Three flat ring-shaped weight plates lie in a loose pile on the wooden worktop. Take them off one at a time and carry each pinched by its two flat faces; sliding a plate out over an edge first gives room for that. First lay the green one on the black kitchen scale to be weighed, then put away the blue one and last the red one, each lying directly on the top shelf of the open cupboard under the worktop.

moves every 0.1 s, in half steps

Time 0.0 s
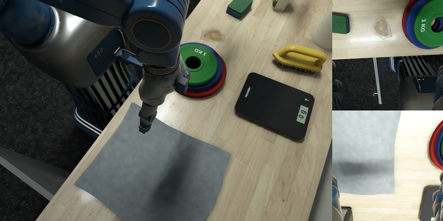C565 R496601303500600500551500586115t500428616i515570617m485570617e424527322 L536584399500600500449500414115t500572616i515429617m485429617e475514444

hold
R508506515501504499500
R522516534503512497500
R534524553506518495500
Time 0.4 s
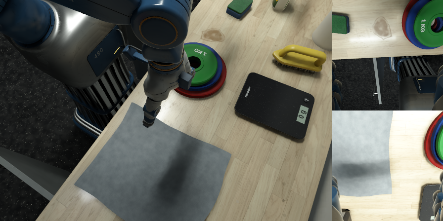C565 R498603307501600501555499584115t500428616i515570617m485570617e425528323 L536584398500600500449500414115t500572616i515429617m485429617e475514443

R543530566509522495500
R547534574507524493500 L499498501
R548536575507526493500
R548534575509526492500
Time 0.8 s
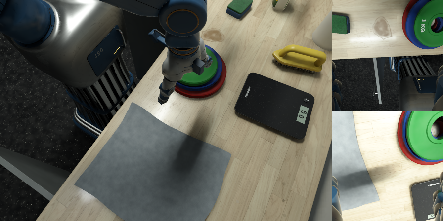C565 R508610323506600506569491572115t500428616i515570617m485570617e432530327 L536584399500600500449500414115t500572616i515429617m485429617e475514444

R548534575508524491500
R548534575508524491500
R548536575508526491500
R548534575505526490500
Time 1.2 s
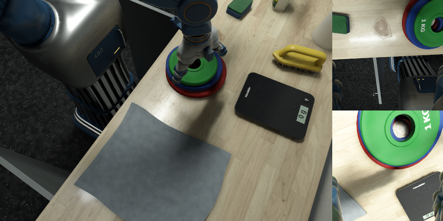C565 R520619341515598510582482554115t500428616i515570617m485570617e440533332 L536584399500600500449500414115t500572616i515429617m485429617e475514444

R548534575505524490500
R548534575505524490500
R547534574504524489500
R541530565504522489500
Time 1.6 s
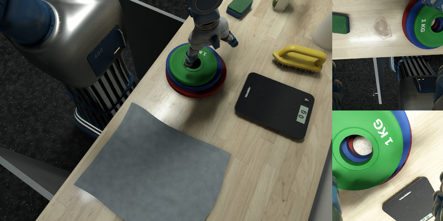C565 R530627358524597510589474538115t500428616i515570617m485570617e449537342 L536584399500600500449500414115t500572616i515429617m485429617e475514444

R532524552503518492500
R519514531502510496500
R506504513500504497500
hold
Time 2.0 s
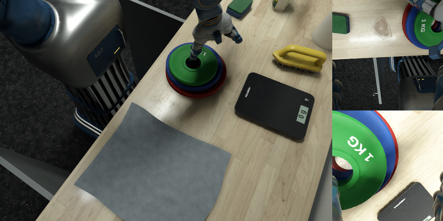C565 R534630364527596509591471531115t500428616i515570617m485570617e453539348 L536584399500600500449500414115t500572616i515429617m485429617e475514444

hold
hold
R500500500
R500506500
R504530499
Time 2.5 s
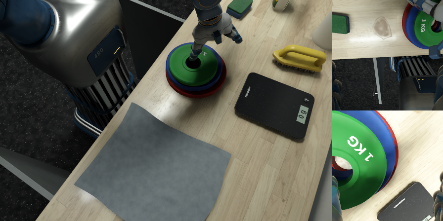C565 R534630364528596509590471531115t500428616i515570617m485570617e453539348 L536584399500600500449500414115t500572616i515429617m485429617e475514444

R503550497
R496538496
R485516495
R474504491
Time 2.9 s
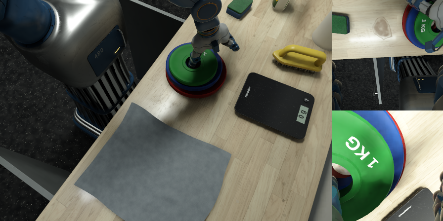C565 R534638363528596509590471531115t500428616i515570617m485570617e455543347 L536585399500600500449500414115t500572616i515429617m485429617e475514444

R467500489
R462500488
R454504484t500495497
R447506480t500489495
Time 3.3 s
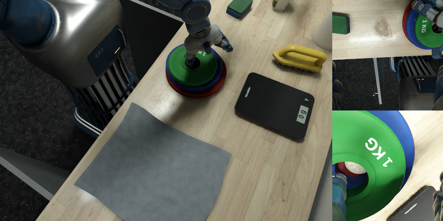C565 R528637361529595510590470531108t500440620i515570617m485570617e451538345 L537585399500600500449500414115t500572616i515429617m485429617e475514444

R447506480t500485493
R452508481t500480491
R463508485t500478489
R475506490t500477488
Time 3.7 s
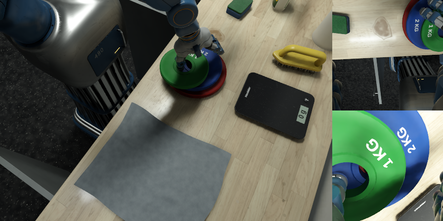C565 R522637359529595510590469531109t500439620i515570617m485570617e448535343 L536585399500600500449500414115t500572616i515429617m485429617e475514444

Rt500477487
Rt500480488
Rt500485489
hold
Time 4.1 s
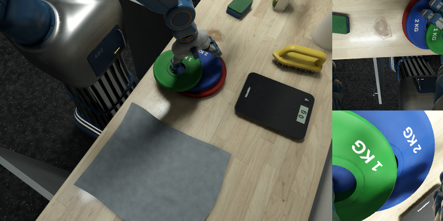C565 R520638358529595510590470531115t500424613i515570617m485570617e447535343 L536584399500600500449500414115t500572616i515429617m485429617e475514444

Rt500493495
R497482500501500499500t500507503i500494500m500494500
R507458505503500492500t500518505i500488500m500488500
R485456495505498482500t500520505i500489500m500489500
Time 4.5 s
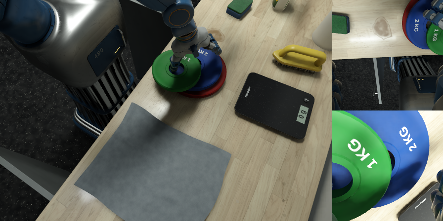C565 R520634358532594511589466531115t500428614i515565618m485565618e445532342 L536584399500600500449500414115t500572616i515429617m485429617e475514444

R441476475509492474500t500517502i500490499m500490499
R409490460512490471500t500513500i500490499m500490499
R401492457513490470500t500512500i500489500m500489500
R402496459513490470500t500512500i500488500m500488500
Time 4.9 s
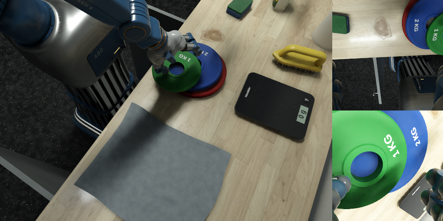C565 R504630351550584521578446532083t500447616i515552617m485552617e428526327 L536584398500600500449500414115t500572616i515429617m485429617e475514444

R410500462513490470500t500512500i500488500m500488500
R425510467515492468500t500511500i500488500m500488500e407544404
R439522474515494468500t500506500i500496500m500496500e426558416
R454534482516496467500t500502500i500498500m500498500
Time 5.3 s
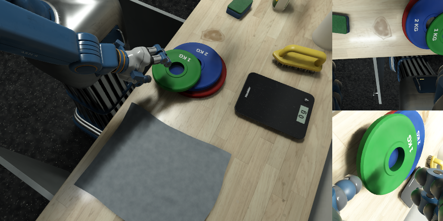C565 R487633343567567532561426530060t500459616i515541618m485541618e408534307 L536584399500600500449500414115t500572616i515429617m485429617e475514444

R465540485516500467500t500502500i500498500m500498500
R479546492515500471500t500509498i500492498m500492498
R496550498513500475500t500502500i500497500m500497500
R503540503509500484500t500505499i500496499m500496499
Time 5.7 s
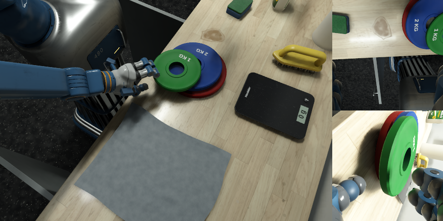C565 R482641341578549538544413522052t500463615i515537617m485537617e402554293 L536584399500600500449500414115t500572616i515429617m485429617e475514444

R501518501503500492500t500498501i500501501m500501501
hold
R500500500
Rt500501500i500499500m500499500
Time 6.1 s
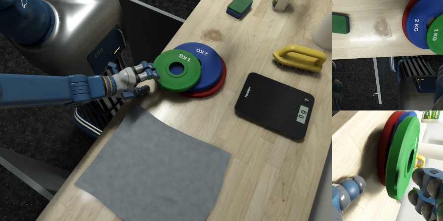C565 R483645341581543539539410519053t500462616i515537618m485537618e402559291 L536584399500600500449500414115t500572616i515429617m485429617e475514444

R504498504t500505500i500495500m500495500
R512496513
R533496522t500505500i500495500m500495500
R555498529t500505500i500495500m500495500
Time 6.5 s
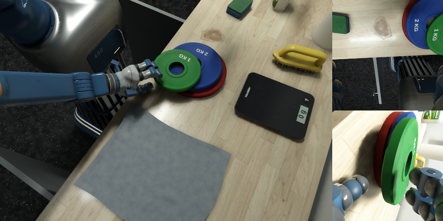C565 R486644344581543539539410519044t500466616i515533618m485533618e406559292 L536584399500600500449500414115t500572616i515429617m485429617e475514444

R556500528t500505500i500495500m500495500
R538502519t500505500i500494500m500495500
R518502511t500505500i500494500m500494500
R505502503t500505500i500494500m500494500
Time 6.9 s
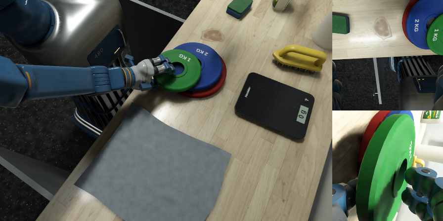C565 R495645348581544540539410519035t500471616i515528618m485529618e415561295 L536584399500600500449500414115t500572616i515429617m485429617e475514444

R500502500t500505500i500494500m500494500
Rt500505500i500494500m500494500
Rt500505500i500494500m500494500
Ri500494500m500494500
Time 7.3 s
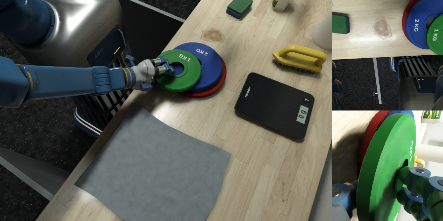C565 R495645348581544539539410519024t500476616i515522618m485522618e415561295 L536584399500600500449500414115t500572616i515429617m485429617e475514444

Rt500500499i500494499m500494499
Rt500502499i500498499m500498499
Rt500510495i500493496m500493496
Rt500517491i500488493m500488493
Rt500520488i500484491m500485491
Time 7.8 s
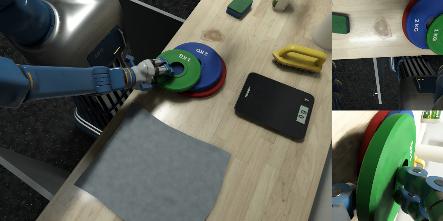C565 R496645348581543539539410519018t500479616i515519617m485519617e415561295 L536584399500600500449500414115t500572616i515429617m485429617e475514444

R500490500
R501478501502500496500m500485491
R505462503503500495500i500485491
R511450506503500495500
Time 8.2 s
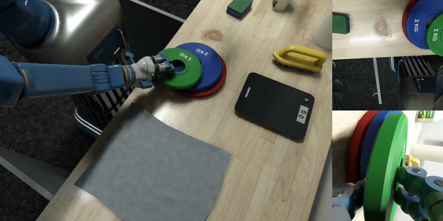C565 R496640349582540540537409517014t500482614i515518617m485518617e414560295 L536584398500600500449500414115t500572616i515429617m485429617e475514444

R516442509502500493500
R521436511502500493500t500513492i500484490m500485491
R516436509503500495500
R510442505502500493500
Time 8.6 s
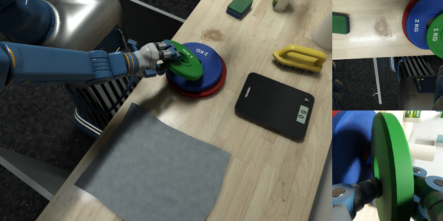C565 R500628351583537541533407516012t500485612i515518618m485519618e412552298 L536585399500600500449500414115t500572616i515429617m485429617e475514444

R503458503503500492500t500510495m500483490
R500478503
hold
hold
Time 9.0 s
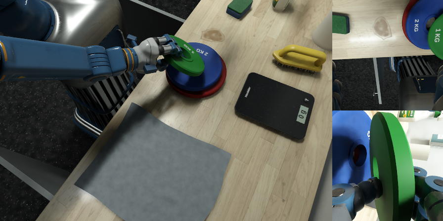C565 R501624351584535541531406515012t500484612i515518618m485519618e411549298 L536584398500600500449500414115t500572616i515429617m485429617e475514444

hold
Ri500483489m500483489
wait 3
R516494497500510497500t500509496m500482488
R537494494500520500500
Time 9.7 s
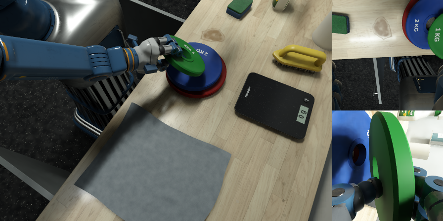C565 R502624350585535539532406514012t500484612i516518618m485519618e413549299 L536584398500600500449500414115t500572616i515429617m485429617e475514444

R553494490499528501500
R562496488499534501500
R566496487500536500500
R566496487500536500500
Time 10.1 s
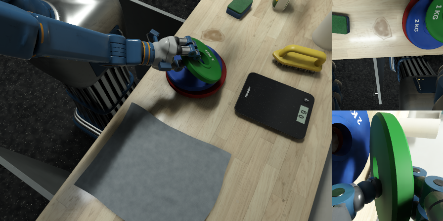C565 R514624349591537521536407508012t500484613i515518618m485518618e426545308 L536584399500600500449500414115t500572616i515429617m485429617e475514444

R566494487500538500500
R566494487500538500500t500509496i499483488
R567494486499536501500
R567492486499536501500
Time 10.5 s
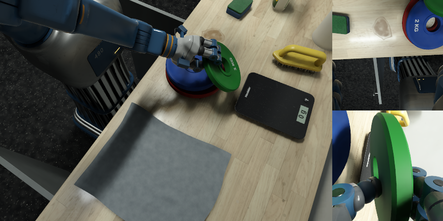C565 R529625346592539495539408498012t500484613i515518618m485518618e440545319 L536584399500600500449500414115t500572616i515429617m485429617e475514444

R567492486500538500500e554514551
R566492487499538499500
R566492487499536499500
R567492486500536500500
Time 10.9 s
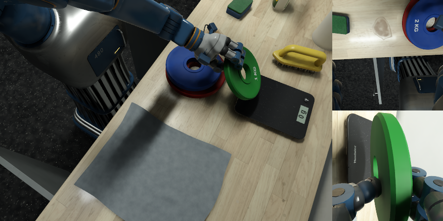C565 R546625343585541468539409486012t500483613i515518617m485518618e451549331 L536584398500600500449500414115t500572616i515429617m485429617e475514444

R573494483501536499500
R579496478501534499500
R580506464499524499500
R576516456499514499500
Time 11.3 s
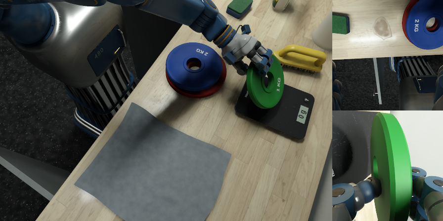C565 R564627338575543449536410476012t500483613i515518617m485517618e462561344 L536585399500600500449500414115t500572616i515429617m485429617e475514444

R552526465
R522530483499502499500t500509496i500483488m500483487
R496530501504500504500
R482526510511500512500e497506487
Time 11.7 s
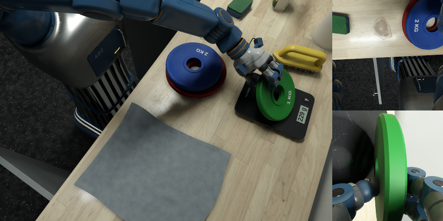C565 R570635334572546448537411473012t500480615i515515616m485514615e465571347 L536584399500600500449500414115t500572616i515429617m485429617e475514444

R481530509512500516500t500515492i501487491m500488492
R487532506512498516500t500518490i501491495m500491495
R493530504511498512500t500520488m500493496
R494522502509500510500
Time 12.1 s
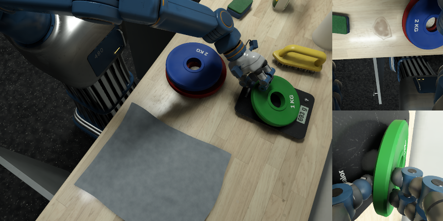C565 R568641336567557452546418466013t500477617i515512614m485512614e465573345 L536584398500600500449500414115t500572616i515429617m485429617e475514444

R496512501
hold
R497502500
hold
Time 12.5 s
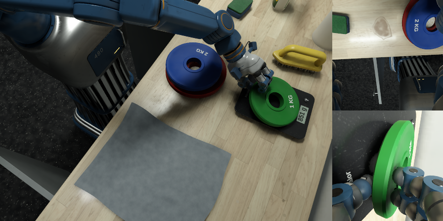C565 R567643336565560453548420465015t500477617i516514615m485514615e465574345 L536584399500600500449500414115t500572616i515429617m485429617e475514444

R497498500503500503500
R497500500t500516491i500492495m499492495
R497500500502500506500t500506498i500497499m500497499
R499498499504500507500t500499500i500501500m500501500
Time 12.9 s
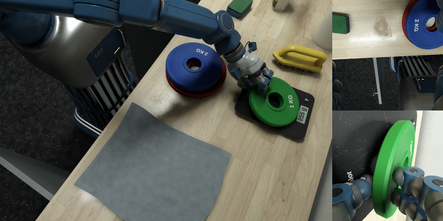C565 R567643336564561454549421464016t500476618i516514615m485514615e465574345 L536584399500600500449500414115t500572616i515429617m485429617e475514444

R503490497t500499500
R506478495t500499499i500503500m500503500
R506472495t500500498i500504500m500504500
R503472495t500498498i500508501m500507501
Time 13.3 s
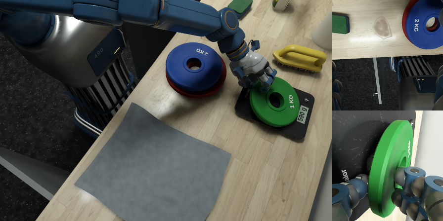C565 R568641335563563455551422463022t500471619i516516615m485516615e465573345 L536584399500600500449500414115t500572616i515429617m485429617e475514444

R499476499t500495497i500514502m500514502
R493480504t500490497i500518502m500518503
R491486508t500486496i500519501m500520502
R490494509t500482496i500521501m500522501
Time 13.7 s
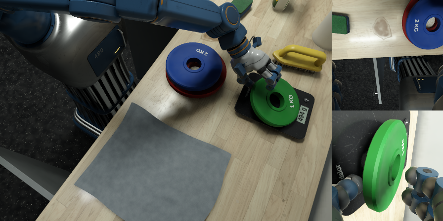C565 R567637335563563455551422463052t500457616i516532617m485532617e464570344 L536584399500600500449500414115t500572616i515429617m485429617e475514444

R491502508t500479495i500522500m500523500
R490514506t500483500i499522500m500523500
R488514508t500485502i499522500m500519500
R487510509t500488502i500521499m500518500
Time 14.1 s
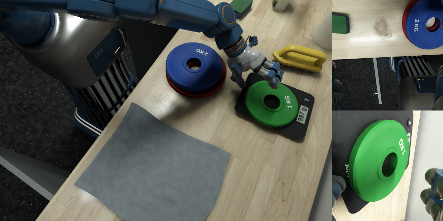C565 R565639337563563455551422463097t500437614i515556618m485557618e464569344 L536584399500600500449500414115t500572616i515429617m485429617e475514444

R487502509503500503500t500492502
R485496510504500507500
R490484509506500510500t500498500m500504499
R493474507511500512500
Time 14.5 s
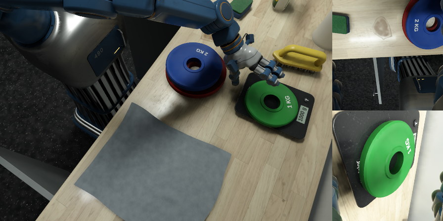C565 R563638339560567457555426461115t500429616i515571617m485569618e463567343 L536584399500600500449500414115t500572616i515429617m485429617e475514444

R497480503508500509500
hold
hold
hold
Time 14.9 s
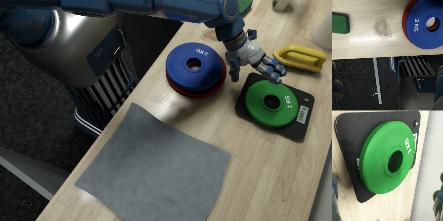C565 R562636339557571459557429458115t500428616i515571617m485570617e463566342 L536584399500600500449500414115t500572616i515429617m485429617e475514444

hold
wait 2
R499500499
hold
hold
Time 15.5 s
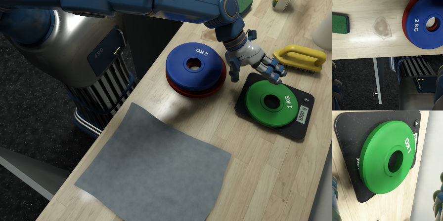C565 R562636339557571459557429458115t500428616i515571617m485570617e463566342 L536584399500600500449500414115t500572616i515429617m485429617e475514444

hold
R500496500 L499496501
R500488500e500490500 L499490501e500490500
R499476501e500478500 L499478501e500476500
R499464501e500466500 L499466501e500464500
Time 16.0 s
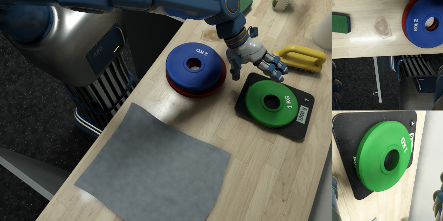C565 R562632339557571459557429458115t500428616i515571617m485570617e463563342 L536581399500600500449500414115t500572616i515429617m485429617e475511444

R499458501e500460500 L500458500e500460500
R500450500e499454501 L500450500e500458500
R500446500e499452501 L499448501e499458501
R500452500e500456500 L497452500e499458501
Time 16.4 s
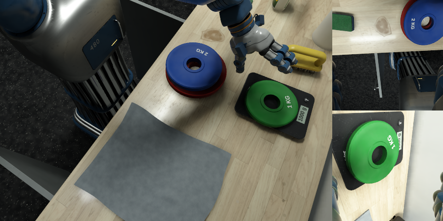C565 R562621339557571459557429458115t500428616i515571617m485570617e462553342 L536570399500600500449500414115t500572616i515429617m485429617e475502444

R499458501e500460500 L499458499e500458500
R497460500e500460500 L500460500e501458499
R499458499e500460500 L500458500e500458500
R500458500e500460500 L499456501e500458500
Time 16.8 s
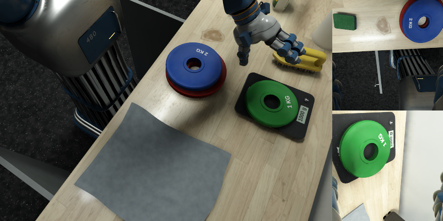C565 R562612339557571459557429458115t500428616i515571617m485570617e462544342 L536561399500600500449500414115t500572616i515429617m485429617e475493444

R499458501e501460501 L499456501e500458500
R499460501e501460501 L499460501e500460500
R500460500e501462501 L500462500e500460500
R500460500e500462500 L500462500e500460500
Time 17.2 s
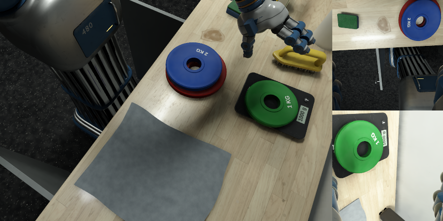C565 R562603339557571459557429458115t500428616i515571617m485570617e462535342 L536552399500600500449500414115t500572616i515429617m485429617e475484444

R499458501e500460500 L500458500e500460500
R499458501e500460500 L499458501e500460500
R499460501e501460501 L499460501e500460500
R500462500e501462501 L499462501e500460500
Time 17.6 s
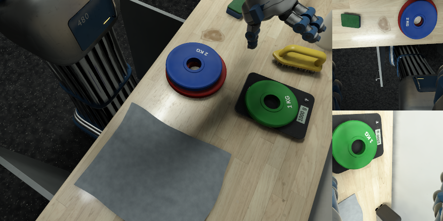C565 R562594339557571459557429458115t500428616i515571617m485570617e462526342 L536543399500600500449500414115t500572616i515429617m485429617e475475444

R500462500e500462500 L500462500e500460500
R500468500e501466499 L499468499e501460499
R497478500e503474500 L497480500e501470499
L499492501e500486500
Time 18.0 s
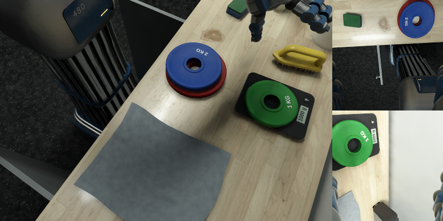C565 R562588339557571459557429459115t500428616i515571617m485570617e463519342 L536538399500600500449500414115t500572616i515429617m485429617e475467444

hold
hold
hold
hold
R481516506505504506500
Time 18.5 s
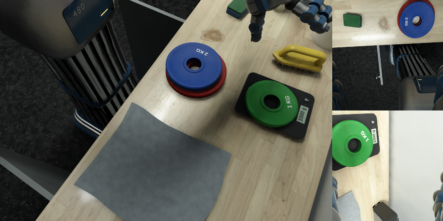C565 R562589339557571459557429458115t500428616i515571617m485570617e463519342 L536538399500600500449500414115t500572616i515429617m485429617e475467444

R462536512509508513500
R449552515514510519500
R441564518519510521500
R442572516519510521500
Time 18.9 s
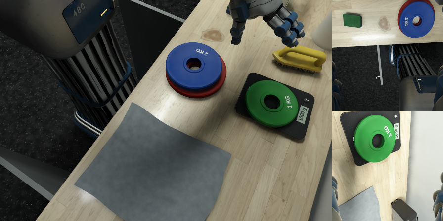C565 R552600342545581463563442448115t500428616i515571617m485570617e462520339 L536537399500600500449500414115t500572616i515429617m485429617e475467443

R445576517517510519500
R449580515516510518500
R454582514515508516500
R455584513515508516500
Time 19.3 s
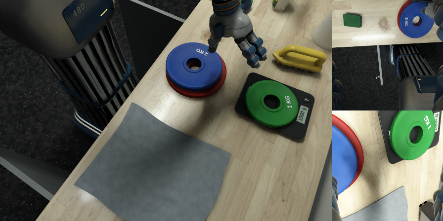C565 R541617345530591471565458437115t500428616i515571617m485570617e462528337 L536537399500600500449500414115t500572616i515429617m485429617e475467443

R458582513515508514500
R465568509512506511500
R474548507508504509500 L499498501
R486524505
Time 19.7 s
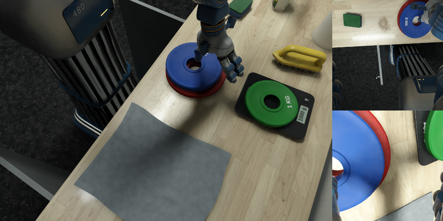C565 R533632347521595478566470431115t500428616i515571617m485570617e462537335 L536537399500600500449500414115t500572616i515429617m485429617e475467444

R494508502501502501500
hold
R500498500
hold
hold
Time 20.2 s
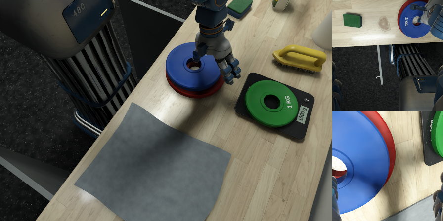C565 R533633347520596478565471430115t500428616i515571617m485570617e462538335 L536537399500600500449500414115t500572616i515429617m485429617e475467444

R500526500
R499552501
R497560503
R499552501
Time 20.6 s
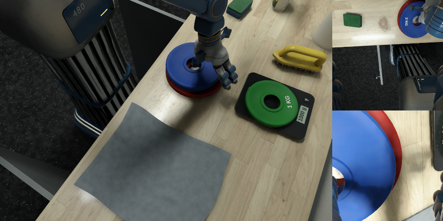C565 R533642347520596478565471430115t500428616i515571617m485570617e463545338 L536537399500600500449500414115t500572616i515429617m485429617e475467444

R492534499
R483514496
R475502493
R466500492
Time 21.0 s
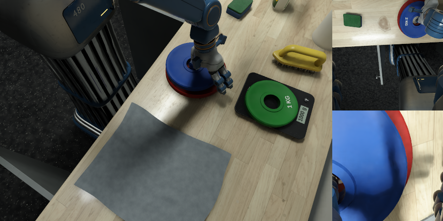C565 R530647347520596479565470430115t500430617i515571617m485570617e463547337 L536537399500600500449500414115t500572616i515429617m485429617e475467444

R454502487
R442504479t500494497
R428506473t500490496
R420506470t500487494
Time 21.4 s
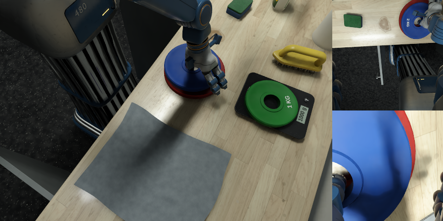C565 R527646347523595480561470427110t500438619i516571617m485570617e461541332 L537538399499600500449500414115t500572616i515429617m485429617e475467444

R416508468t500484492
R418508471t500482491
R424508474t500481490
R436506479t500480489
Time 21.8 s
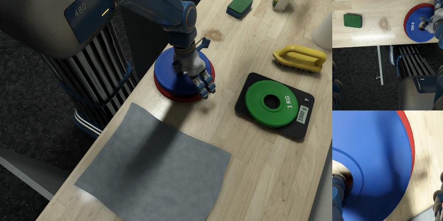C565 R517646343523595479559469426111t500437619i516571617m485570617e458537327 L537538399500600500449500414115t500572616i515429617m485429617e475467444

R467504489t500480488
R493496498
R501480504
R501464507t500487492
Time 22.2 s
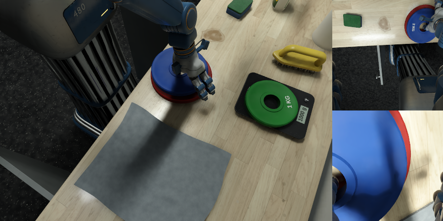C565 R517645342521595477562469428115t500429614i516571617m485570617e459537328 L536537398500600500449500414115t500572616i515429617m485429617e475467444

R497470508t500491495
Rt500500501
Rt500501501
Rt500503502
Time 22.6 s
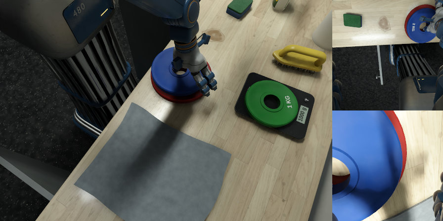C565 R517642343520595478564470430115t500424613i516571617m485570617e459535328 L536537399500600500449500414115t500572616i515429617m485429617e475467444

Rt500506503
R494498502t500507504e496506493
R490500504t500508504e495504491
R480500499t500508504e494494490
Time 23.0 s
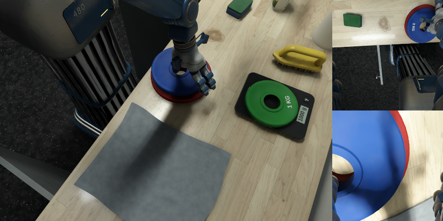C565 R516642343520596479565471430115t500431616i516571617m485570617e458535327 L536537399500600500449500414115t500572616i515429617m485429617e475467444

R468500494t500508503e491486487
R454502487t500506502e490482485
R442504482e483480478
R435504478
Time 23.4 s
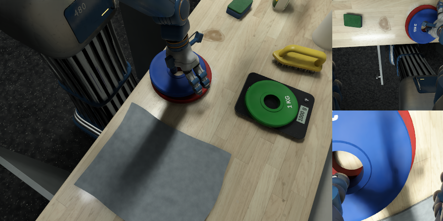C565 R512641344521596479563470428107t500441620i516571617m485570617e456532324 L537538399500600500449500414115t500572616i515429617m485429617e475467444

R432504477t500497500
R432504480t500495499
R433506482t500493498
R433506485t500490497
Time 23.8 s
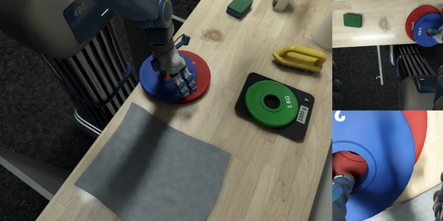C565 R502641341522595479562470428101t500447622i516571617m485570617e453529320 L537538399500600500449500414115t500572616i515429617m485429617e475467444

R430506484t500488497
R430506484t500485496
R430506484t500484495
R440506489t500483495
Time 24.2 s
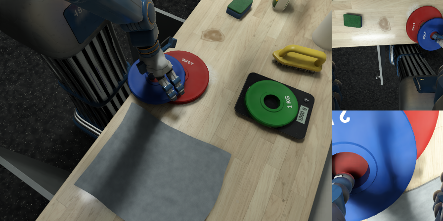C565 R493641339522595479562470428101t500447621i516571617m485570617e449527316 L537538399500600500449500414115t500572616i515429617m485429617e475467444

R454504493t500483494
R475500498
Rt500490496
Rt500492497
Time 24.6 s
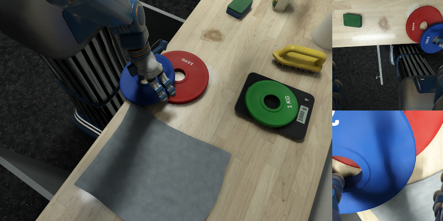C565 R487642337521595478564470429112t500436618i516571617m485570617e448526314 L536537399500600500449500414115t500572616i515429617m485429617e475467444

Rt500494497
R494500502t500495498
R510502505
R525502507t500496499e509510508
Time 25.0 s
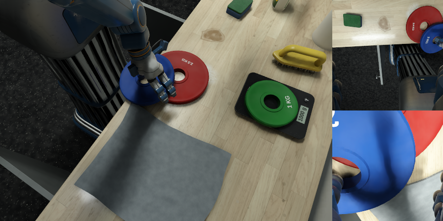C565 R488642338520595478565470430115t500433617i516571617m485570617e449527315 L536537399500600500449500414115t500572616i515429617m485429617e475467444

R532500517t500497499e515508516
R530500524t500497499e519508521
R526500533e520510522
R530496543t500497499e522504528
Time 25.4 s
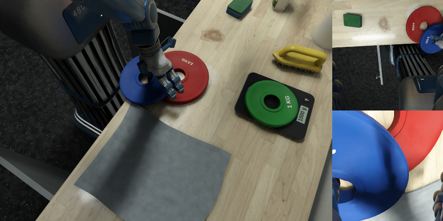C565 R493642341519595477566470431115t500431617i516571617m485570617e452528319 L536537398500600500449500414115t500572616i515429617m485429617e475466444

R533498556t500496498e524512530
R534498563t500493497e521512527
R528498553t500492496e517510522
R519498537t500492495e512508516
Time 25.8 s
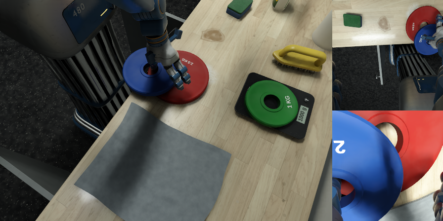C565 R498642348519595477567470432115t500432617i516571617m485570617e456530324 L536537398500600500449500414115t500572616i515429617m485429617e475466444

R513498526t500492495e508502512
Rt500491495e503504503
hold
hold
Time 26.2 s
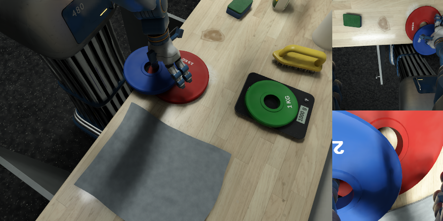C565 R499642349519595477568470433115t500431616i516571617m485570617e457531325 L536537398500600500449500414115t500572616i515429617m485429617e475466444

Rt500494497
Rt500496497
R503486513503506495500t500501500i500494500m500495500
R503462503496506490500t500510500i500489500m500489500
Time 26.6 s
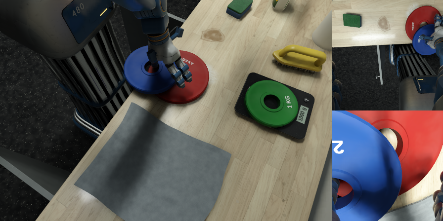C565 R499642350520595477567469432115t500431616i516569617m485569618e457530325 L536537398500600500449500414115t500572616i515429617m485429617e475466443

R496450496492498488500t500512500i500488500m500488500
R478468496492484488500t500512500i500489500m500490500
R461492495494472490500t500511500i500489500m500490500
R458498497494468490500t500511500i500489500m500489500
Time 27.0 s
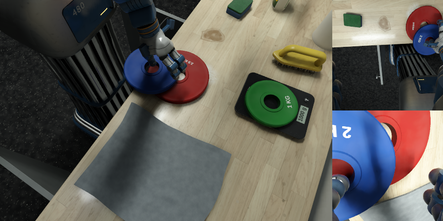C565 R495635349532591475571459443089t500444616i516555618m485556618e454524323 L536537399500600500449500414115t500572616i515429617m485429617e475466444

R457498500494468490500t500511500i500489500m500490500
R459496502494466490500t500511500i500489500m500490500
R457496500494466490500t500511500i500488500m500489500e474506467
R457496500495466488500t500501500i500499500m500499500e471510464
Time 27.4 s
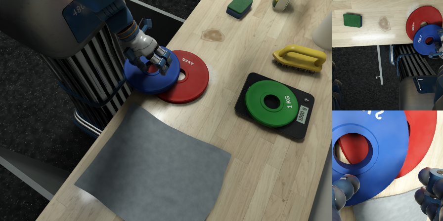C565 R485635349545587480580451465065t500456616i516543618m485544618e450524317 L536537399500600500449500414115t500572616i515429617m485429617e475466444

R457498500496466490500t500508498i500493499m500493499e471512467
R459496502498466489500t500503499i500496499m500496499
R459496502498466489500t500503500i500496500m500495500
R459496502498466489500t500506499i500495499m500495499
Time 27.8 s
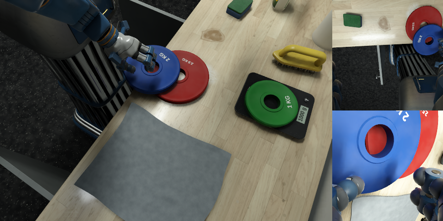C565 R477634349555583490582444484056t500461615i516539617m485540617e443526309 L536537399500600500449500414115t500572616i515429617m485429617e475467444

R457498500499466487500t500500501i500499500m500499500
R459498499499466487500t500499500m500499500
R459498499501466486500
R459500499502466485500
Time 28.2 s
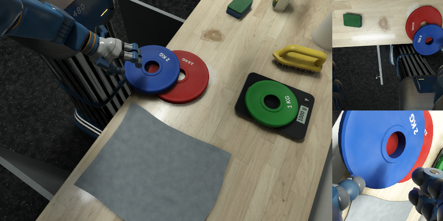C565 R467633349564576507576436508053t500461616i516537617m485538617e433528301 L536537399500600500449500414115t500572616i515429617m485429617e475467444

R462506499504470480500
R465516496504476475500
R468524494508484469500
R472528493511490467500
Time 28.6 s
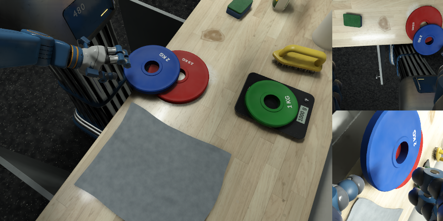C565 R459637348574563522561422518054t500461616i516537617m485537617e419538292 L536537399500600500449500414115t500572616i515429617m485429617e475467444

R475530496512492465500
R475532496512492465500
R482538497511492467500
R496546501509496471500
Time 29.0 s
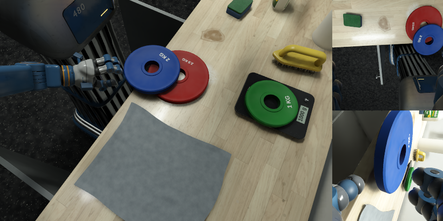C565 R454644346586540531538408514054t500461616i516537617m485537617e404556290 L536537399500600500449500414115t500572616i515429617m485429617e475467444

R504540502507498481500
R504520502503500492500
R501504501500500497500
hold
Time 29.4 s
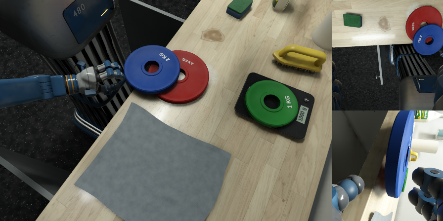C565 R455650347589531533529405510054t500461616i516537617m485537617e402565292 L536537399500600500449500414115t500572616i515429617m485429617e475467444

hold
R519500507t500505500i500496500m500495500
R540500515
R560500522i500496500m500495500
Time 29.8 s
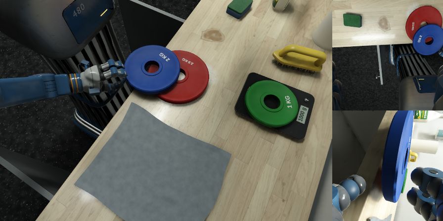C565 R459650348589531533529405511049t500464616i516535617m485535617e405566293 L536537399500600500449500414115t500572616i515429617m485429617e475467444

R569500524t500505500i500496500m500495500
R557502522t500505500i500496500m500495500
R536502514i500496500m500495500
R515502505t500505500i500496500m500495500
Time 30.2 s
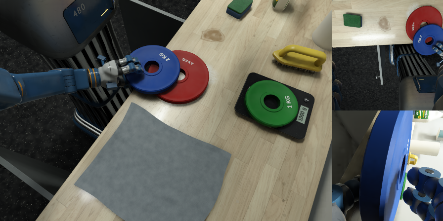C565 R471650353589531533529405511039t500469616i516531617m485530617e412568296 L536537399500600500449500414115t500572616i515429617m485429617e475467444

R503504500t500504500i500496500m500495500
Rt500505500i500496500m500495500
Rt500505500i500496500m500495500
Rt500505500i500496500m500495500
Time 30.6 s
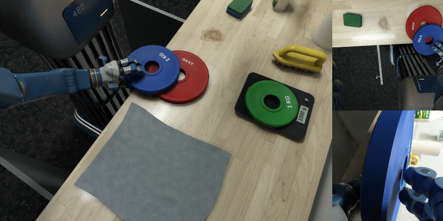C565 R471651353589531533529405511031t500472616i516527617m485525618e412568296 L536537399500600500449500414115t500572616i515429617m485429617e475467444

R503498500t500505500i500496500m500495500
Rt500505500i500496500m500495500
Rt500505500i500496500m499500500
Ri500496500
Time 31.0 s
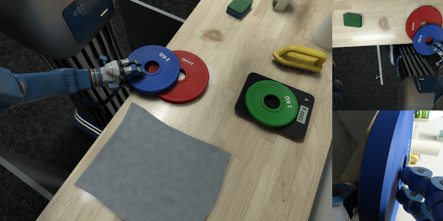C565 R472651353589531533529405511023t500477616i516523617m485522618e412568296 L536537399500600500449500414115t500572616i515429617m485429617e475467444

Rt500500499i500495500
Rt500504498i500498499m500495498
Rt500512494i500492496m500488495
Rt500518490i500487493m500483492
Rt500519488i500486492m500483491
R499492501i500486492
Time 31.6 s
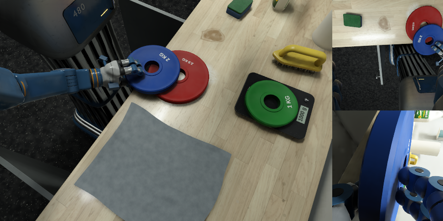C565 R472651353589531533529405511019t500480616i516521617m485521617e412568296 L536537399500600500449500414115t500572616i515429617m485429617e475467444

R501478501500500503500
R505456503498500504500
R511436506
R521426508499500501500
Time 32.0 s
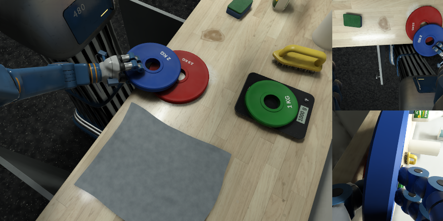C565 R473644353589533532531406512017t500480615i515520616m484518617e413562294 L536537398500600500449500414115t500572616i515429617m485429617e475467444

R529418512500500503500
R540416515m501487493
R548422519500500500500
R546422518499500501500t500516491i501486492m501486492
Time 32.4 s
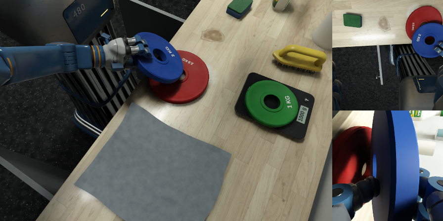C565 R480629356587537532535407512016t500482613i515521617m484520618e419547293 L536537398500600500449500414115t500572616i515429617m485429617e475467444

R537414518t500514492i500484491m501484490
R525428513t500516491i500485492
R508458506500498494500
R497480500
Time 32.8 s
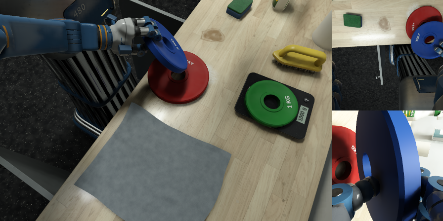C565 R486617358586540532537408514018t500480614i516522618m485521619e424535295 L536537399500600500449500414115t500572616i515429617m485429617e475467444

R496488498
hold
R489490488
R472488463502502496500
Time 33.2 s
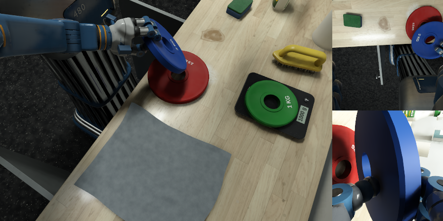C565 R486616358586540532537408514019t500480614i516522618m485521619e422534294 L536537398500600500449500414115t500572616i515429617m485429617e475467444

R454486436502504496500
R441486418
R436486410502502496500
R438484408500504497500
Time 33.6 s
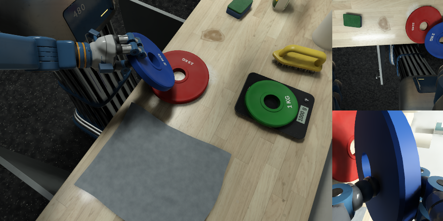C565 R475615340586540530538409513019t500480614i516522618m485521619e407527289 L536537398500600500449500414115t500572616i515429617m485429617e475467444

R439484410
R439484410502502496500
R434486414502504496500
R428486419
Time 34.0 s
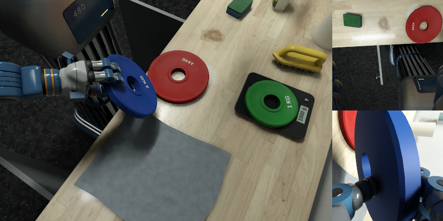C565 R462613320587542528540409512019t500480614i516522618m485521619e392518288 L536537398500600500449500414115t500572616i515429617m485429617e475467444

R417490437499504496500
R405494462500506497500
R397498495502506496500
R398502529502504493500
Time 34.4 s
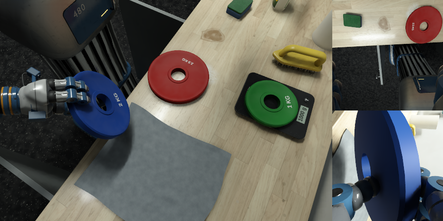C565 R445614310587543524542410512019t500480614i515522619m485521619e381515289 L536537398500600500449500414115t500572616i515429617m485429617e475467444

R403506554502504493500
R408508565500504494500
R421506559500504494500
R436502549
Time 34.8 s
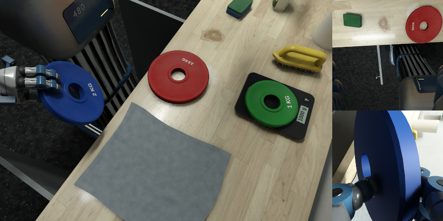C565 R422617321588543521542410510019t500480614i516522618m485521619e368519290 L536537398500600500449500414115t500572616i515429617m485429617e475467444

R460498533
R484496515
R498492504
hold
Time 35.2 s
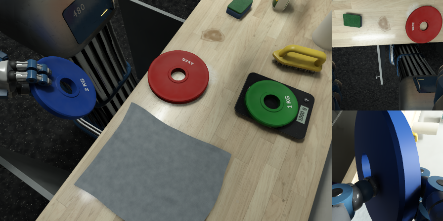C565 R417618325588543521542410510019t500480614i516522618m485521619e365521290 L536537398500600500449500414115t500572616i515429617m485429617e475467444

R500492503502502493500
hold
R497490503502500493500
R499490501
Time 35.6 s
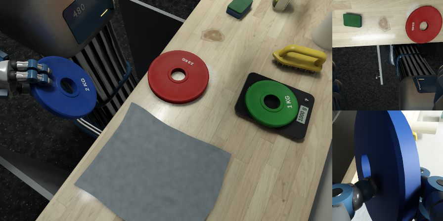C565 R417618325588542520541409509019t500480614i516522618m485521619e364522290 L536537398500600500449500414115t500572616i515429617m485429617e475467444

hold
R499494501 L500500503
R499498501502500493500 L499506501
R497504503e496510501 L497512503e500512500
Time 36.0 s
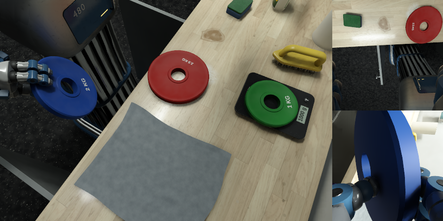C565 R417619325589541521540409509019t500480614i516522618m485521619e364523290 L536538398500600500449500414115t500572616i515429617m485429617e475467443

R499510501e497514503 L500518503e499522501
R499518501e497522503 L500526503e500530500
R499524501e497528503 L500532503e500534500
R499532501e496536501 L499538501e500540500
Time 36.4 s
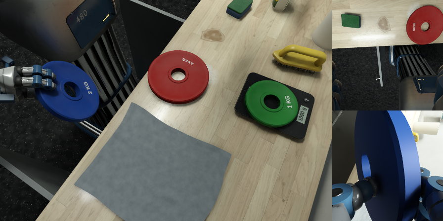C565 R417625325589541521540409509019t500480614i516522618m485521619e364529290 L536544398500600500449500414115t500572616i515429617m485429617e475473443

R497536503e496540501 L499542501e501542501
R497542503e497546500 L498548504e501542501
R499546501e497550500 L498552504e501542499
R499538501e496542501 L499546501e500542500
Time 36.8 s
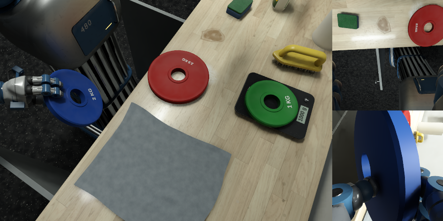C565 R417636325589541521540409509019t500480614i516522618m485521619e364540290 L536555399500600500449500414115t500572616i515429617m485429617e475483443

R499534501e496538501 L499540501e500542500
R497532503e497536503 L500538503e500542500
R497536503e497540500 L498542504e500542500
R499532501e497538503 L497542503e500542500
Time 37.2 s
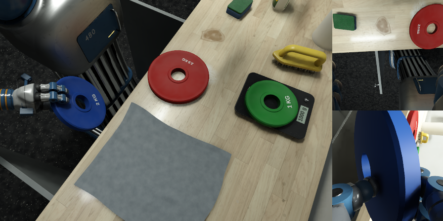C565 R417645325589541521540409509019t500480614i516522618m485521619e364549290 L536564398500600500449500414115t500572616i515429617m485429617e475492443

R499534501e497536503 L499540501e500542500
R499534501e496538501 L500540503e500542500
R499536501e496540501 L500542503e500542500
R499534501e497538503 L499540501e500542500
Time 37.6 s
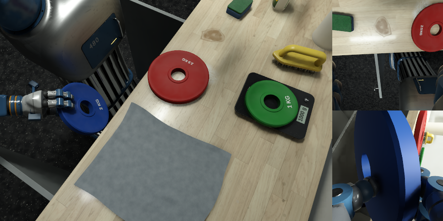C565 R417655325589541521540409509019t500480614i516522618m485521619e364559290 L536574398500600500449500414115t500572616i515429617m485429617e475502443

R499534501e499538501 L499542501e500542500
R499532501e499536501 L500540503e500542500
R499534501e496538501 L500542503e500542500
R497534503e496538501 L498540504e500542500
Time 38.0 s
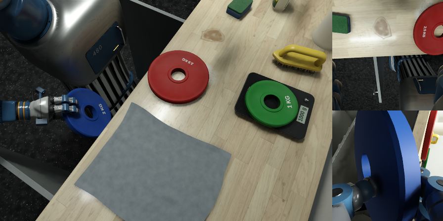C565 R417664325589541521540409509019t500480614i516522618m485521619e364568290 L536583398500600500449500414115t500572616i515429617m485429617e475511443

R497536503e496540501 L497542503e500542500
R499536501e496540501 L499544501e501542501
R499534501e497538503 L500542503e501542501
R499534501e499538501 L500542503e500542500
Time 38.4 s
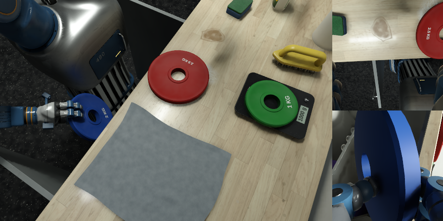C565 R417674325589541521540409509019t500480614i516522618m485521619e364578290 L536593399500600500449500414115t500572616i515429617m485429617e475520444

R499532501e497536503 L499538501e500542500
R499532501e497536503 L499540501e500542500
R499534501e497538503 L500540503e500542500
R499534501e496540501 L499542501e500542500
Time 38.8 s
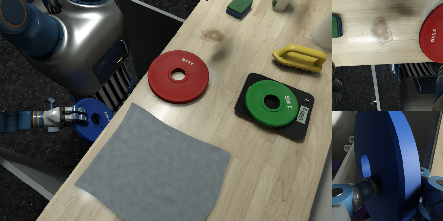C565 R417683325589541521540409509019t500480614i516522618m485521619e364587290 L536602398500600500449500414115t500572616i515429617m485429617e475530443

R499534501e496538501 L499540501e500540500
R499532501e497536503 L499538501e500540500
R499534501e499538501 L500540503e500540500
R499532501e499536501 L500540503e500540500
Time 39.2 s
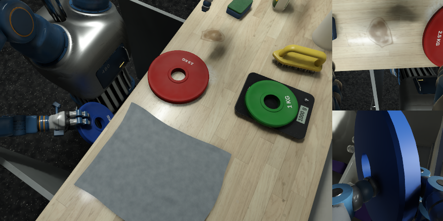C565 R417692325589541521540409509019t500480614i516522618m485521619e364596290 L536611398500600500449500414115t500572616i515429617m485429617e475539443

R499532501e496538501 L499542501e500540500
R499532501e496536501 L499540501e500540500
R499532501e497536503 L498538504e500540500
R499532501e497536503 L500540503e499540501
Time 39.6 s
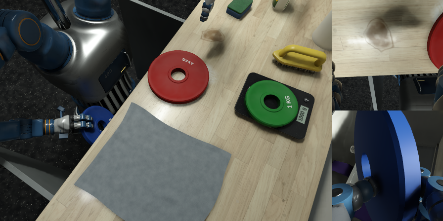C565 R417700325589541521540409509019t500480614i516522618m485521619e364605290 L536619398500600500449500414115t500572616i515429617m485429617e475548443

R499532501e497536503 L499540501e500540500
R499528501e497532503 L499534501e499540501
R497522500e498526504 L499528501e499540501
R497514503e497518503 L500522503e499532501
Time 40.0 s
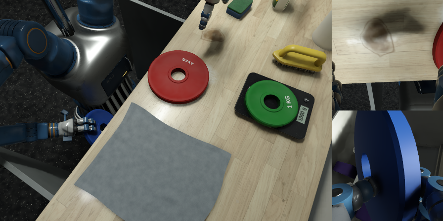C565 R417709325589541521540409509019t500480614i516522618m485521619e364613290 L536628398500600500449500414115t500572616i515429617m485429617e475557444

R499506501 L500514503e500518500
R499500501 L499508501e500506500
L499504501
hold
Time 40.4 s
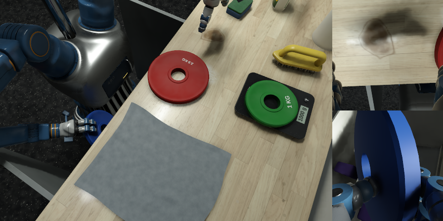C565 R417711325589541521540409509019t500480614i516522618m485521619e364615290 L536630398500600500449500414115t500572616i515429617m485429617e475560444

hold
R528498507500506494500
R560502514500510494500
R588504521502514493500
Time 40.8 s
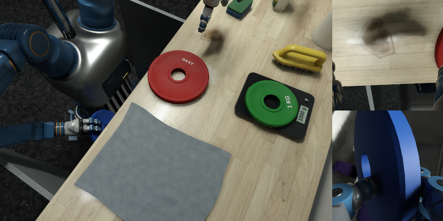C565 R424712327590541517540409508019t500480614i515522618m485521619e366618289 L536630398500600500449500414115t500572616i515429617m485429617e475560444

R599508524500516494500
R603510526500516494500
R603510526500516494500
R606508526500516494500
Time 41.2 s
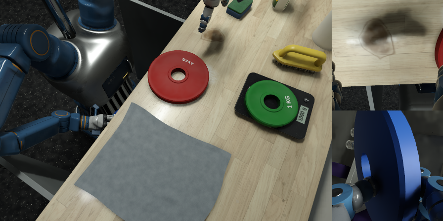C565 R443716331591541508541409503019t500480614i515522618m485521619e375633287 L536630398500600500449500414115t500572616i515429617m485429617e475560444

R608504525500514494500
R606502523500510494500
R608500522500506494500
R609498521
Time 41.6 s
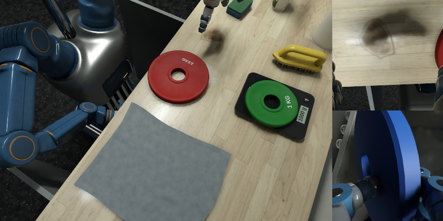C565 R470719337591541499541409499019t500480614i515522618m485521619e394644287 L536630398500600500449500414115t500572616i515429617m485429617e475559444

R609494518499498493500
R610494515499494493500
R603496513500492494500
R566508508500494494500
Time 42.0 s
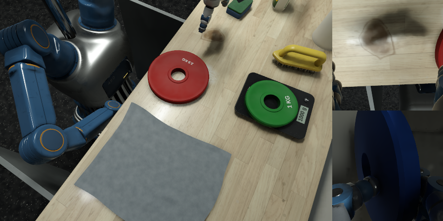C565 R491721340591541501541409499019t500480615i515522618m485521619e412647292 L536630398500600500449500414115t500572616i515429617m485429617e475559444

R522524504499496493500 L497498503
R482538500498498491500
R458544497498500489500
R456554499501500489500
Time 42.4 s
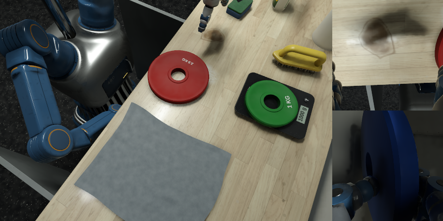C565 R492729341593537503537407501018t500480615i515521617m485519618e411655293 L536630399500600500449500414115t500572616i515429617m485429617e475559444

R463556501501500492500e464558511
R473554500499500493500t500519488i500488493m501488493e475552514
R477550499499500493500i501491495m501491495e482546516
R486546499499500493500e488540516
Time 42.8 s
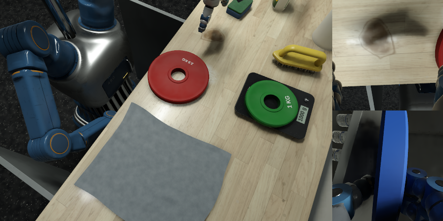C565 R485741341595532503532405500016t500477617i515517614m484515615e404666296 L536630399500600500449500414115t500572616i515429617m485429617e475560444

R490542501t500521486i501494498m501493497e491534516
R494538500500500497500e495530515
R494534500t500523485i500497500m501495499e498524513
R497520500500500500500e499514508
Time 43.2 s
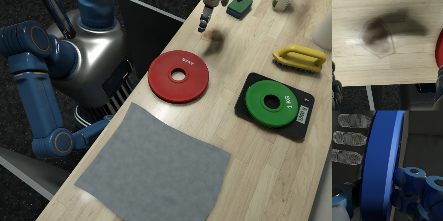C565 R483750341596528503528404500016t500475617i516514613m485514614e403674300 L536630399500600500449500414115t500572616i515429617m485429617e475560444

Re501502501
hold
hold
R501506499499500508500t500519488i500499500m500497499
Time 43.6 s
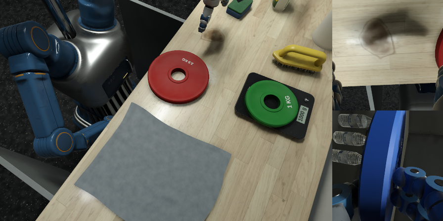C565 R483750341596527503527404500016t500476617i516515613m485514614e403675300 L536630399500600500449500414115t500572616i515429617m485429617e475560444

R501508499t500507497m500499500
R496506498t500499500i500501500m499500500
R486506499m500501500
R469508498498498504500t500501499i500503500m500503500
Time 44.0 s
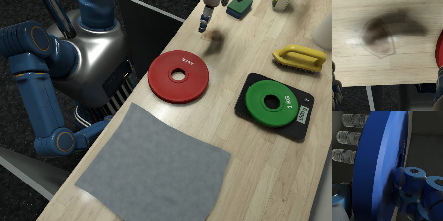C565 R483752341595530503530405500021t500471618i516515613m485514614e403675300 L536630399500600500449500414115t500572616i515429617m485429617e475560444

R451514498498498507500t500500498i500503500m500503500
R435518499499500508500t500496499i500507502m500507501e462500493
R424524498501500510500t500491499i500516503m500515502e452502494
R415530498501500510500t500487499i500522502m500520501e456502496
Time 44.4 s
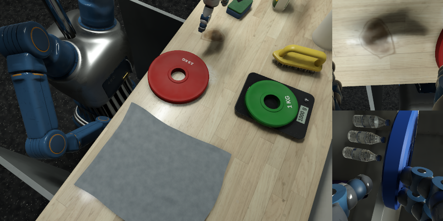C565 R470755340594534503534406501034t500469617i516525616m485526617e395674299 L536630399500600500449500414115t500572616i515429617m485429617e475560444

R418534495499500508500t500485499i499527500m500524499e462504499
R442548498500500506500t500483499i500524500m500524499
R470562500501500504500t500482500i500520500m500520500
R503548500t500481499i500516500m500517500
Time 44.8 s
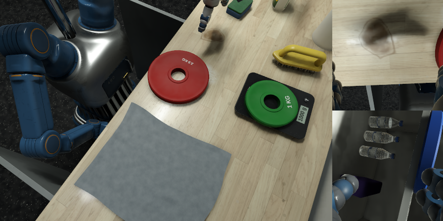C565 R458763339592538503538407501072t500454616i515549617m485547617e390679301 L536630399500600500449500414115t500572616i515429617m485429617e475560444

R530524500t500482499i500516500m500515500
R543510500t500483499i500515500m500514501
R545504503
R549498502
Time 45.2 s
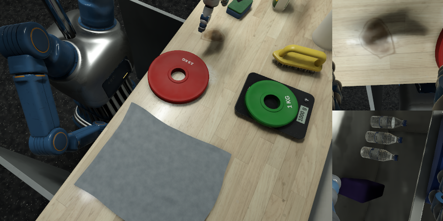C565 R464769339592538503538408501114t500431616i515569618m484565619e395682304 L536630399500600500449500414115t500572616i515429617m485429617e475560444

R566496503m501506499
R572498503t500499500m503505498
R571498504m503505498
R569498503m503502499
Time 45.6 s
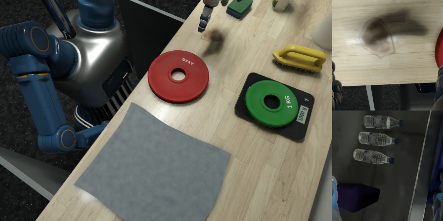C565 R476769340593537503537407501115t500428615i516571618m484571617e402683306 L536630399500600500449500414115t500572616i515429617m485429617e475560444

R568498501i499500500m503502499
R561498499m503501499
R548498500i498499500
R528498499
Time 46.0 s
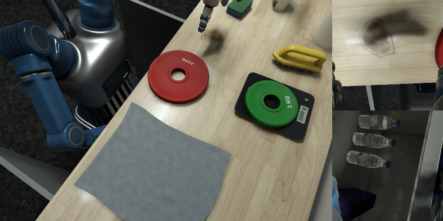C565 R486769340593536503536407501115t500428616i517571617m485572617e408683308 L536630399500600500449500414115t500572616i515429617m485429617e475560444

R517498498i497500500m502500500
hold
Ri496500500
hold
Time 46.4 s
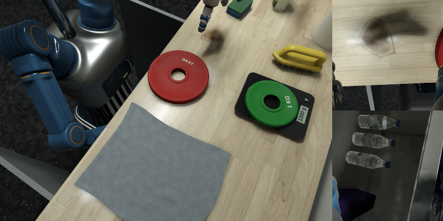C565 R487769340593537503537407501115t500428616i517571617m485571617e408683308 L536630399500600500449500414115t500572616i515429617m485429617e475560444

R497496500500498506500m502500500
R474488501500494506500i495500500
R449478503498488504500m502500500e471470467
R425470503500484503500i501500500m499499500
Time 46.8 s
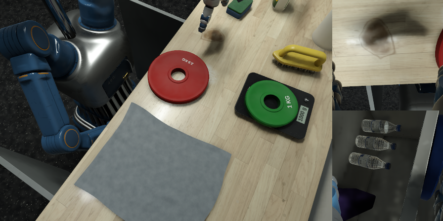C565 R480765341592539509538408504115t500428616i512571617m487571617e405680304 L536630399500600500449500414115t500572616i515429617m485429617e475560444

R416464499501482504500
R418460495498484507500
R421454490498488510500
R422448484498490513500i501500500
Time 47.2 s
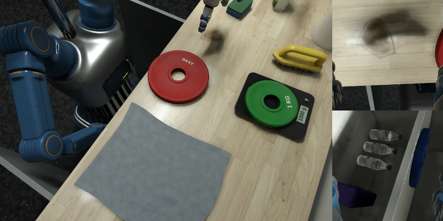C565 R462756339588545518544411509115t500428616i515570617m485570617e398667295 L536630399500600500449500414115t500572616i515429617m485429617e475560444

R426446480498492515500
R431444476498494515500
R431442473496494517500
R431442473496494517500
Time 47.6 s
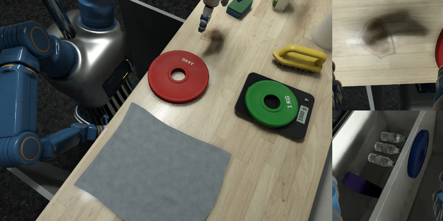C565 R446743333580556521554417514115t500428616i515570617m485570617e392647288 L536630399500600500449500414115t500572616i515429617m485429617e475560444

R439448476498496515500
R452458481498496513500
R468472488497498508500
R485488495
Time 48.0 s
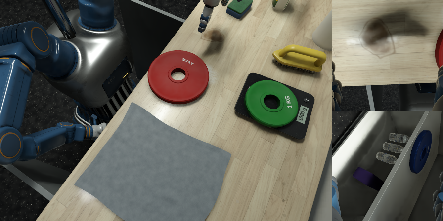C565 R437735330575563521561422517115t500428616i515570617m485570617e388632286 L536630399500600500449500414115t500572616i515429617m485429617e475560444

hold
hold
hold
hold
hold
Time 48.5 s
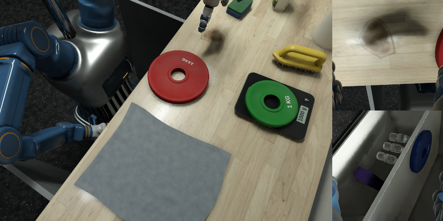C565 R437735330575563521561422517115t500428616i515570617m485570617e388631286 L536630399500600500449500414115t500572616i515429617m485429617e475560444

hold
R501500501
hold
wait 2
R500498500 L500498500
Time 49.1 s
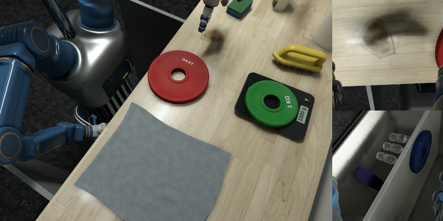C565 R437735330575563521560422517115t500428616i515570617m485570617e388631286 L536630399500600500449500414115t500572616i515429617m485429617e475560444

R500494500e497494500 L500494500e500494500
R500488500e497488500 L500488500e500486500
R499482499e500480500 L499480501e500480500
R500476500e500474500 L499474501e500474500
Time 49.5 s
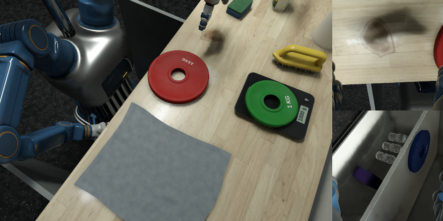C565 R437733330575563521561422517115t500428616i515570617m485570617e388629286 L536628399500600500449500414115t500572616i515429617m485429617e475557444

R500468500e500468500 L500468500e500468500
R500462500e500462500 L500464500e500462500
R500458500e500458500 L500458500e500460500
R500452500e500452500 L499452501e499458501
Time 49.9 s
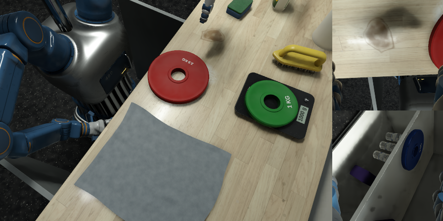C565 R437725330575563521561422517115t500428616i515570617m485570617e388621286 L536620399500600500449500414115t500572616i515429617m485429617e475549444

R499448501e500448500 L499448501e499458501
R499452501e500452500 L500452500e500458500
R500456500e500456500 L500456500e500458500
R500460500e500460500 L500460500e500458500
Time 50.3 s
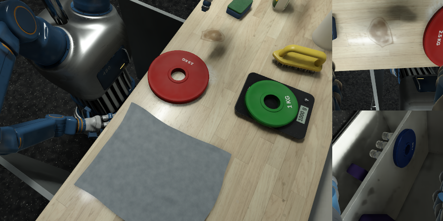C565 R437715330575563521561422517115t500428616i515570617m485570617e388610286 L536610399500600500449500414115t500572616i515429617m485429617e475540444

R500456500e499456501 L500456500e500458500
R500456500e497456500 L500456500e500458500
R500456500e500456500 L500456500e500458500
R500460500e500460500 L499460501e500458500
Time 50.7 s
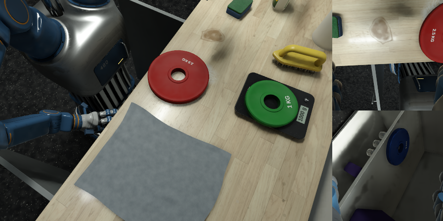C565 R437705330575563521561422517115t500428616i515570617m485570617e388600286 L536599399500600500449500414115t500572616i515429617m485429617e475530444

R500460500e500460500 L499460501e500458500
R499460501e500460500 L500460500e500458500
R499458501e500458500 L500456500e500458500
R500458500e500458500 L500458500e500458500
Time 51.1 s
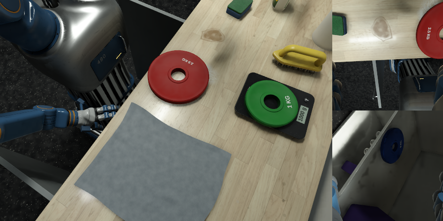C565 R437697330575563521561422517115t500428616i515570617m485570617e388592286 L536592399500600500449500414115t500572616i515429617m485429617e475521444

R500456500e500456500 L500456500e500458500
R500458500e500458500 L499458501e500458500
R500456500e500456500 L499456501e500458500
R500458500e500458500 L500458500e500458500
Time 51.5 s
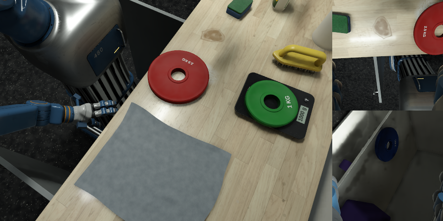C565 R437686330575563521561422517115t500428616i515570617m485570617e388582286 L536581399500600500449500414115t500572616i515429617m485429617e475512444

R500456500e500456500 L500456500e500458500
R499458501e500458500 L500458500e500458500
R499456501e500458500 L500456500e500458500
R500458500e500460500 L499458501e500458500
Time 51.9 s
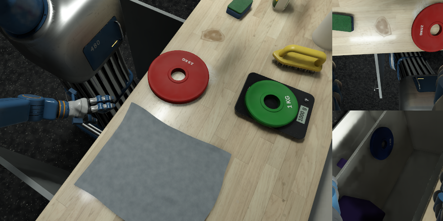C565 R437677330575563521560422517115t500428616i515570617m485570617e388573286 L536571399500600500449500414115t500572616i515429617m485429617e475502444

R500458500e500458500 L499458501e500458500
R500460500e500460500 L500460500e500458500
R500460500e500458500 L500458500e500458500
R500458500e500458500 L499458501e500458500
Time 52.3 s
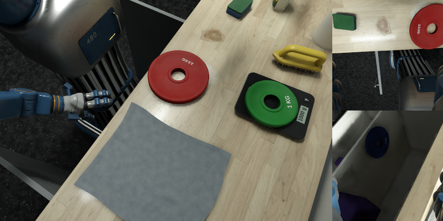C565 R437669330575563521561422517115t500428616i515570617m485570617e388564286 L536563399500600500449500414115t500572616i515429617m485429617e475493444

R499456501e500458500 L499458501e500458500
R499458501e500458500 L499458499e500458500
R500458500e500458500 L500456500e500458500
R500458500e500458500 L500458500e500458500
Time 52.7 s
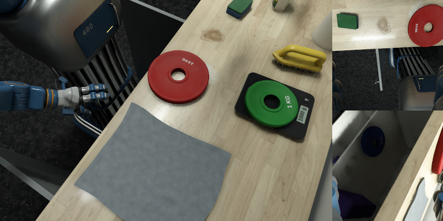C565 R437658330575563521560422517115t500428616i515570617m485570617e388554286 L536553399500600500449500414115t500572616i515429617m485429617e475484444

R500456500e500456500 L500456500e500458500
R500458500e500458500 L499458501e500458500
R500458500e500458500 L499458501e500458500
R499458501e500458500 L500458500e500458500
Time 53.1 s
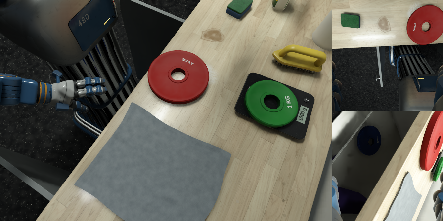C565 R437649330575563521561422517115t500428616i515570617m485570617e388545286 L536544399500600500449500414115t500572616i515429617m485429617e475474444

R499456501e500456500 L500456500e500458500
R500460500e500460500 L499460501e500458500
R500466500e500466500 L499464501e500458500
R500472500e500472500 L500472500e501462499
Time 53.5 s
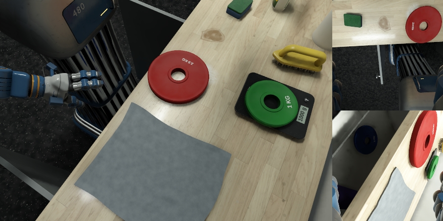C565 R437641330575563521561422517115t500428616i515570617m485570617e388536286 L536536399500600500449500414115t500572616i515429617m485429617e475465444

R500478500e500478500 L500478500e501472499
R500484500 L499484501e500484500
R499490501 L499490501e499492501
hold
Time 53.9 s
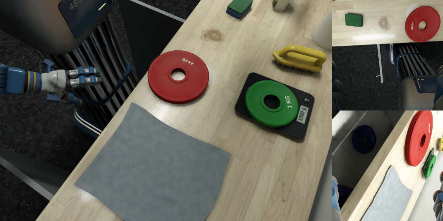C565 R437637330575563521560422517115t500428616i515570617m485570617e388533286 L536532399500600500449500414115t500572616i515429617m485429617e475461444

hold
hold
R514496501500508506500
R530492503498518510500
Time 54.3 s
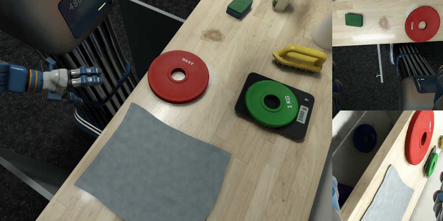C565 R439636330574565517563424515115t500428616i515570617m485570617e389532286 L536531399500600500449500414115t500572616i515429617m485429617e475461444

R544490507496524514500
R550490509497530518500
R550488509499532520500 L500500500
R549488507499532520500
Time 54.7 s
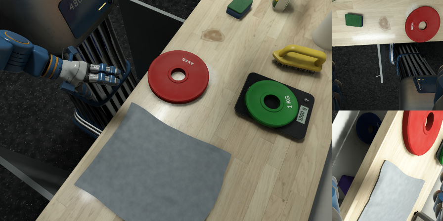C565 R450634332567574501574433500115t500428616i515570617m485570617e403530288 L536532399500600500449500414115t500572616i515429617m485429617e475461444

R551490506500532518500
R551490506502532520500
R551490506503532519500
R552488507503532519500
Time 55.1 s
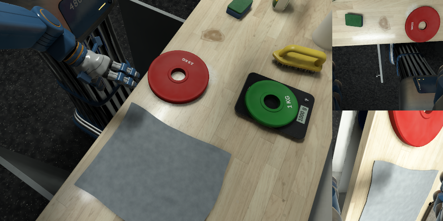C565 R461632333554583487581445480115t500428616i515570617m485570617e420526294 L536532399500600500449500414115t500572616i515429617m485429617e475461444

R555492508503532519500
R558494508505534517500
R563496508506534516500
R568500507508534515500
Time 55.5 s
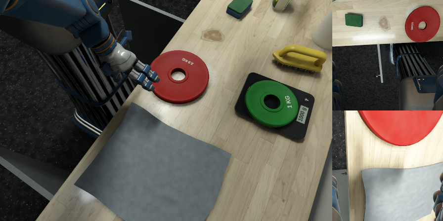C565 R475631335539590479579456458115t500428616i515570617m485570617e436520303 L536532399500600500449500414115t500572616i515429617m485429617e475461444

R573506507508534512500e553498544
R580510509506534510500e550506541
R586514509508534509500
R593518511507536507500
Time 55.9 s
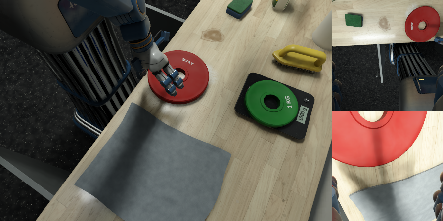C565 R494634337526594476568465436115t500428616i515570617m485570617e447521313 L536532399500600500449500414115t500572616i515429617m485429617e475460444

R597522510505536506500
R597522510505534503500e540550548
R582520508505530503500e528554537 Le499506501
R558514505504522502500
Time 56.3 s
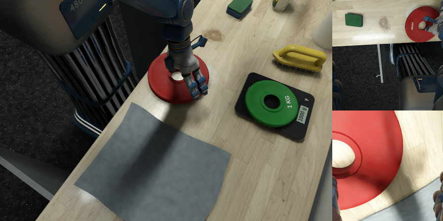C565 R513639339516596475552470420115t500428616i515570617m485570617e456531324 L536531399500600500449500414115t500572616i515429617m485429617e475462444

R531504502503512500500
R506504500
R500498500
hold
R499502499
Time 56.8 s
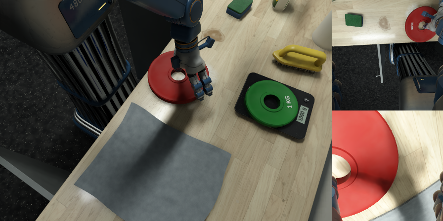C565 R516639340515596475549471418115t500428616i515570617m485570617e458534326 L536532399500600500449500414115t500572616i515429617m485429617e475461444

R499514499
R500528500
R500534500
R499532501
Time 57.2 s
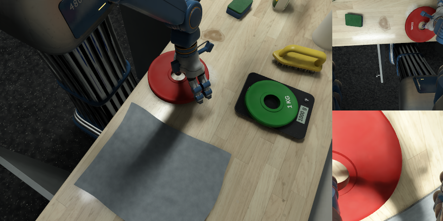C565 R516644339515596475549471418115t500428616i515570617m485570617e458538328 L536532399500600500449500414115t500572616i515429617m485429617e475461444

R490522501499500499500
R480512502
R472504501
R464500502
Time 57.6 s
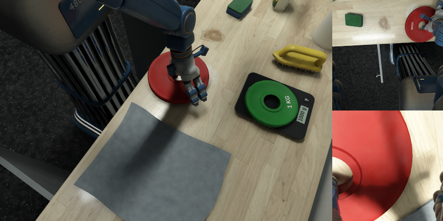C565 R512648340516596475549470418115t500429616i515570617m485570617e458539327 L536532399500600500449500414115t500572616i515429617m485429617e475461444

R452500503
R436502500t500496498
R426504501t500492496
R421506501t500488494
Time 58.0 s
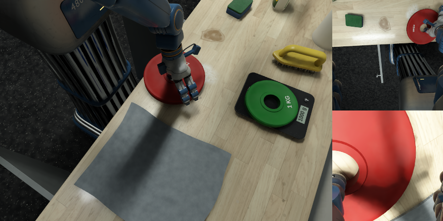C565 R505647340517595475545470416110t500438620i515570617m485570617e456536324 L537532399500600500449500414115t500572616i515429617m485429617e475461444

R422506502t500486493
R423506504t500483492
R426506507t500482491e486494481
R427506506t500482490e484496479
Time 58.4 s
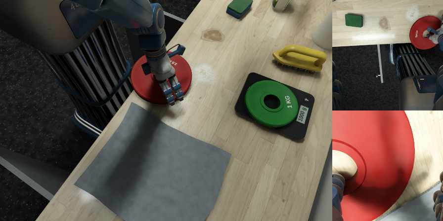C565 R496647340518595475545469416112t500436619i515570617m485570617e453533319 L537532399500600500449500414115t500572616i515429617m485429617e475461444

R433506506t500481489e491498487
R447506507t500483489e493500493
R458504507t500484490
Rt500487492
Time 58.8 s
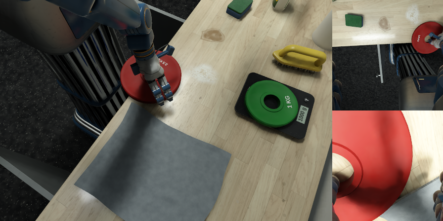C565 R488648340517595474545469416115t500431616i515570617m485570617e451533317 L536532398500600500449500414115t500572616i515429617m485429617e475461444

Rt500490495
Rt500493497
Rt500495498
R490490504498492504500t500503502i500495500m500494500
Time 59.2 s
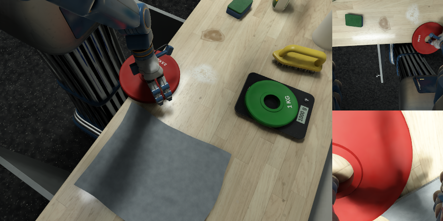C565 R487648341517595474546469417115t500431615i515570617m485570617e451533317 L536532399500600500449500414115t500572616i515429617m485429617e475461444

R506468500492494499500t500512501i500489500m500489500
R507456499486488496500t500512500i500488500m500488500
R494472502488476495500i500489500m500489500
R478492506490468495500t500509499i500489500m500489500
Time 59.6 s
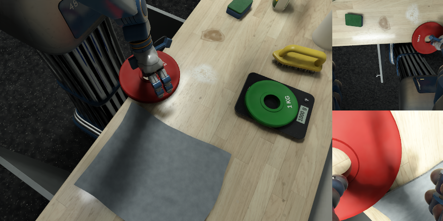C565 R487642341522592469553462424094t500442616i515558618m485558618e453528319 L536531399500600500449500414115t500572616i515429617m485429617e475461444

R471498507493464495500t500510500i500489500m500488500
R470496505493464493500t500511500i500489500m500489500e488500487
R468496507493466493500t500511500i500489500m500489500e487506482 Le500498500
R467498508493468493500t500511500i500489500m500489500
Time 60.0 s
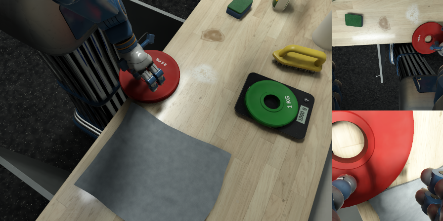C565 R482641342533590471567456440074t500451616i515548618m485547618e451528316 L536532399500600500449500414115t500572616i515429617m485429617e475461444

R471496507493466493500t500504499i500497499m500496499
R470500508495466491500t500501500i500499500m500499500
R471498507495466491500t500502500i500499500m500499500
R468498507495466491500t500509498i500493499m500493499
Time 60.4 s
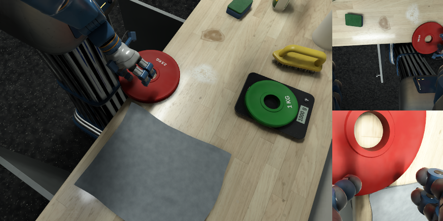C565 R475641343546586477577449461062t500457616i515542617m485541617e448529313 L536532399500600500449500414115t500572616i515429617m485429617e475461444

R470496505496468490500t500502500i500498500m500498500
R470496505498468489500t500503500i500498500m500498500
R468498507499466490500t500499500i500499500
R470498508498466491500t500499500
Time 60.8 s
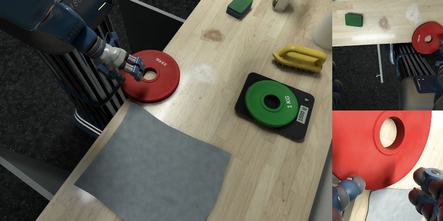C565 R468640345557582488580442483054t500462616i515539617m485538617e444531309 L536532399500600500449500414115t500572616i515429617m485429617e475461444

R471498507499466490500e473508476
R471496507499466490500e470506473
R470496505501466489500
R469500504502468487500
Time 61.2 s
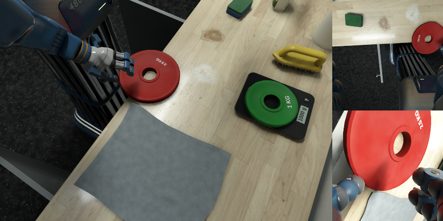C565 R461639346565576505576435506054t500461616i515538617m485538617e438532304 L536531399500600500449500414115t500572616i515429617m485429617e475461444

R470506502503472482500
R472514501504478475500
R472522498506486471500
R475524496509492468500
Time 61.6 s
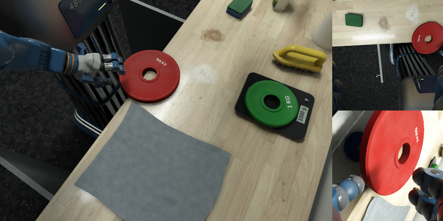C565 R455642346573566518564425516054t500461616i515538617m485538617e428542298 L536532399500600500449500414115t500572616i515429617m485429617e475461444

R476526494509496465500
R476528494509496465500
R478530496509496465500
R485534498509498468500
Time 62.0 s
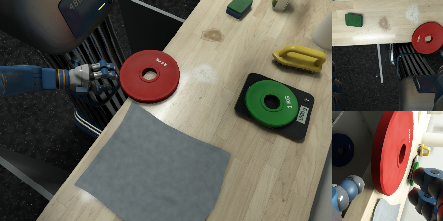C565 R449649345588540525539409511054t500461616i515538617m485538617e415559296 L536531399500600500449500414115t500572616i515429617m485429617e475461444

R497544503507498472500
R503540503504498480500
R504520502503500492500
hold
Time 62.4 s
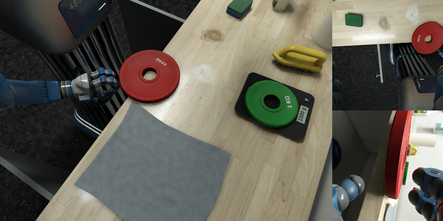C565 R449656345593526528525403507054t500461616i515538617m485538617e410572300 L536531399500600500449500414115t500572616i515429617m485429617e475461444

hold
hold
R517500507t500504500i500495500m500495500
R538500512
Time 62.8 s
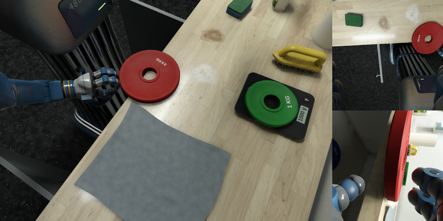C565 R452656346593526528525403507051t500462616i515536617m485536617e411572300 L536531399500600500449500414115t500572616i515429617m485429617e475461444

R565500520t500504500m500495500
R582500523t500504500i500495500m500495500
R571502520t500504500i500495500m500495500
R546502513t500504500m500495500
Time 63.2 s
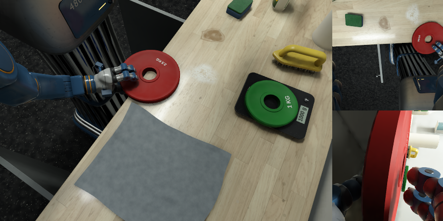C565 R467657350593526528525403507041t500467616i515531617m485530617e418572303 L536532399500600500449500414115t500572616i515429617m485429617e475461444

R521502506t500504500i500495500m500495500
R504502502t500504500i500495500m500495500
R499502501t500504500i500495500m500495500
Rt500504500i500495500m500495500
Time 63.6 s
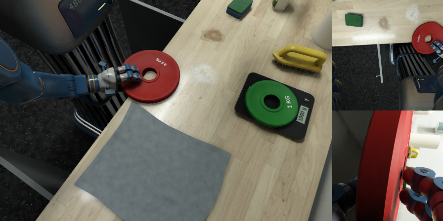C565 R469657351593526528525403507032t500471616i515526617m485525617e420572304 L536531399500600500449500414115t500572616i515429617m485429617e475461444

R500500500t500504500i500495500m500495500
Rt500504500i500495500m499500500
Rt500504501i500501500
Rt500504501i500501500m500501500
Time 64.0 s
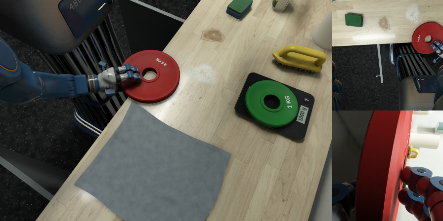C565 R469657351593526528525403507027t500475616i515524618m485524618e420572304 L536531399500600500449500414115t500572616i515429617m485429617e475461444

Rt500505500
Rt500506500
Rt500506500
Rt500506500
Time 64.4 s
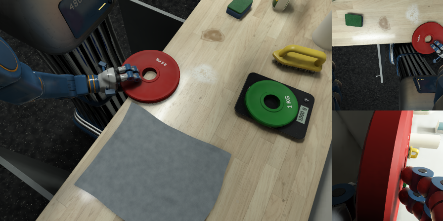C565 R469657351593526528525403507022t500481617i515525618m485525618e420572304 L536532399500600500449500414115t500572616i515429617m485429617e475461444

Rt500503499i500497499m500497499
Rt500509494i500490496m500490496
Rt500515489i500484493m500485493
R500492500499500501500t500517487i500483492m500483492
R500478500498500504500t500518488
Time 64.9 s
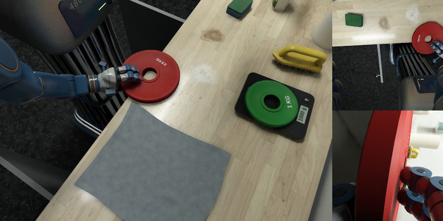C565 R469657351593526528525403507018t500482616i515523617m485523617e420572304 L536532399500600500449500414115t500572616i515429617m485429617e475461444

R504458502498500507500t500519487
R511434504497500505500m500488494
R522420507497500505500m500487493
R533408511497500505500
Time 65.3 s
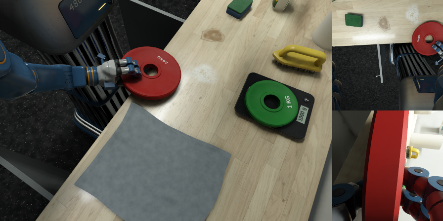C565 R471647351590533527532406509016t500481616i515520617m485520616e423560300 L536531398500600500449500414115t500572616i515429617m485429617e475461444

R544406514498500504500e539416495
R553412517498500504500
R553414517498500504500t500518489i500486492m500487492
R546410516500500503500
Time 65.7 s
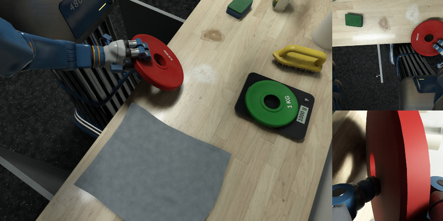C565 R481630354588540526539409511017t500482615i515522618m485521618e431541300 L536532398500600500449500414115t500572616i515429617m485429617e475461444

R529422512500498500500
R509450508t500521486
hold
hold
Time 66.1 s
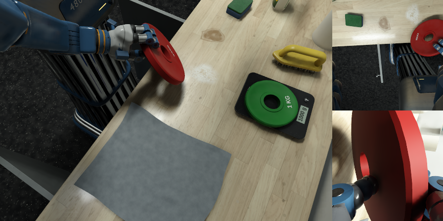C565 R485621355586543526542410512021t500478617i515522618m485522618e434531301 L536532398500600500449500414115t500572616i515429617m485429617e475461444

hold
R476484479501502492500
R452480457
R430480439502504493500
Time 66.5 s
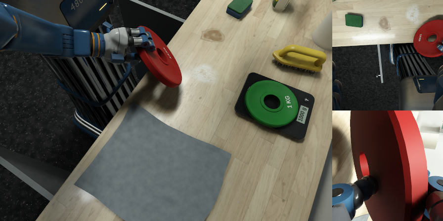C565 R481620351587543525541410512021t500478617i516521618m485522618e430529298 L537532399500600500449500414115t500572616i515429617m485429617e475461444

R421476429502506493500
R418476426502506493500
R419476427502504493500
R419478430502504493500
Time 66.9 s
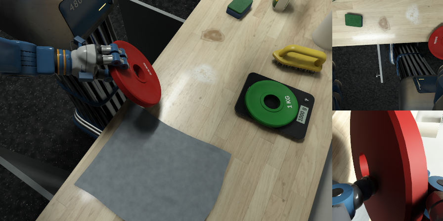C565 R464617334588543522542410510021t500478617i516521618m485522618e414523291 L536532398500600500449500414115t500572616i515429617m485429617e475461444

R416478433502504493500
R409480439502504493500
R404482452502506493500e434484489
R398486473502508493500e438498491
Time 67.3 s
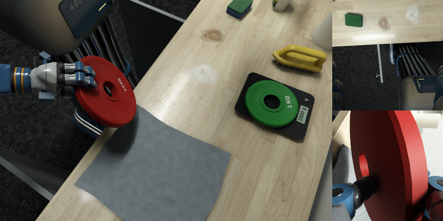C565 R445615320588543518542410509021t500478617i516521618m485522618e400517288 L536532398500600500449500414115t500572616i515429617m485429617e475461444

R394488495501508492500
R394492519501508492500
R399494536502506493500
R417496536502506493500
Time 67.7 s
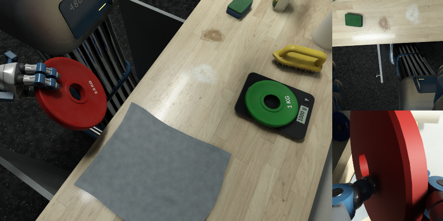C565 R422616322589543513542410506021t500478617i516521618m485522618e386521287 L536532398500600500449500414115t500572616i515429617m485429617e475461444

R440494529
R469492517501502492500
hold
hold
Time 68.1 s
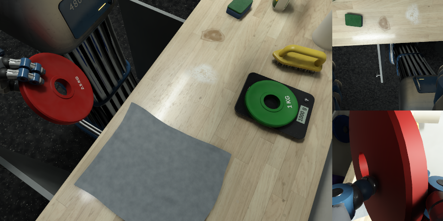C565 R414616325590543511542410505021t500478616i516521618m485522618e379524286 L536532398500600500449500414115t500572616i515429617m485429617e475461444

hold
hold
R497492503 L498502504
R497500503e497510500 L498510504e500510500
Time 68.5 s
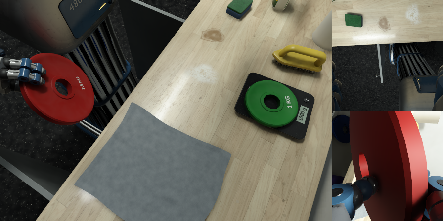C565 R414617325590542511542409505021t500478616i516521618m485522618e380525286 L536532398500600500449500414115t500572616i515429617m485429617e475461444

R499508501e497518500 L500518503e500518500
R499514501e497524500 L500524503e500526500
R499520501e496530501 L500528503e500532500
R497528503e494538500 L498536504e500538500
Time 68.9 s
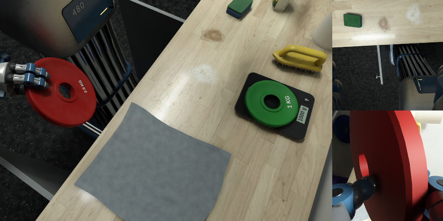C565 R414622325590543511542410505021t500478616i516521618m485522618e380530286 L536537398500600500449500414115t500572616i515429617m485429617e475466444

R497532503e494544500 L497542503e500540500
R497538503501500492500e494548500 L497548503e501542499
R499540501e493550501 L500548503e501542499
R499534501502500490500e493542501 L500542503e500540500
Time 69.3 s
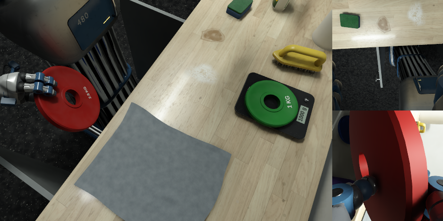C565 R414633325590542512542409505021t500478616i516521618m485522618e380541286 L536548398500600500449500414115t500572616i515429617m485429617e475476443

R499526501e494536500 L498538504e499540501
R497530503e496536501 L498540504e499542501
R497532503e496538501 L498542504e500542500
R497532503e496538501 L500540503e500542500
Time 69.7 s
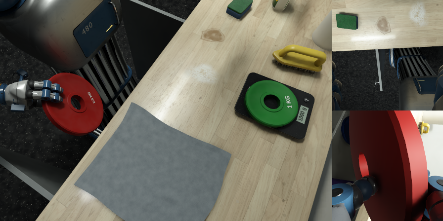C565 R414642325590541512541409505021t500478616i516521618m485522618e380551286 L536557398500600500449500414115t500572616i515429617m485429617e475485443

R499532501e496538501 L499540501e500542500
R499530501e496536501 L497540503e500542500
R499530501e494536500 L498540504e500542500
R497534503e494538500 L498542504e500542500
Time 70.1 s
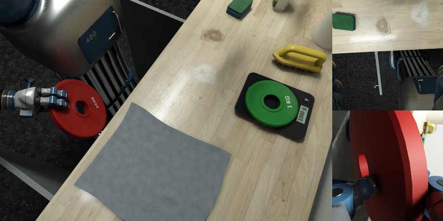C565 R414651325590541512541409505021t500478616i516521618m485522618e380560286 L536566398500600500449500414115t500572616i515429617m485429617e475494443

R497532503e494538500 L500540503e500542500
R497532500501502492500e496538501 L500542503e500542500
R499530501e496536501 L498540504e500542500
R497534503e496538501 L497542503e500542500
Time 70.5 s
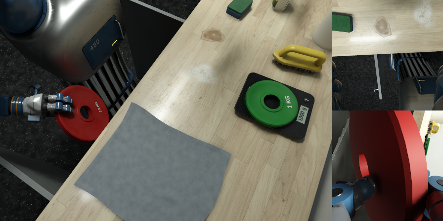C565 R414661325590541512541409505021t500478616i516521618m485522618e380570286 L536576398500600500449500414115t500572616i515429617m485429617e475504443

R497530503e496534501 L499540501e500542500
R497532503e496536501 L500542503e501542501
R499530501e496534501 L500540503e500540500
R499528501e496532501 L498536504e500540500
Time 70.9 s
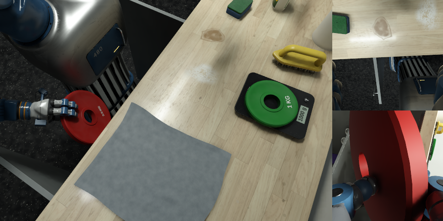C565 R414669325590541512541409505021t500478616i516521618m485522618e380579286 L536584398500600500449500414115t500572616i515429617m485429617e475513443

R499530501e496532501 L497538503e499540501
R497532503e496536501 L498540504e500542500
R497532503e496536501 L500542503e500542500
R499532501e496534501 L499540501e500542500
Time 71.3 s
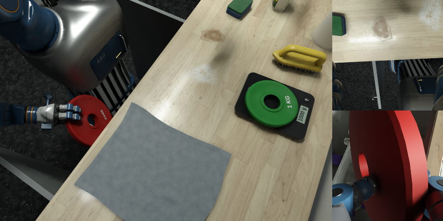C565 R414678325590541512541409505021t500478616i516521618m485522618e380588286 L536593399500600500449500414115t500572616i515429617m485429617e475522443

R497534500e496536501 L499542501e500542500
R496534501e496538501 L500542503e500542500
R497532503e496536501 L500542503e500542500
R499530501e496532501 L500538503e500542500
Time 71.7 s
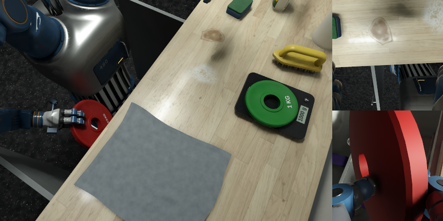C565 R414688325590541512541409505021t500478616i516521618m485522618e380598286 L536603398500600500449500414115t500572616i515429617m485429617e475532443

R499532501e496534501 L498540504e500542500
R499532501e496536501 L497542503e500542500
R497530503e496534501 L499540501e500542500
R497526503e496530501 L500534503e500540500
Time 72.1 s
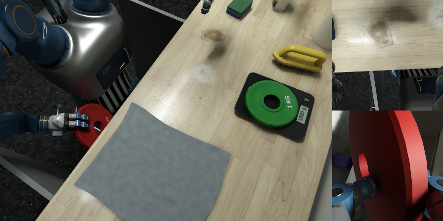C565 R414698325590541512541409505021t500478616i516521618m485522618e380607286 L536613398500600500449500414115t500572616i515429617m485429617e475541443

R499520501e496524501 L500530503e499538501
R499514501e496516501 L499522501e499532501
R497506500 L499514501e499520501
R497498503 L498508504
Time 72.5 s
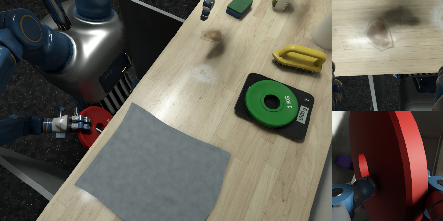C565 R414703325590541511541409505021t500478616i516521618m485522618e380612286 L536618398500600500449500414115t500572616i515429617m485429617e475548444

hold
hold
hold
L499500501
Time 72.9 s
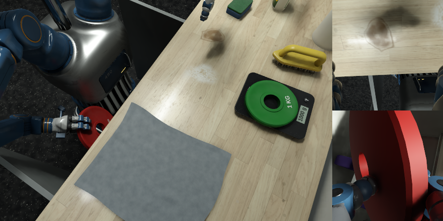C565 R414703325591541511541409505021t500478616i516521618m485522618e379613286 L536619399500600500449500414115t500572616i515429617m485429617e475548444

R497490500
R513492494499502493500
R539498481499506493500
R566504469501512492500
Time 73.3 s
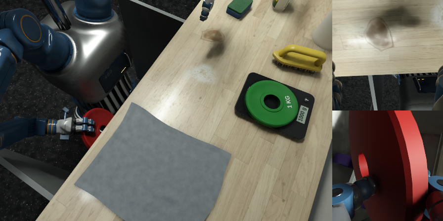C565 R420705322591541508541409504021t500478616i516521618m485522618e381613286 L536619398500600500449500414115t500572616i515429617m485429617e475548444

R585508460502516493500
R592508456500518494500
R595508456499518493500
R595510456501518492500
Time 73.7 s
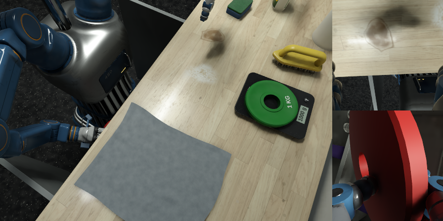C565 R441709313591541497541409498021t500478616i516521618m485522618e391615286 L536619398500600500449500414115t500572616i515429617m485429617e475548444

R596508458501520492500
R599508461499524493500e559518506 Le499500499
R600508465499526493500e563522508
R601508469499526493500e553520509
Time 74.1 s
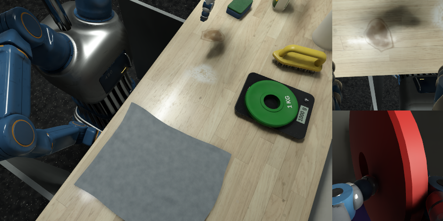C565 R460714306590541483540409491021t500478616i516521618m485522618e404619288 L536619398500600500449500414115t500572616i515429617m485429617e475548444

R601510472498528494500e550528512
R579516478496524493500e542540514
R540526488e519536507
R496532501498504491500e498548504
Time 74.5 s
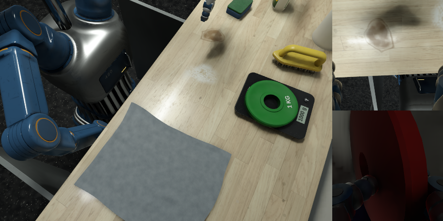C565 R477722302586541470538409485021t500478616i516521618m485522618e414627291 L536619398500600500449500414115t500572616i515429617m485429617e475547443

R461542513495502488500e479566503
R446550518495502488500e470574505
R451560514496500490500e470578511
R461560510495500491500i500489494m500490495e475572514
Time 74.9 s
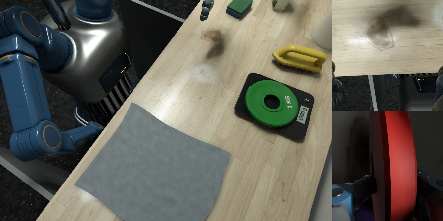C565 R467733306589534469532406487017t500478617i516517614m485517614e409642292 L536619399500600500449500414115t500572616i515429617m485429617e475548443

R473558505496500493500i500492496m500492497e482566519
R481554506498500494500e489558521
R489548502t500524485i500495498m500495498e492550521
R493546501497500497500e493544519
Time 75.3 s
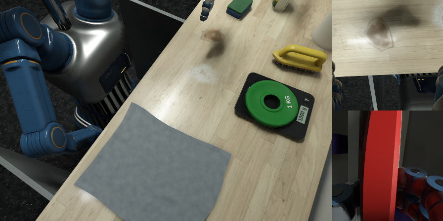C565 R463744307590531468528405488016t500477617i516515613m485515613e405656297 L536619399500600500449500414115t500572616i515429617m485429617e475548443

R496540498497500497500i499497500m499496500e496540520
R499528499499502499500e498526515
R500510497e500508506
R500500497500500500500e501496499
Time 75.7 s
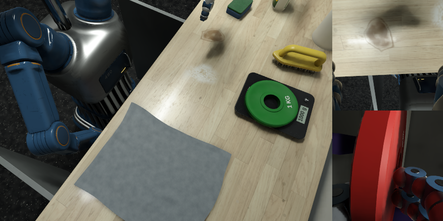C565 R462751307590528467526404489016t500476618i516515613m485515614e404663301 L536619399500600500449500414115t500572616i515429617m485429617e475548444

Rt500525483m500497499e502492496
hold
R503504497499500508500t500514493i500499500m500498500
R503506497t500500501i500499500m500499500
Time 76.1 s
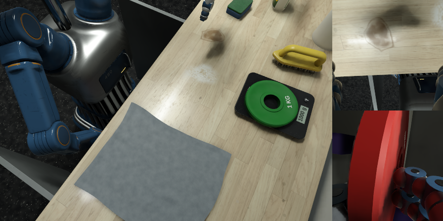C565 R462752308590530468528404489017t500475618i515515614m485515614e405663301 L536619399500600500449500414115t500572616i515429617m485429617e475548444

R500502497t500499500i500501500m500501500
R493502498t500499499i500502500m500502500
R479504503501500504500i500503500m500503500
R461508510501500507500t500500499i500504501m500504501
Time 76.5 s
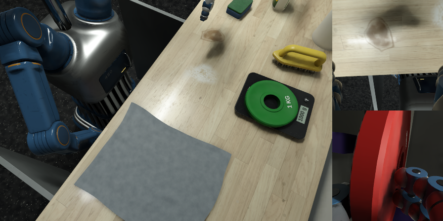C565 R461753308590529467528404489022t500473618i515517613m485517614e404664301 L536619399500600500449500414115t500572616i515429617m485429617e475548443

R442516519502500509500t500493498i500511502m500511502
R428522527502500509500t500488498i500519503m500516503
R417526530502500509500t500485499i500526502m500524502
R416526532504500507500t500483499i500531499m500529499
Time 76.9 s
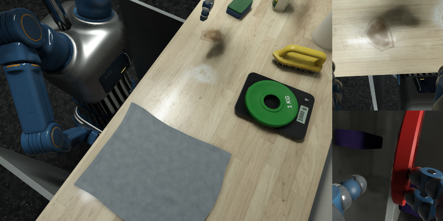C565 R444757313588535468533406488053t500461616i515537617m485536617e398666301 L536619399500600500449500414115t500572616i515429617m485429617e475548443

R428536527504500507500t500482499i500529498m500532497
R449556518502500506500t500481499i500520499m500522499
R483558507t500483500i500514501m500514501
R514538495t500482500i500513501m500511502
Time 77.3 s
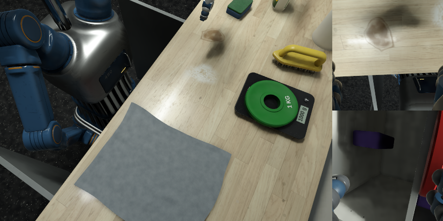C565 R436768316587538469536408487100t500441616i515563617m485563617e393674306 L536619399500600500449500414115t500572616i515429617m485429617e475548443

R533518486t500485500
R542506484m500505500
R546500483m500503499
R552498481
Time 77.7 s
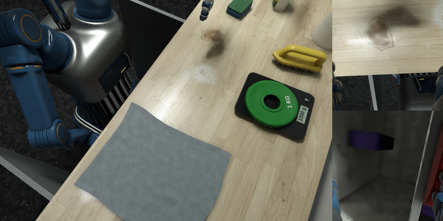C565 R443769314587538468535407487115t500429616i515570617m485569618e396675308 L536619399500600500449500414115t500572616i515429617m485429617e475548444

R565496474
R571498472
R571498472m500499501
R571498472
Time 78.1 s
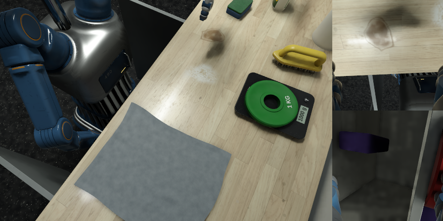C565 R455769309588535468533406488115t500428616i515572617m485571617e401675309 L535618399500600500449500414115t500572616i515429617m485429617e475548444

R567498473502500509500i500498501
R555498478m500499501
R541500483
Ri500498502
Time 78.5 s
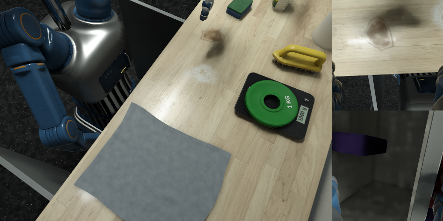C565 R462769307588536468533407487115t500428616i515572617m485571617e405674310 L536619399500600500449500414115t500572616i515429617m485429617e475548443

Rm500499501
R515498492
Ri501497501m500498501
hold
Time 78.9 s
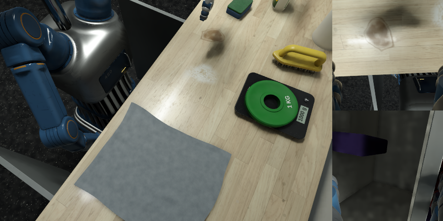C565 R463769307588537469534407487115t500428616i515571618m485570618e406674309 L536619399500600500449500414115t500572616i515429617m485429617e475548443

Rm501499500
R507500496
R489498502m500499500
R465494512m500499500
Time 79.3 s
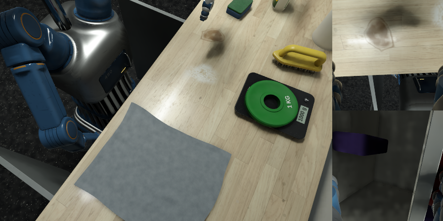C565 R462769307587537469535407487115t500428616i515570618m485570618e406673309 L536619399500600500449500414115t500572616i515429617m485429617e475548444

R441484520i500499500
R426474528i500501500
R426462528500500503500i500502499m500501499
R430452527501500504500e461466468
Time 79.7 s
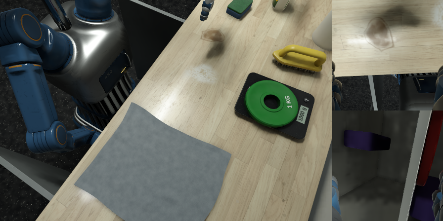C565 R448763312586540469537408487115t500428616i516570618m485569618e399669303 L536619399500600500449500414115t500572616i515429617m485429617e475548443

R433446524
R438442523501500501500m500501500
R448450519
R459462515500500500500
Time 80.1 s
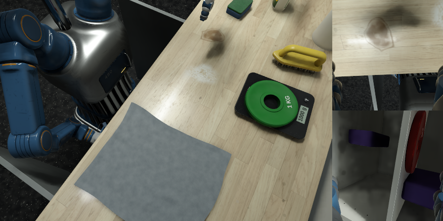C565 R433751317585542469539409485115t500428616i516571617m485571617e392661297 L536619399500600500449500414115t500572616i515429617m485429617e475548443

R478480509500500500500
hold
R500498500
hold
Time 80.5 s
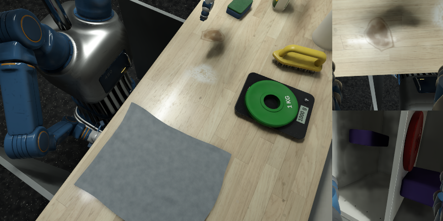C565 R431749318585542469539409485115t500428616i516571617m485571617e391659296 L536619399500600500449500414115t500572616i515429617m485429617e475548443

hold
hold
hold
hold
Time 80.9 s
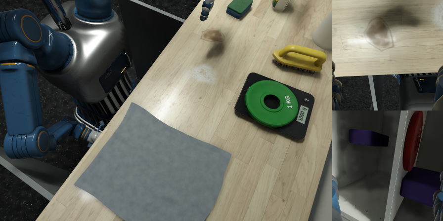C565 R431749318585542469539409486115t500428616i516571617m485571617e391659296 L536619399500600500449500414115t500572616i515429617m485429617e475548444

done
